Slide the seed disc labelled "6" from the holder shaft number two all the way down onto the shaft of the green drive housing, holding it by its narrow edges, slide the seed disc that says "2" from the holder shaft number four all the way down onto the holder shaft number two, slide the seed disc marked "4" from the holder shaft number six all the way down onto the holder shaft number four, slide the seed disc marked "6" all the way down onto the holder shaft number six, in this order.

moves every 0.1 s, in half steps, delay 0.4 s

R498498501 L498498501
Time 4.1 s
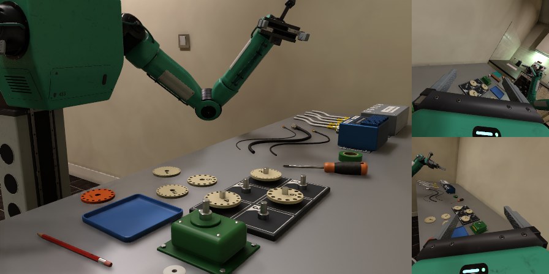C513 R427495381596509525526459413110e350571406 L554492518502508400404471495110e499555606

hold
R504500502501500502500
R515502504505498504500
R526504507509498506500e516498492
R536506507510498508500e524498489
R547508509512498511500e527494487
R558512514514498514500e529492483
R566514519518498517500e533490480
R572516524521498520500e536488478
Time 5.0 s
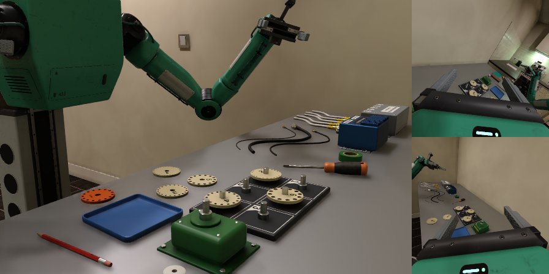C513 R433496382596512527529465411110e353570404 L554492518503508400404471495110e499555606

R577518528520500523500e539484476
R583522534518500524500e543482474
R589524539518502527500e546478472
R589528544517504529500e548474470
R590530548516506530500
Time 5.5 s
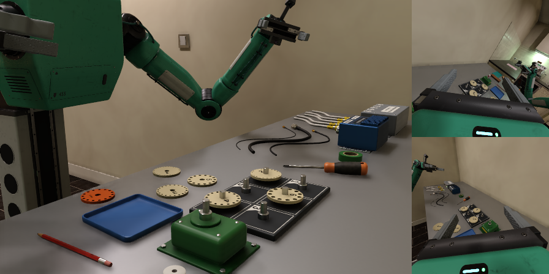C513 R451501387592523531535485408110e362567399 L554492518503508400404471495110e499555606

R588534552514510532500
R583538552511512531500e549466472
R577542554510514532500e544462473
R571544551506518530500e544460473
R567546549503520529500e547458473
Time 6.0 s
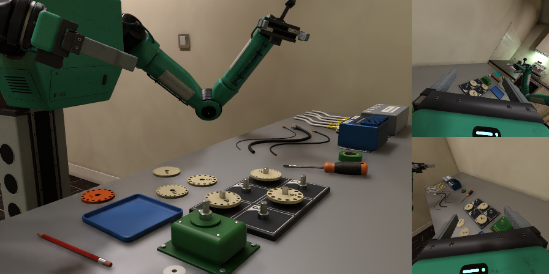C513 R474508398585541532532508406110e374561392 L554492518503508400404471495110e499555606

R559550545501522526500e541458475
R553550539498524523500e538456477
R545552535496526519500e536458478
R538552528495526518500e534458479
R531550520493526514500e531458482
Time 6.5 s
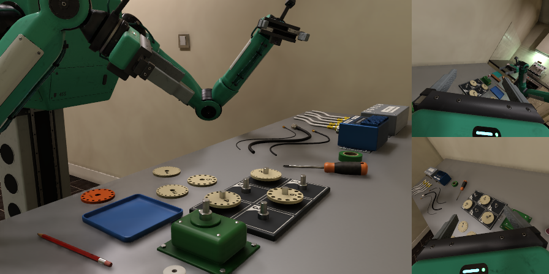C513 R495522412575564520510519402110e385550385 L554492518503508400404471495110e499555606

R525546512491524511500e527458482
R519546507489524509500e523460484
R516542502490522507500e523462487
R511536498489520502500e518464488
R507532496491518501500e514468488
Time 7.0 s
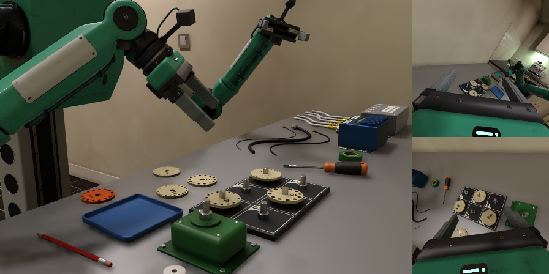C513 R503534417568573501487513402110e394539379 L554492518503508400404471495110e499555606

R506528494493516500500e514472493
R503522493493514500500e513474494
R500518493493512500500e508480494
R500514493494510499500e507484496
R498510494496506498500e502490496
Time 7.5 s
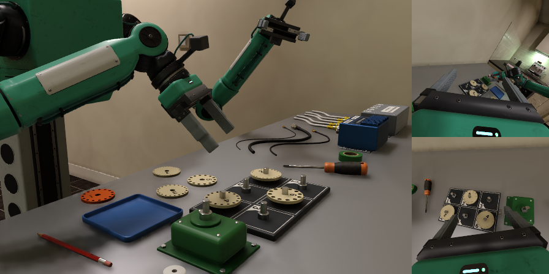C513 R507544417564575483470504405110e398530376 L554492518503508400404471495110e499555606

R499504496e504494499
hold
R497500499
hold
hold
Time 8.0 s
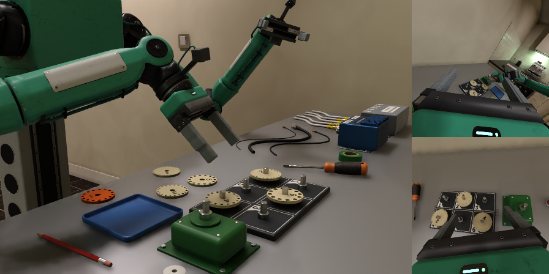C513 R507548415563573475463500407110e399526375 L554492518503508400404471495110e499555606

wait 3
R496496501
hold
R496498501500502500500
hold
hold
R504498502500494500474
R507498503500486500500
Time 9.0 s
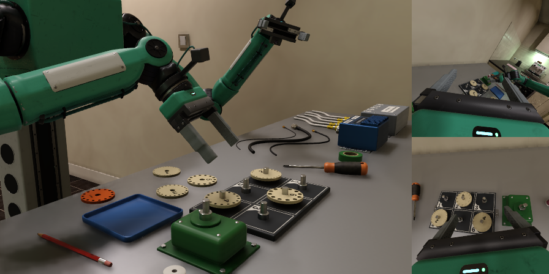C513 R507548415563573475463500407110e399526375 L554492518503508400404471495110e499555606

R512496504500476500500
R518496505500466500500
R522498507500462500500
R523498506500462500500
R522498507500462500500
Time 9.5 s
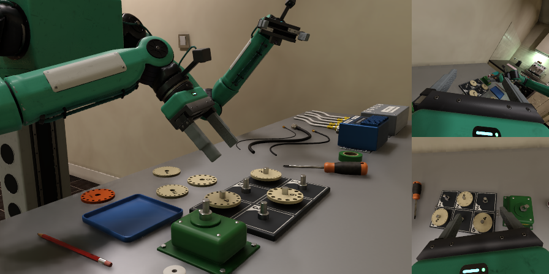C513 R508548415564573478468500405084e398526374 L554492518503508400404471495110e499555606

R522498507500462500500
R522498507500462500500
R522498507502462499500e508484497
R522496507502460499500e514486500
R521496505500462500500e518490502
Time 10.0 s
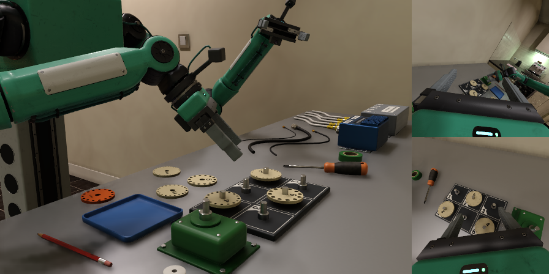C513 R514548417567574501501500400084e396523373 L554492518503508400404471495110e499555606

R520498508500462500500
R522498507500462500500
R522498507499462498500
R521498505499462498500
R520498508500462500500
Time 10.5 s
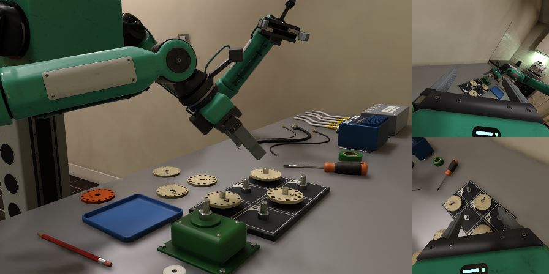C513 R521548419563574524535500406084e400520373 L554492518503508400404471495110e499555606

R520496508500462500500
R520498508500462500500
R521500505500462500500
R521508505500462500500
R519520507499462498500
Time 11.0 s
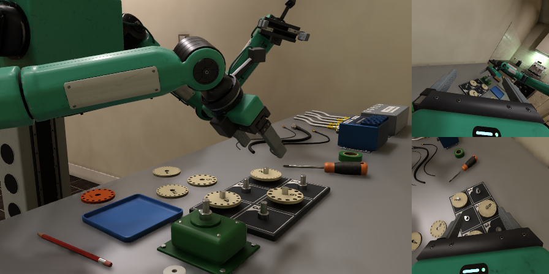C513 R527548421549574546568500426084e409520377 L554492518503508400404471495110e499555606

R520540508499462498500
R519556507498462501500
R519560507498464501500
R516552506499468498500
R509534503499478498500
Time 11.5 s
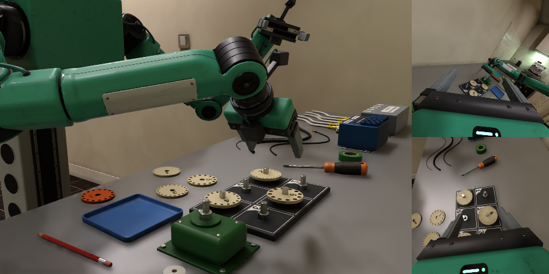C513 R533551422533574559587500451084e423521385 L554492518503508400404471495110e499555606

R503516501498488501500
hold
hold
R497500499499500498500
hold
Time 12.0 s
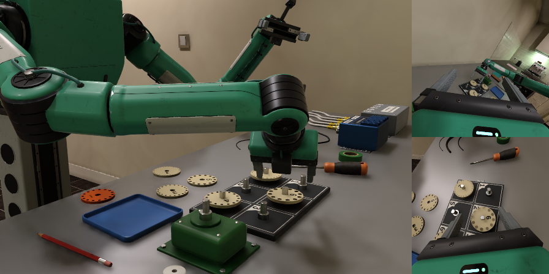C513 R537564423516574565597500476084e435522395 L554492518503508400404471495110e499555606

hold
hold
R497512499
R497526499
R497538499
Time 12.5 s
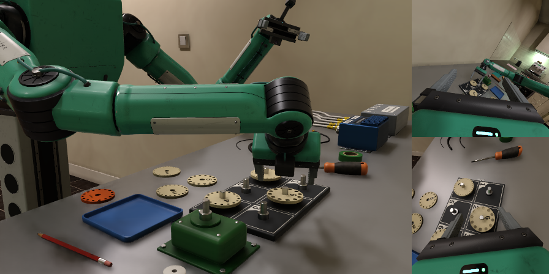C513 R537564424515575565598500478084e436522396 L554492518503508400404471495110e499555606

R497536499
R496526501
R496514501
R497506499
hold
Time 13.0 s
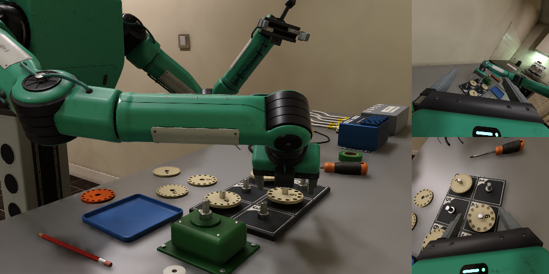C513 R537571423515575565597500478084e436525397 L554492518503508400404471495110e499555606

hold
R497496499500500500460
R497496499500500500460
R497498499500500500460
R497498499500500500490
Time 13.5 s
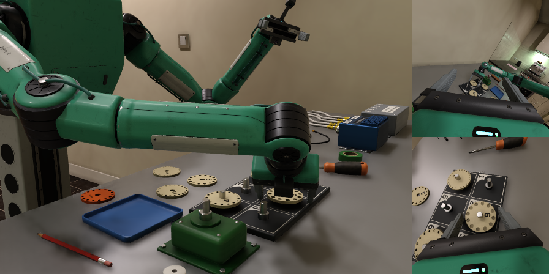C513 R537574423515575565597500478084e436526398 L554492518503508400404471495110e499555606

R496498501500500500490
R496498501500500500490
hold
hold
hold
hold
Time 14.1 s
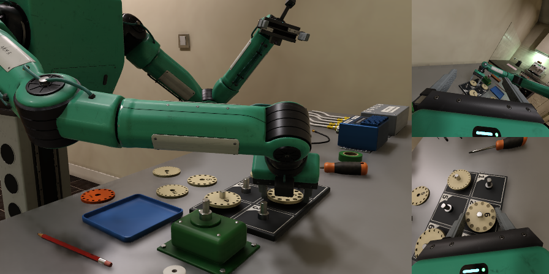C513 R537574423515575565597500478069e436525398 L554492518503508400404471495110e499555606

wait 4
R496490501
R496480501
R497464502
R496454501502502499500
R489448495502506499500
R483448485500514500500
R474448472500524500500
R464448464500534500500
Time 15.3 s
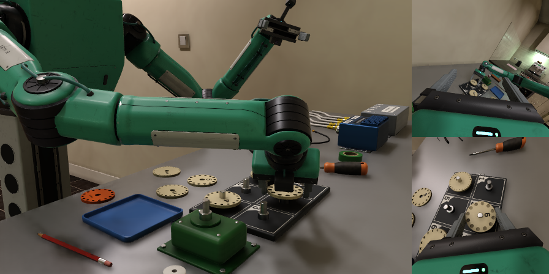C513 R537568424515574565597500477069e435523396 L554492518502508400404471495110e499555606

R459460460502538499500
R459472460502540499500
R459486460502538499500
R459494460500538500500
R459498460500538500500
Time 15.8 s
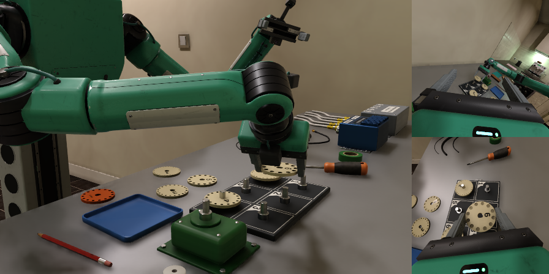C513 R531555417530575559589500455069e420522383 L554492518502508400404471495110e499555606

R459498460500540500500
R459498460502540499500
R457498461500538500500
R456500460500538500500
R458498459500538500500
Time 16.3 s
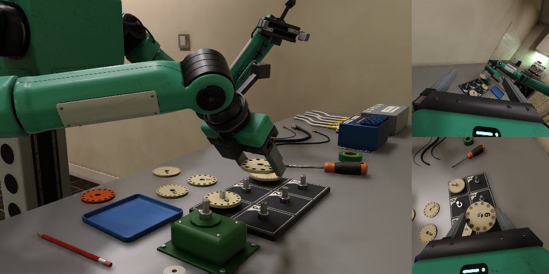C513 R521554406549575545568500427069e400522374 L554492518502508400404471495110e499555606

R459498460500538500500
R460498462500538500500
R459498460500540500500
R459498460500540500500
R460504462500538500500
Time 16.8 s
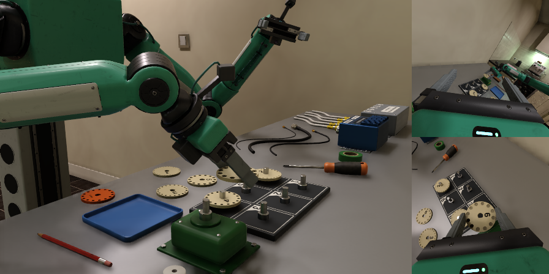C513 R511554396561574528541500409069e383519369 L554492518502508400404471495110e499555606

R463508467500534500500
R474510476500524500500
R485508488500512500500
R492506496500506500500
hold
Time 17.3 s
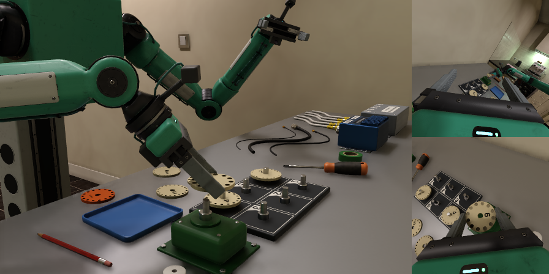C513 R501555386567574505508500400069e371517367 L554492518502508400404471495110e499555606

hold
hold
hold
hold
hold
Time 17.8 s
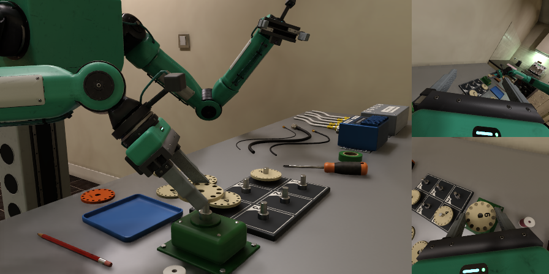C513 R498557383567574499498500400069e369517367 L554492518503508400404471495110e499555606

R501498502
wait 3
R504500502
R509502503500502500500
R509502503
R504502502
R501504502
R498506501
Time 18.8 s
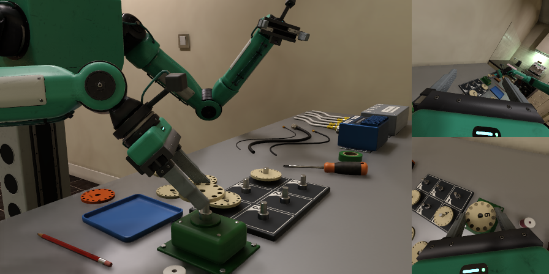C513 R500557384567574499498500400069e371518367 L554492518503508400404471495110e499555606

R498504501
R498504501
R498504501
R498504501
R498506501
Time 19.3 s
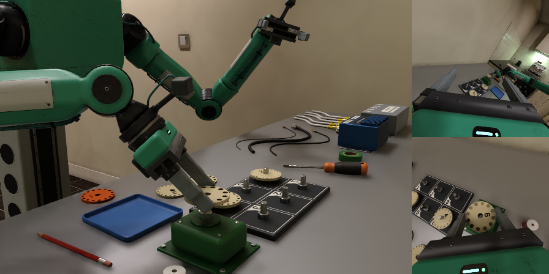C513 R500559384567574498498500400069e372519368 L554492518503508400404471495110e499555606

R498508501
R498510501
hold
hold
R497508502
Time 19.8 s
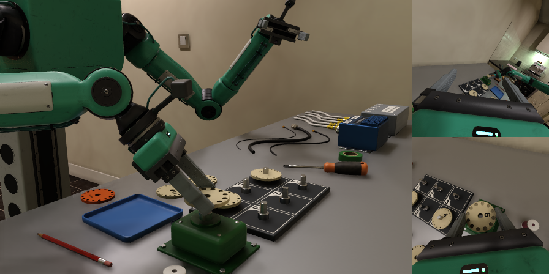C513 R501559384567574498498500400069e372519368 L554492518503508400404471495110e499555606

R497508502501504502500
R497506502501514502500e510500501
R497506502501520502500
R498504501501516502500
hold
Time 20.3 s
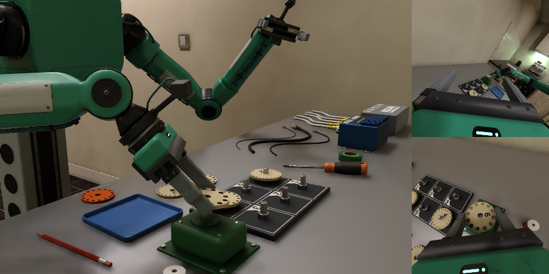C513 R501559384568574498497500400069e372519368 L554492518503508400404471495110e499555606

hold
R498496501
R498490501500500500500
R498488501497494492500
R498490501497488485500
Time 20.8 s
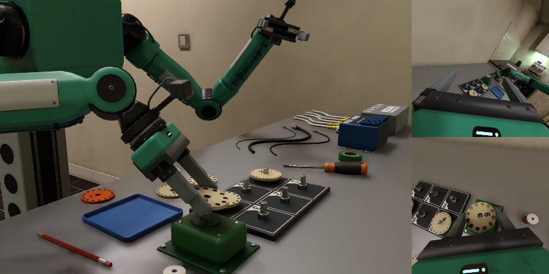C513 R501559384567574491486500401069e373519368 L554492518503508400404471495110e499555606

R497494502498484479500
R497496502499486481500
R498498501498490487500
hold
hold
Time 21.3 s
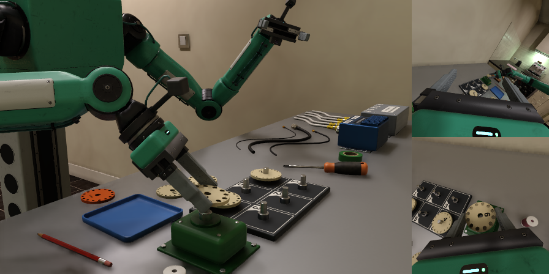C513 R501558384571570494492500400069e369519368 L554492518503508400404471495110e499555606

hold
hold
hold
hold
R498502501
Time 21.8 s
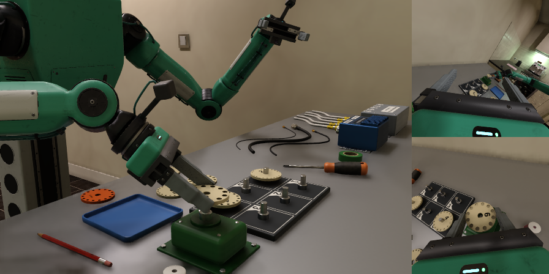C513 R501558384577564498498500400069e366519368 L554492518503508400404471495110e499555606

R498504501
R498506501
R498504501
R498504501
R498504501
R498508501
R498510501
hold
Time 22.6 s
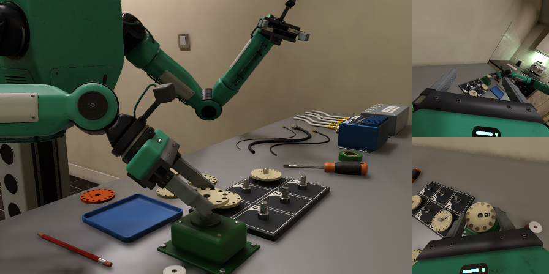C513 R501559384577564498498500400069e366520368 L554492518503508400404471495110e499555606

hold
hold
hold
R497504502
hold
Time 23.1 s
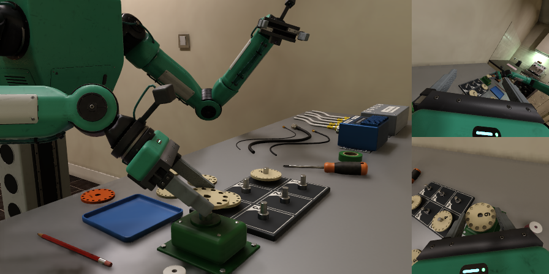C513 R501559384577563498498500400069e366520368 L554492518503508400404471495110e499555606

R496502501
hold
hold
R497500502
R497502502
hold
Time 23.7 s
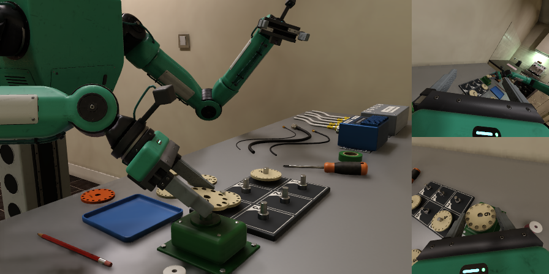C513 R500559384577564498498500400069e366520368 L554492518503508400404471495110e499555606

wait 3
R498500501499500498500
R498500501499500496500
R498498501501500490500
R498498501500500486500
R498498501499500484500
R498500501499498484500
R498500501500498486500
R498500501498500487500
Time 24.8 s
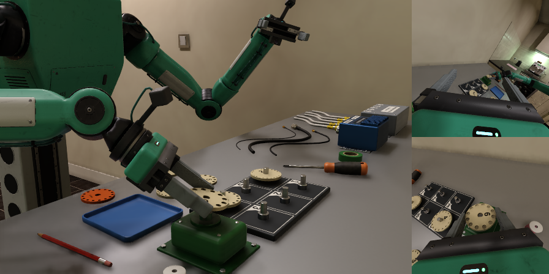C513 R500559384581558498498500400069e364521368 L554492518503508400404471495110e499555606

R498500501499500488500
R498500501500500493500
hold
R498500501499500498500
hold
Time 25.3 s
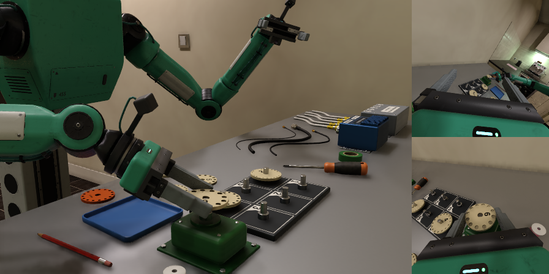C513 R500559384588548498498499400069e360525370 L554492518503508400404471495110e499555606

hold
hold
R498504501
R498512501
R498518501
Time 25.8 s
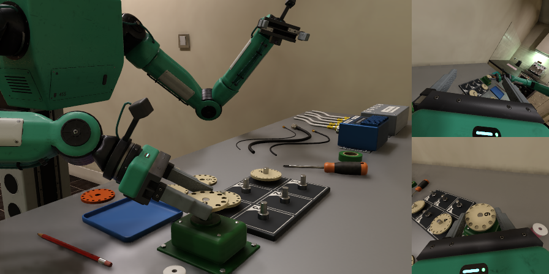C513 R500560384589546498498499400069e360525370 L554492518503508400404471495110e499555606

R498516501
R498510501
R498504501500500500515
hold
hold
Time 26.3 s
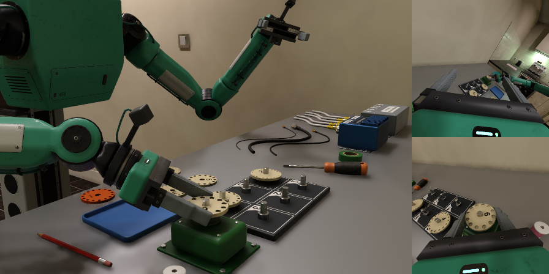C513 R500564384589546498498499400069e360527371 L554492518503508400404471495110e499555606

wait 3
R498490501
R498480501e506484494
R501460504500498500500
R503448512501494502500
R512458533501482504500
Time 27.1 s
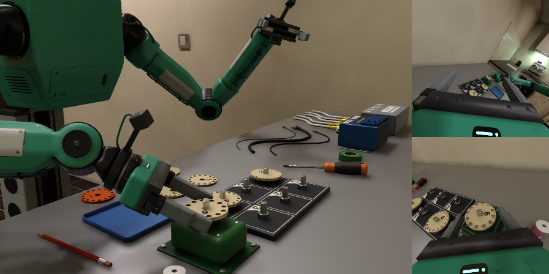C513 R501564384589546498498500400084e360527371 L554492518503508400404471495110e499555606

R523476552499470506500
R531490564498464508500
R531496568499462510500
R530500569498462508500
R530500569497462509500
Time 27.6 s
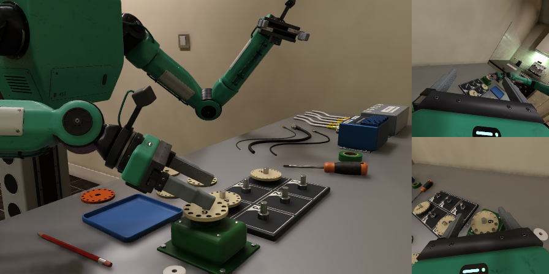C513 R502555388588548506507500400084e364519368 L554492518503508400404471495110e499555606

R530498569497462509500
R528496570496460508500
R528498570496460508500
R530498569496462508500
R528498568496462508500
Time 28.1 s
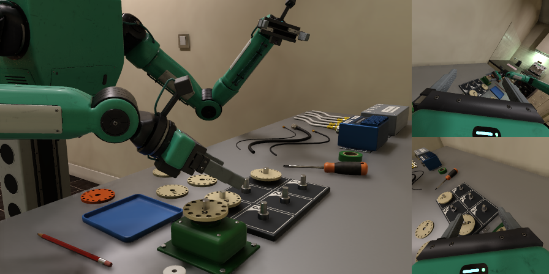C513 R511555405577555533540500408084e379517368 L554492518503508400404471495110e499555606

R528500568493462507500
R528498568493462507500e587498529
R528498568492462506500
R528498568492462506500
R527502566492462506500
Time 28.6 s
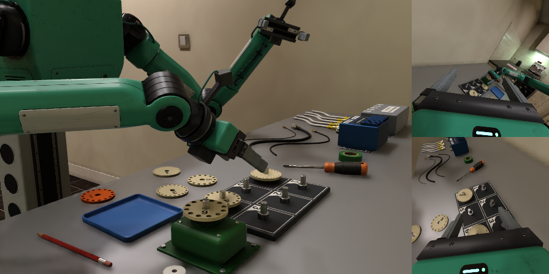C513 R519555423556562555569500428084e398520373 L554492518503508400404471495110e499555606

R527510566493462504500
R527522566492462503500
R526536564491464504500
R523544557492468503500
R515536540494478502500
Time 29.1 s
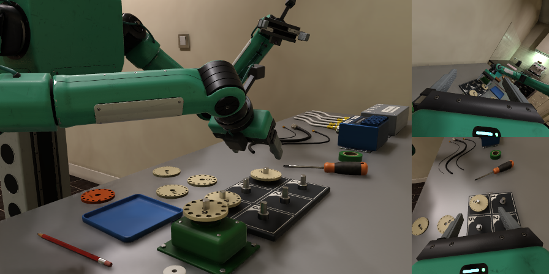C513 R526555440532568566590500456084e420520383 L554492518503508400404471495110e499555606

R507520522496488501500
hold
R496500501499498498500
hold
hold
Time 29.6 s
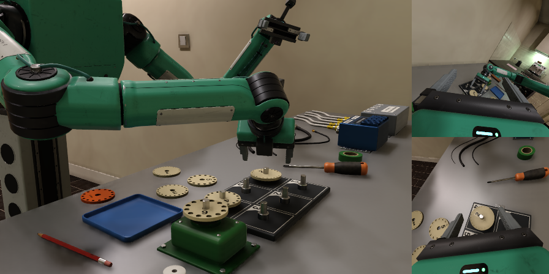C513 R533564454512573567598501482084e435521395 L554492518503508400404471495110e499555606

hold
hold
hold
R496498498
hold
hold
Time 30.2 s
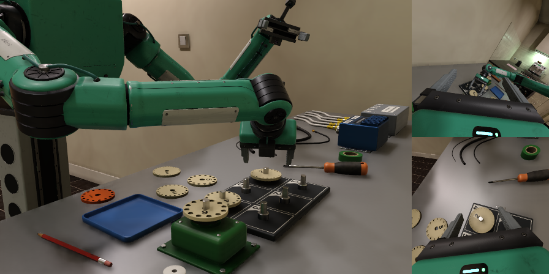C513 R533565455511573567599500484084e436521395 L554492518503508400404471495110e499555606

hold
R495512496
R494526494
R494534494
R495534496
R494526499
R496514501
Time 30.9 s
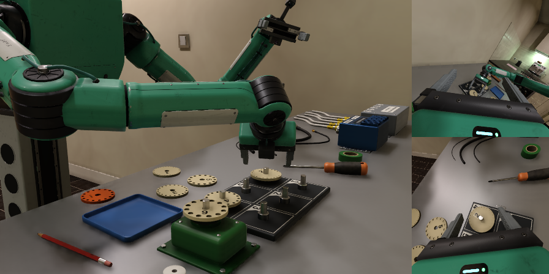C513 R532568454511573567599500483084e435523395 L554492518503508400404471495110e499555606

R497504499
hold
hold
R497498499500500500460
R497498499500500500460
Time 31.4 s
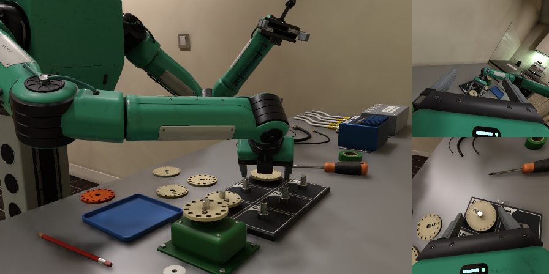C513 R532573454511573567599500484084e434525396 L554492518503508400404471495110e499555606

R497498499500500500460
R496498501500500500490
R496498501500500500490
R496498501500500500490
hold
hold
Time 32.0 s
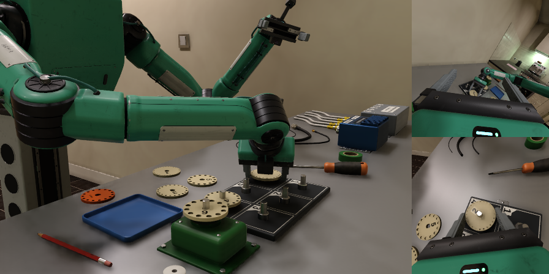C513 R532573454511573567599501483069e435525396 L554492518503508400404471495110e499555606

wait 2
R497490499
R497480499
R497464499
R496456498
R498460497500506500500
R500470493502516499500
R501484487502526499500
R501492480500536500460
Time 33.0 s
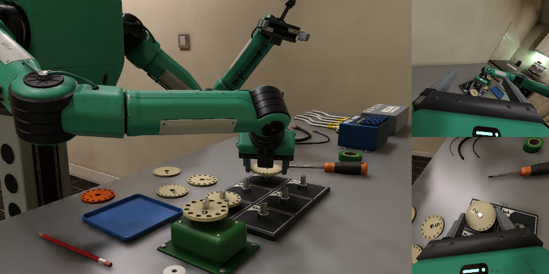C513 R532568453511574567599501483070e435523395 L554492518503508400404471495110e499555606

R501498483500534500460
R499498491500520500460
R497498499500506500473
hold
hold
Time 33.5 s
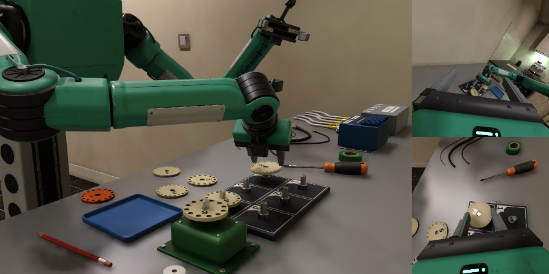C513 R533564450527573562591501459016e428521389 L554492518503508400404471495110e499555606

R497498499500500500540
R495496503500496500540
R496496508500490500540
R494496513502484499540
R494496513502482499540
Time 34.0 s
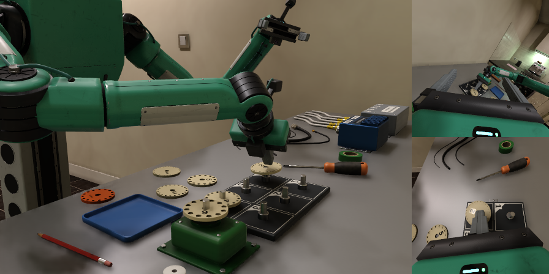C513 R533564450528574562591501458004e428521389 L554492518503508400404471495110e499555606

R493496512500484500500
R494496509499488498500
R496496505
R497496502500498500500
hold
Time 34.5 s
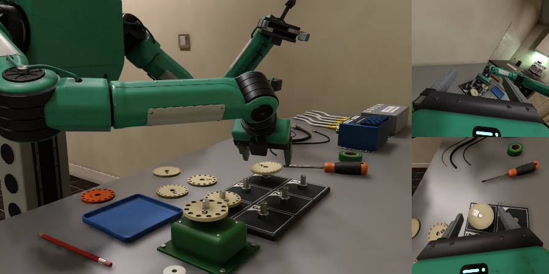C513 R532563453520573565595501470084e431521391 L554492518503508400404471495110e499555606

R497498499
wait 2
R497508499502500492500
R498520501502500484500
R497526499503500486500
R498524501501500490500
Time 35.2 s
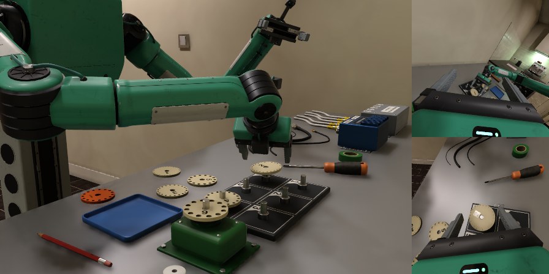C513 R532563454518573565596500472084e432521392 L554492518503508400404471495110e499555606

R498520501501500494500
R498512501
hold
hold
R497498499500500500460
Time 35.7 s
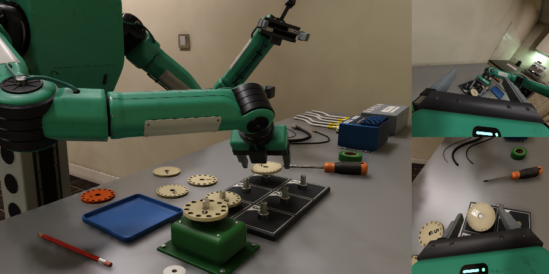C513 R532569454525570566596492473084e428526391 L554492518503508400404471495110e499555606

R497498499500500500460
R497498499500500500460
R496498501500500500490
R496498501500500500490
R496498501500500500490
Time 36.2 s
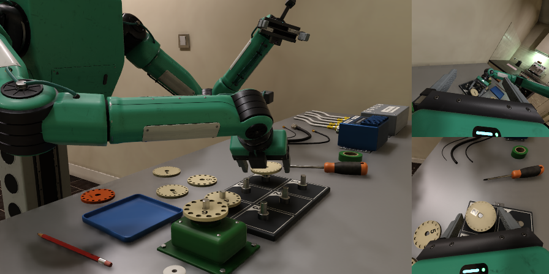C513 R532570454525570567596492473069e428527392 L554492518503508400404471495110e499555606

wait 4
R496498501499500506500
R496498501499500510500
R496498501500500514500
R496498501500500514500
hold
R496496501499500503500
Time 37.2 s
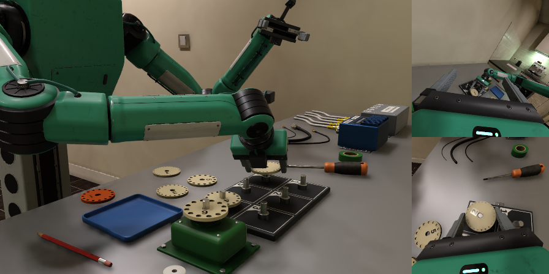C513 R532570454523571566596495472069e429526392 L554492518503508400404471495110e499555606

R497492499
R496488501
R496484501
R497482499
R499486498
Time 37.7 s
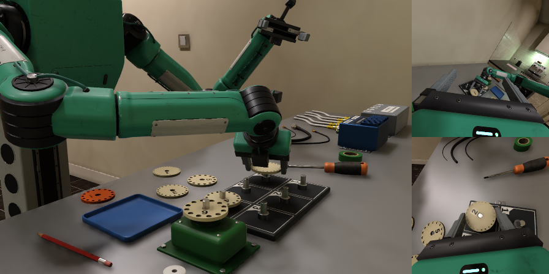C513 R532569454518573566596501472069e432524393 L554492518503508400404471495110e499555606

R499490498
hold
hold
hold
R498490497500506500500
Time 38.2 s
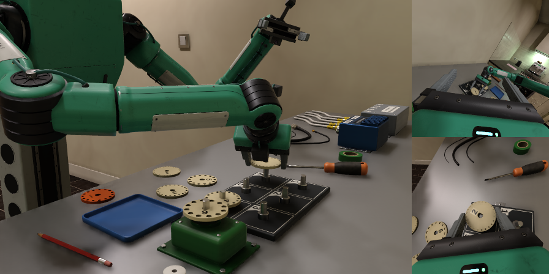C513 R532566454518573566596501472069e432523393 L554492518503508400404471495110e499555606

R498484494500516500500
R500486486500526500500
R499494481500536500500
R501498480502540499500
R501498480501540497500
R501496480499540498500
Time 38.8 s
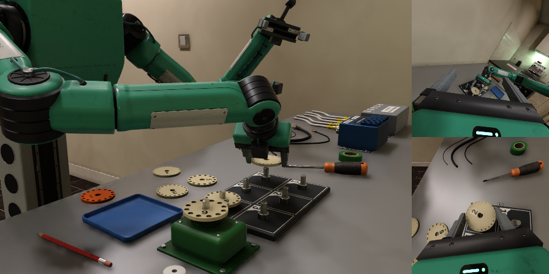C513 R532564453523573564594502465069e429522390 L554492518503508400404471495110e499555606

R502496482500540500500
R501498480500540500500
R501500480500540500500
R501496480500540500500
R501496480500542500500
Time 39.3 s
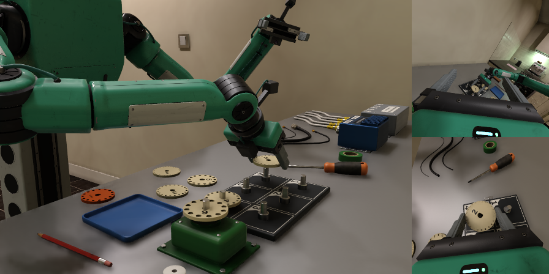C513 R533564448544573552576501435069e422520384 L554492518503508400404471495110e499555606

R501498480500542500500
R501500480500540500500
R501500480500540500500
R501498480500542500500
R499498481500542500500
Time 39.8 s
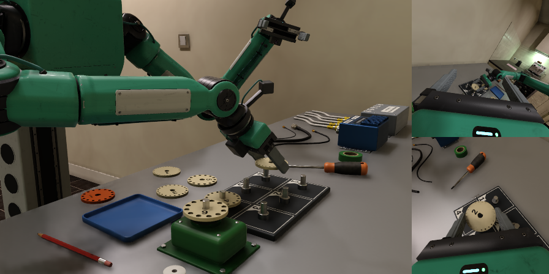C513 R535564442561573530544501410069e419517381 L554492518502508400404471495110e499555606

R499498481500542500500e512510511
R499498481500540500500
R501498480500540500500
R499500481500540500500
R498498479500542500500
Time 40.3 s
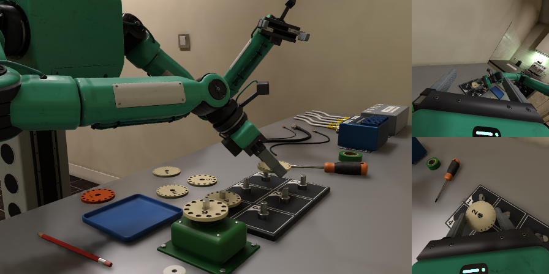C513 R535564438568573509512501401069e420521383 L554492518503508400404471495110e499555606

R498498479500542500500
R499498481500542500500
R499500481500540500500
R499498481500540500500
R498498479500540500500
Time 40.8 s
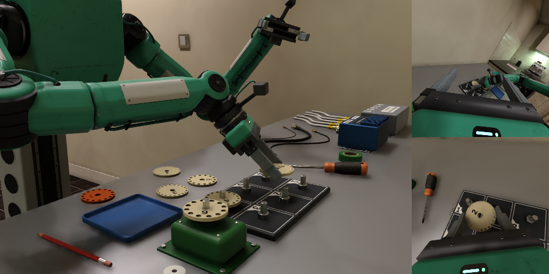C513 R536564433566573484475501403069e424524387 L554492518503508400404471495110e499555606

R498498479500540500500
R499498481500540500500e535492527
R498498482500540500500e542468523
R499496481498540501500e542454520
R498498482500540500500e542454523
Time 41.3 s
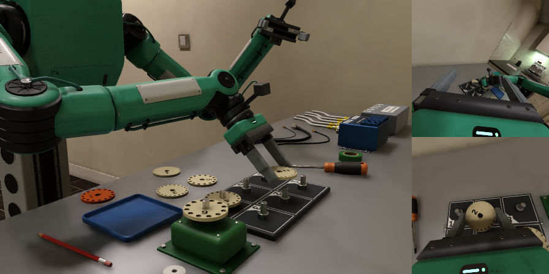C513 R536564428556573462442501418069e431527394 L554492518503508400404471495110e499555606

R498504482500540500500e539462527
R496508483500536500500e535470527
R497510488500524500500e526480521
R497506492500512500500e516486513
R498504497500506500500
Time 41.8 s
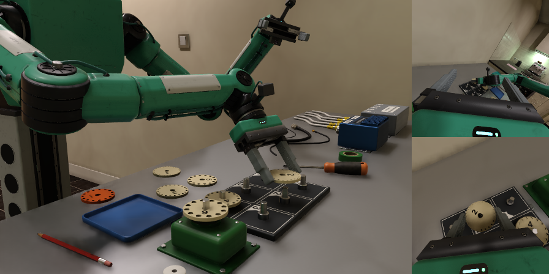C513 R537565423539573444417501445069e441517399 L554492518503508400404471495110e499555606

hold
hold
hold
hold
R500500500
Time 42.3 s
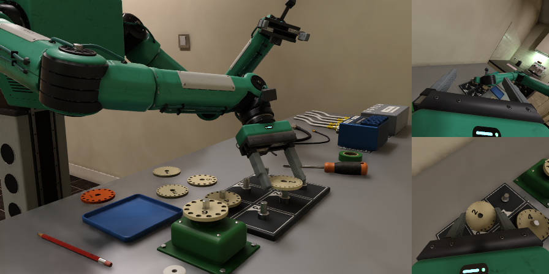C513 R537567420529573438409501459069e444514402 L554492518503508400404471495110e499555606

R503502501
R501504502
R498504501
R497504499
R497504499
R497504499
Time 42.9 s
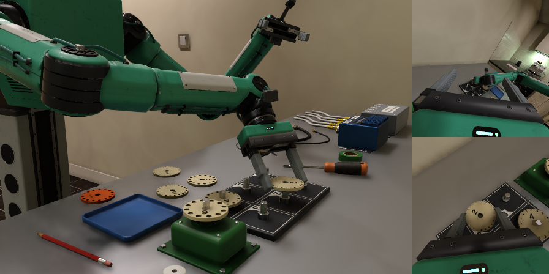C513 R538568421529573438409501459069e445514403 L554492518503508400404471495110e499555606

R497502499
R497504499
R497504499
R497502499
hold
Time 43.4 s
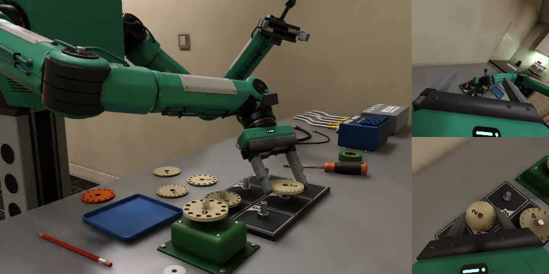C513 R538569421529573438409501459069e445515403 L554492518503508400404471495110e499555606

hold
R497506499
R497512499
R497516499
R497514499
R497510499
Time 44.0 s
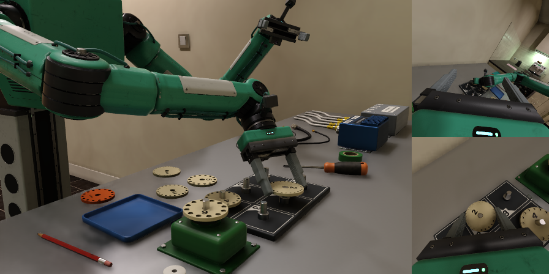C513 R538570421529573438409501459069e445516403 L554492518503508400404471495110e499555606

R497504499500500500515
hold
hold
hold
hold
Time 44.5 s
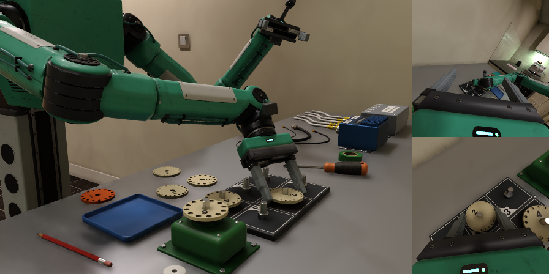C513 R538574421529573438409501459081e445517404 L554492518503508400404471495110e499555606

hold
R497492499
R497484499
R494466499
R490452499500504500500
R476456497502514499500e506468494
R458472495503524501500e504464492
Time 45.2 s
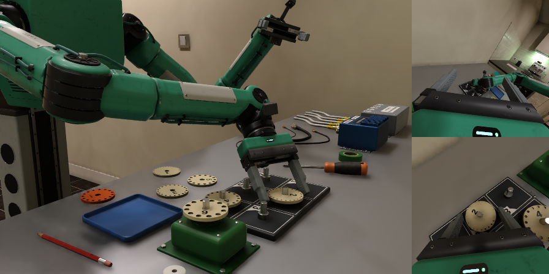C513 R538573421529573438409501459084e445517404 L554492518503508400404471495110e499555606

R445484489501532502500e502466492
R437494489501536502500e500474493
R435498489501538502500e501476494
R436498490503536501500e496480491
R436498490503536501500e496478491
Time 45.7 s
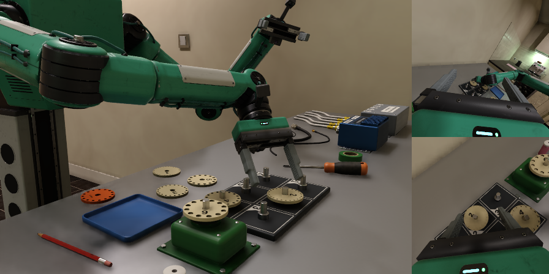C513 R530564420519573435404501473084e445509401 L554492518503508400404471495110e499555606

R436500490501538502500e493478490
R441500491501536502500e494480492
R447500492503532501500e498480494
R462498494503522501500e499480496
R476498497501512502500e503486501
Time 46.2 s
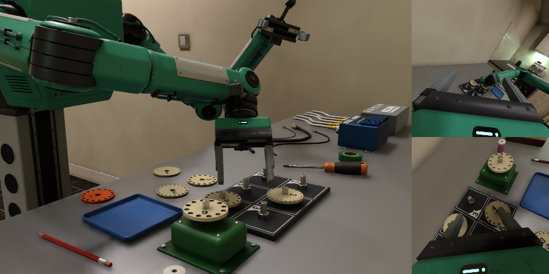C513 R514564417497574433400501505084e443503398 L554492518503508400404471495110e499555606

hold
hold
hold
hold
hold
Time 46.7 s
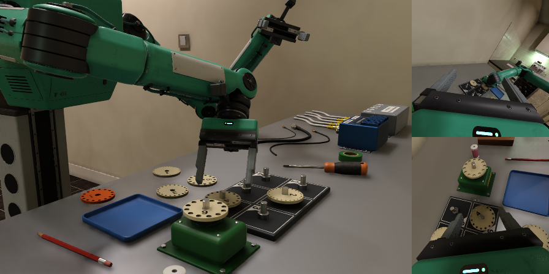C513 R506564416486575435402500522084e442498396 L554492518503508400404471495110e499555606

R497512499e507496507
R496526498e507490507
R498534497e509498511
R499534498
R497526499
R494518499
R497506499
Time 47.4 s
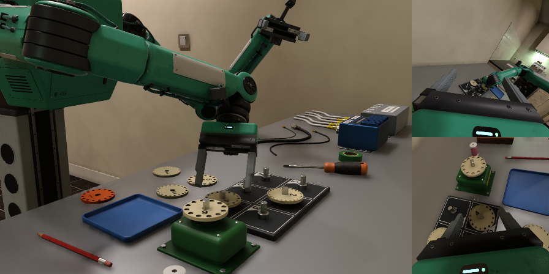C513 R506568415485575435402500522084e443497397 L554492518503508400404471495110e499555606

hold
hold
R497498499499500498460
R496498498500500500460
R496498498500500500460
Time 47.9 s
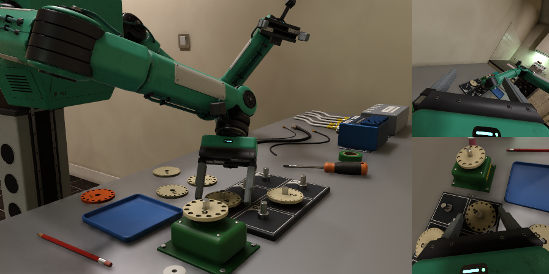C513 R506573415485575435402500522084e444500398 L554492518503508400404471495110e499555606

R499498498500500500490
R499498498500500500490
R497498499500500500490
hold
hold
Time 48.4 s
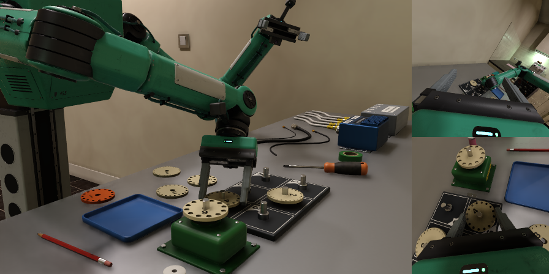C513 R506573415485575435402500522069e444500398 L554492518503508400404471495110e499555606

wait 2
R497494499
R497490499
R497486499
R497482499
R497478499
R497476499
R497478499e504480502
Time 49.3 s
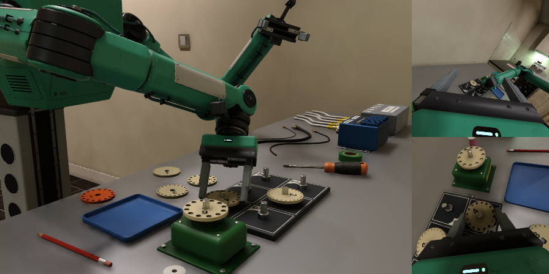C513 R506572415485575435402500522069e444499398 L554492518503508400404471495110e499555606

R497480499e505474504
R501478504502494499500e505470504
R502478506502486499500e502472499
R506484508499474498500e499478498
R508494512499466498500e494482494
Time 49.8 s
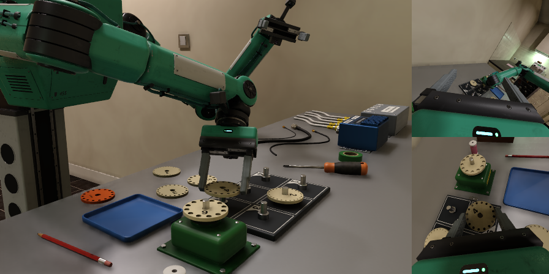C513 R506567415485575435402500522069e444494397 L554492518503508400404471495110e499555606

R510496515500462500500
R510498515500460500500
R512496514500460500500
R510500515500460500500
R510498515500460500500
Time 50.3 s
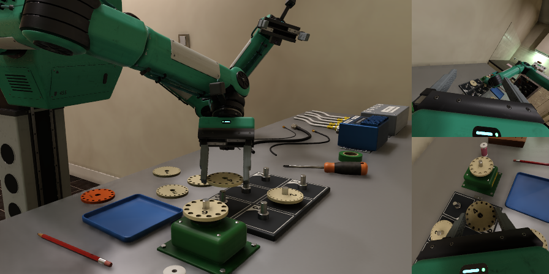C513 R508564418499575434400501502069e443488396 L554492518502508400404471495110e499555606

R510498515500460500500e483504482
R512498514502460499500
R509498513502462499500
R510498515499460498500
R510498515499460498500
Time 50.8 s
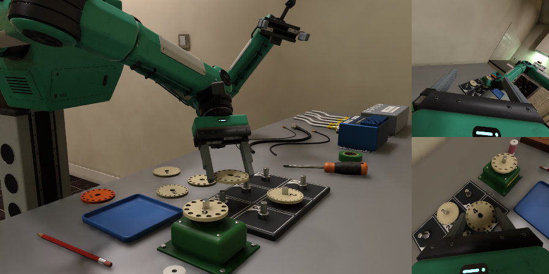C513 R511564422522575438406500466069e439486393 L554492518502508400404471495110e499555606

R511498517500460500500
R510498515500460500500e484488487
R510498515502462499500
R510498515502462499500
R508498516500460500500
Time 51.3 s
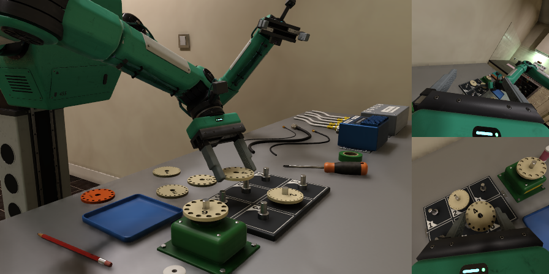C513 R514564426543575449424500435069e434485388 L554492518502508400404471495110e499555606

R510498515500460500500
R510498515500460500500e483494490
R510498515502460499500e484490491
R509496518502460499500e484490491
R508496516502460499500e484488491
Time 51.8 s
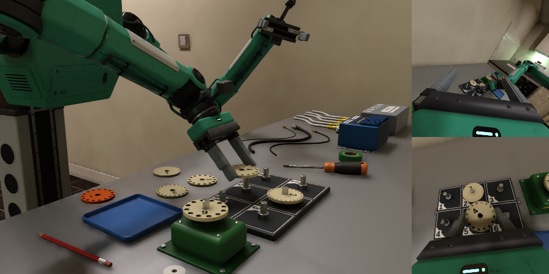C513 R518564430558575468451500413069e429482384 L554492518503508400404471495110e498555606

R508498516499460498500
R508496516499462498500
R508498516500462500500
R510496515502460499500e501476504
R508496516502460499500e506474508
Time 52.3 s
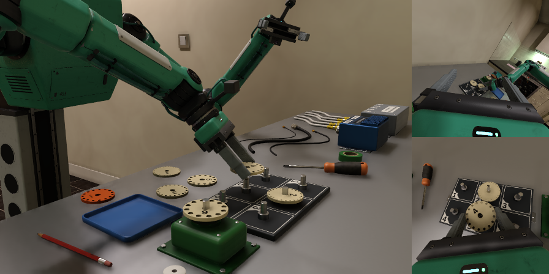C513 R521564434565575491485501401069e425479382 L554492518503508400404471495110e499555606

R507498517500460500500e508484509
R507498517500462500500e507490507
R508498516500462500500e513486513
R508498516500464500500e517486515
R508496516499466498500e511510505
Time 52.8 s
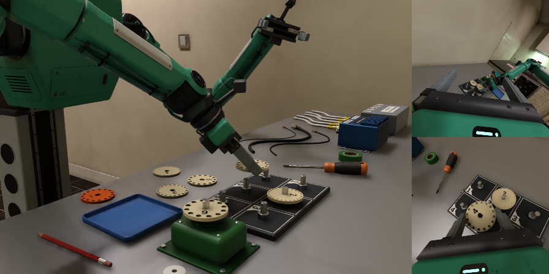C513 R524564439565575514521501402069e424474382 L554492518503508400404471495110e499555606

R507498514499466498500e496556486
R504500514500462500500e487590477
R504500514500460500500e488596482
R506498516502458499500
R507498517501460497500
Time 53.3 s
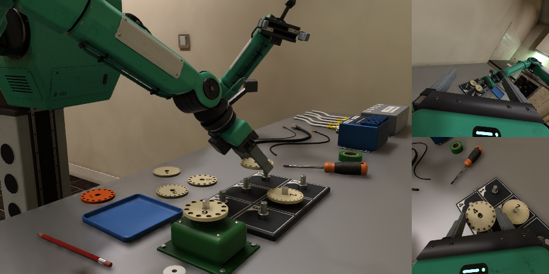C513 R527564443557575534551500414069e426476383 L554492518503508400404471495110e499555606

R507498517499460498500
R505498518499460498500
R507498517500460500500
R506500516500460500500
R507500514500462500500
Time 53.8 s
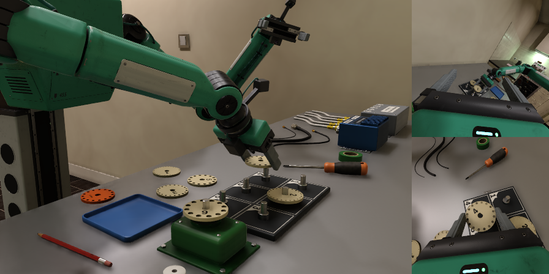C513 R529564447541575552578501437069e426496381 L554492518503508400404471495110e499555606

R506502516499462498500
R506506516499464498500
R503510512500472500500
R502510506500484500500
R498506501
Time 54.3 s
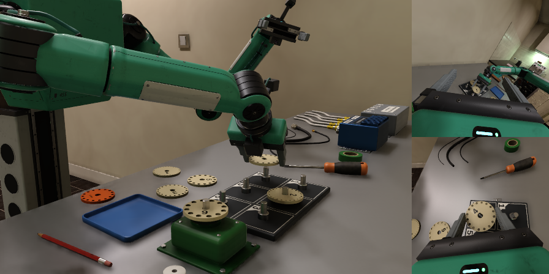C513 R531564451520575563595501469069e434504389 L554492518503508400404471495110e499555606

hold
R497498499
R497498499500498500500
hold
hold
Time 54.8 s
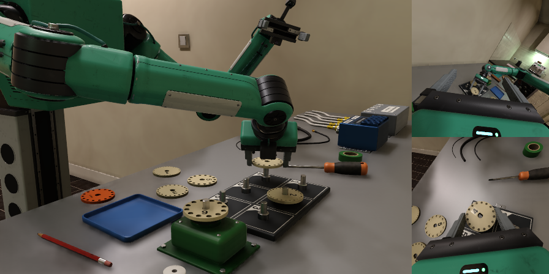C513 R532566454509575566599500486069e438507393 L554492518503508400404471495110e499555606

R497498499
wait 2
R497500499
R494504499
R493506500
R494506499
R496506501
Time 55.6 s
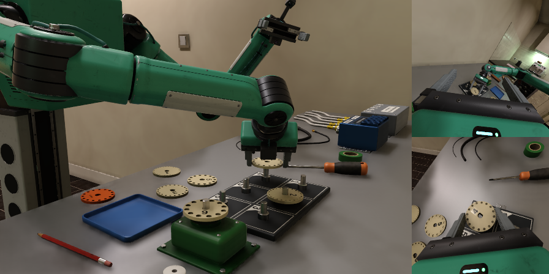C513 R532567454509575566599500487069e439507394 L554492518503508400404471495110e499555606

R497504499
R497502499
R497502499
R497504499
R497506499
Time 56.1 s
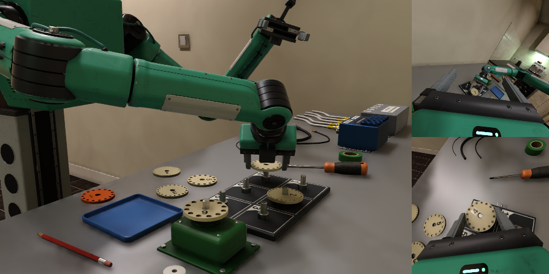C513 R532569454508575566599501487069e438508394 L554492518503508400404471495110e499555606

hold
R497500499
hold
hold
hold
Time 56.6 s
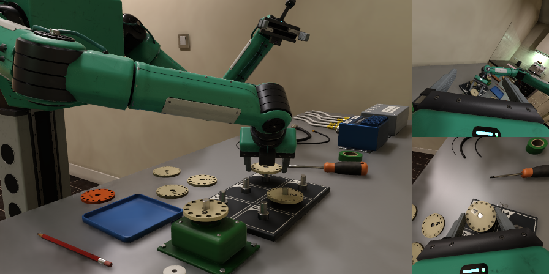C513 R532570454508575566599501487069e438509394 L554492518503508400404471495110e499555606

R497504499
R497512499
R497516499e506504508
R497514499
R497508499
R497506499500500500515
hold
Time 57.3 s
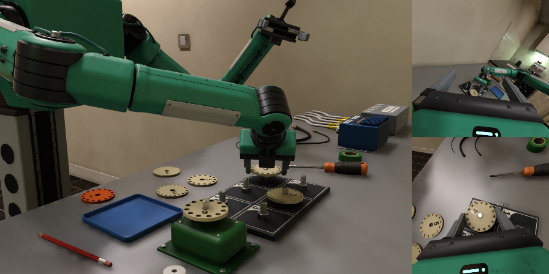C513 R532572454508575566599501487069e439510394 L554492518503508400404471495110e499555606

R497500499
hold
hold
hold
R497492499
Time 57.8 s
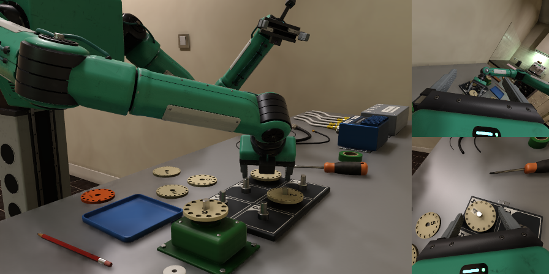C513 R532574454508575566599501487084e439510395 L554492518503508400404471495110e499555606

R497484499
R496466498
R493448490500502500500
R484434470500508500500
R472430447500512500500
R461438427500516500500
R457452418500516500500
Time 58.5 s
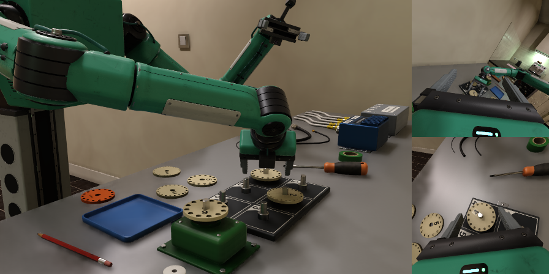C513 R532566452509575566599501485084e438507393 L554492518503508400404471495110e499555606

R457472414500518500500
R456488416500518500500e439488459
R456498416500518500500e437492463
R455498415500518500500e437498467
R455500415500518500500e437500470
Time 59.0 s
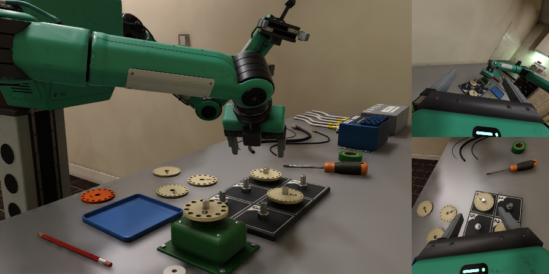C513 R523555435518575564596500472084e423499380 L554492518503508400404471495110e499555606

R457498414500518500500e442494474
R456500416500518500500
R458496415500518500500
R456498416500516500500
R456498416500516500500
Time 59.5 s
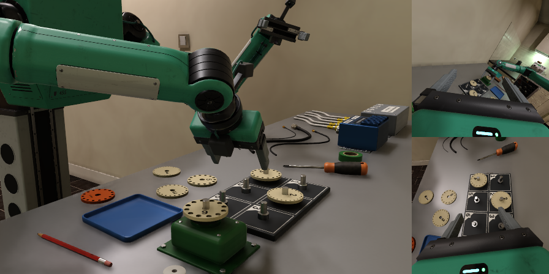C513 R512555413528575560590500457084e405497371 L554492518502508400404471495110e499555606

R460498423500516500500
R464498432500516500500
R474498455500510500500
R486498476500506500500
hold
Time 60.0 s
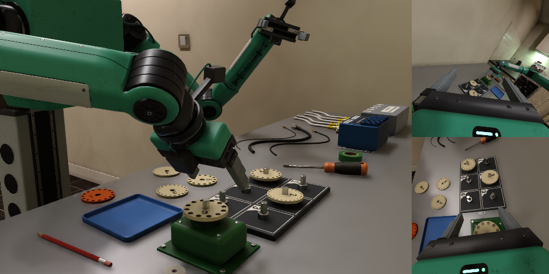C513 R502555391537575555582500443084e389497366 L554492518503508400404471495110e499555606

hold
hold
hold
hold
hold
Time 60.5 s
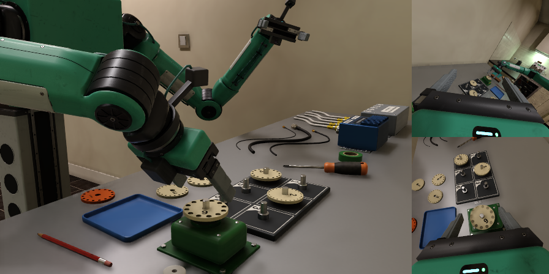C513 R499555384540575553579500439084e384497365 L554492518503508400404471495110e499555606

hold
R499498503
hold
R499498503
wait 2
R499512503
R501528504e514506503
R501536504
R499534503
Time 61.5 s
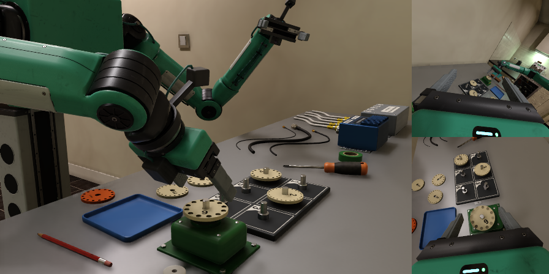C513 R499555385540575553579500439084e385497365 L554492518503508400404471495110e499555606

R498528501
R498516501
R498506501
hold
hold
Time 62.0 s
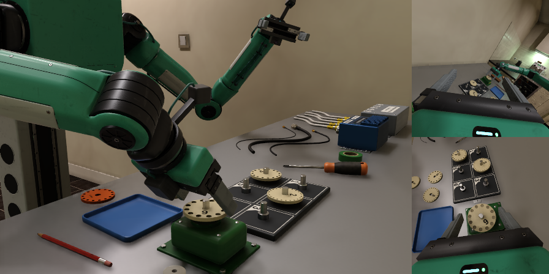C513 R499562385540575553579501439084e386500366 L554492518503508400404471495110e499555606

R498498501498500501460
R498498501498500501460
R498496501500500500460
R497498502500500500490
R497498502500500500490
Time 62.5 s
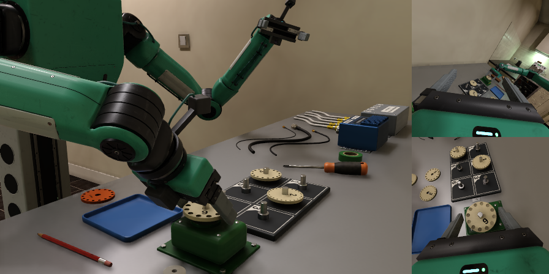C513 R499564385540575552579501439078e386500366 L554492518503508400404471495110e499555606

R498498504500500500490
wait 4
R498494501
R498490501
R498484501
R498480501
R498478501
R499478503
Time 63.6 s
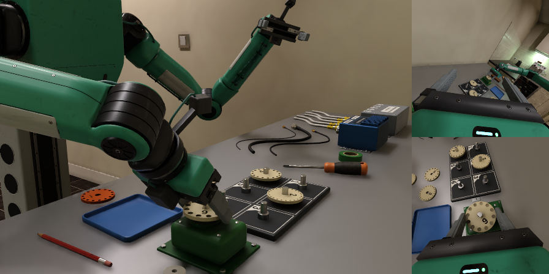C513 R499564385540575552579501439069e387500366 L554492518503508400404471495110e499555606

R499478503
R498478504
R501478512500494500500
R502478525500488500500
R510484547500478500500
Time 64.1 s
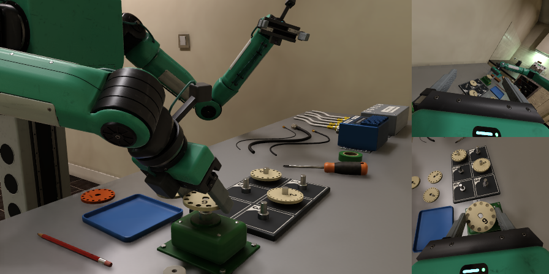C513 R499559385540575552579501439069e386498365 L554492518503508400404471495110e499555606

R513494566500468500500
R514500575500464500500
R515506577500464500500e560506518
R515524577500462500500e571512523
R514542575500462500500
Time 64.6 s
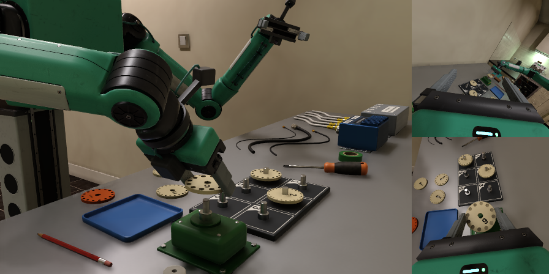C513 R501554392534575557586501448069e391497367 L554492518503508400404471495110e499555606

R512550572500466500500
R511546563500470500500
R506532544500478500500
R504516524499488498500
hold
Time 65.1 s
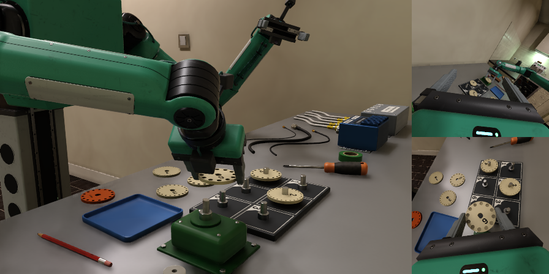C513 R505561411513575565598501480069e407502372 L554492518503508400404471495110e499555606

R497500502
hold
R498498501
hold
hold
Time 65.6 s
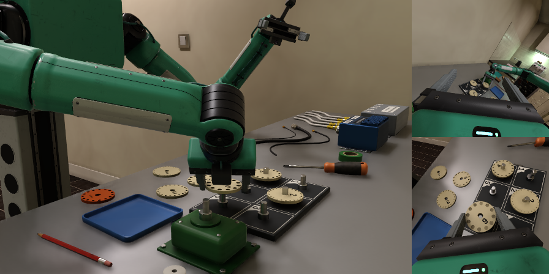C513 R506567419504575565600500493069e413504375 L554492518503508400404471495110e499555606

hold
hold
hold
R497498499
R496498498
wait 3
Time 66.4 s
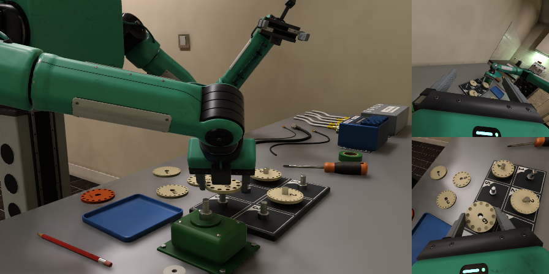C513 R506567419504575566600500493069e413504375 L554492518503508400404471495110e499555606

R496500498
R495504496
R495506496
R497506499
R498504501
R498504501
hold
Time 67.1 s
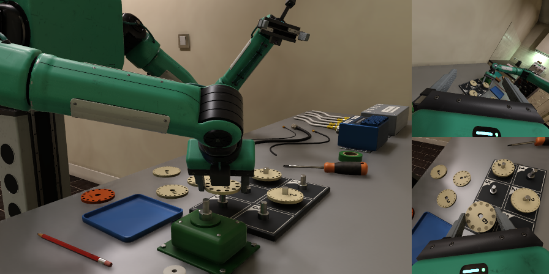C513 R506568418504575566600500493069e412505375 L554492518503508400404471495110e499555606

R497504499
R497506499
R497510499
hold
hold
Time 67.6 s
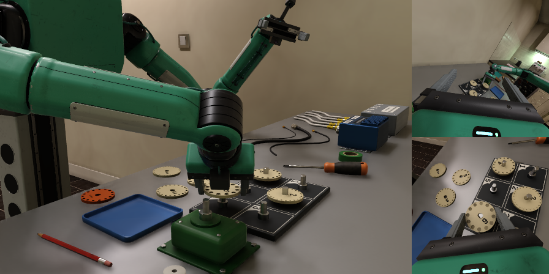C513 R506569418505575566600500493069e412506375 L554492518503508400404471495110e499555606

hold
R497500499
R497494499
R497492499
R497492502
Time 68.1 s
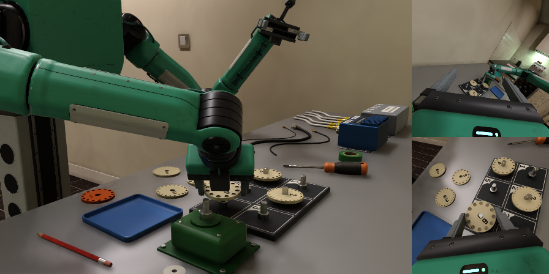C513 R506569418505575566600500493069e413506375 L554492518503508400404471495110e499555606

hold
R498498501
R498502501
R498502501
R498502501
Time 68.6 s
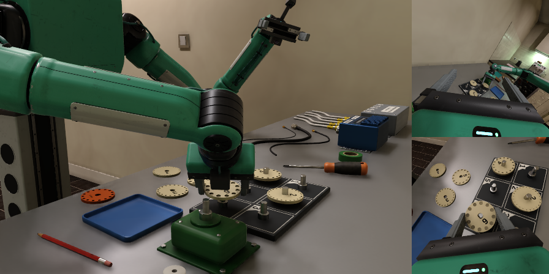C513 R506569418504575565600500493069e412505375 L554492518502508400404471495110e499555606

R497502499
R497504499
R497504499
R497504499
hold
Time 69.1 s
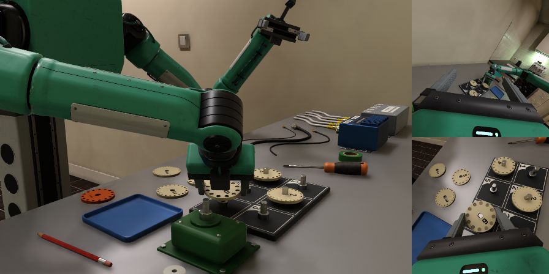C513 R506569418504575566600500493069e413506375 L554492518503508400404471495110e499555606

hold
R497508499
R497514499
R497522499
R497526499
R497516499
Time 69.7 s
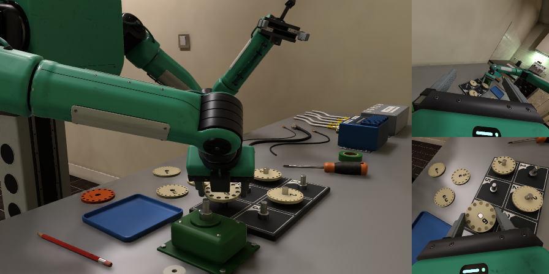C513 R506570419505575566600500493069e413506375 L554492518503508400404471495110e499555606

R497508499500500500515
hold
hold
hold
hold
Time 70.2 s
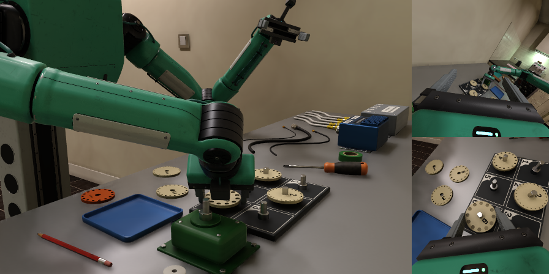C513 R506574418504575566600500493079e413508376 L554492518502508400404471495110e499555606

hold
R497494499
R497484499e507486500
R498464501e503478498
R497444502500500500526
R491432504500502500500
R480426506500508500500
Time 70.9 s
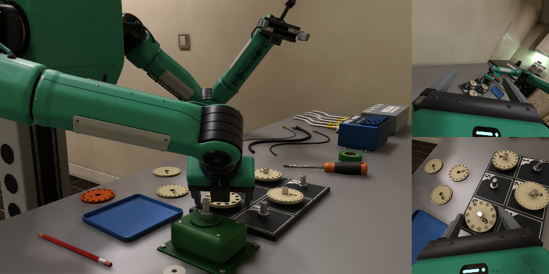C513 R506574418504575566600500493084e413507375 L554492518503508400404471495110e499555606

R460422512500518500500
R443420519500526500500
R435426522502528499500
R440436521502526499500e424462476
R457458515501518502500e452472486
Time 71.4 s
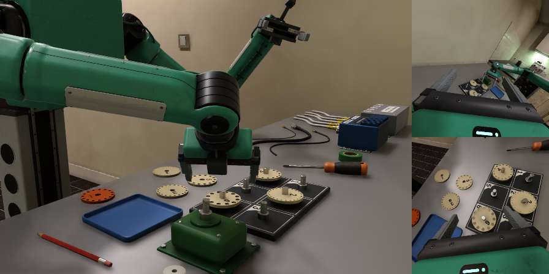C513 R504559419507575565599500489110e406499371 L554492518502508400404471495110e499555606

R478478510501508502500
hold
hold
hold
R496498501
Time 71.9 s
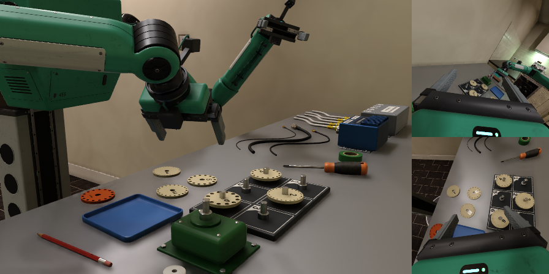C513 R490543424520576562595501468110e389491366 L554492518503508400404471495110e499555606

hold
R497498499500502500500
hold
R498498501
hold
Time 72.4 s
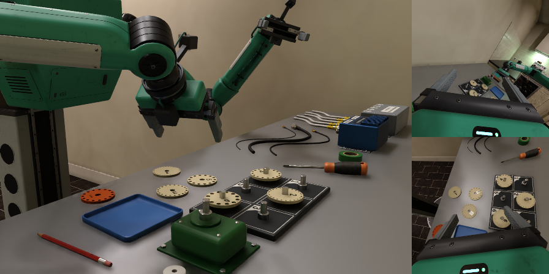C513 R490543424520575563595501468110e388491366 L554492518502508400404471495110e499555606

hold
hold
hold
hold
hold
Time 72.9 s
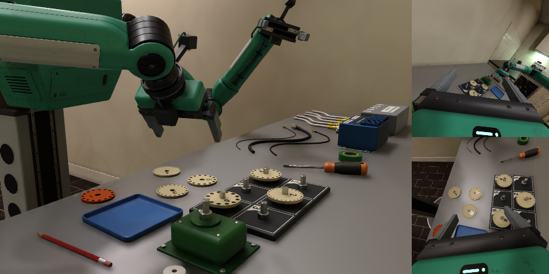C513 R490543424521575562595501467110e388491366 L554492518503508400404471495110e499555606

hold
hold
hold
hold
hold
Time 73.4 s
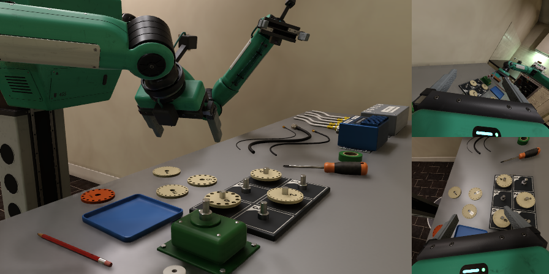C513 R490543424521575562595501467110e388491366 L554492518503508400404471495110e499555606

done
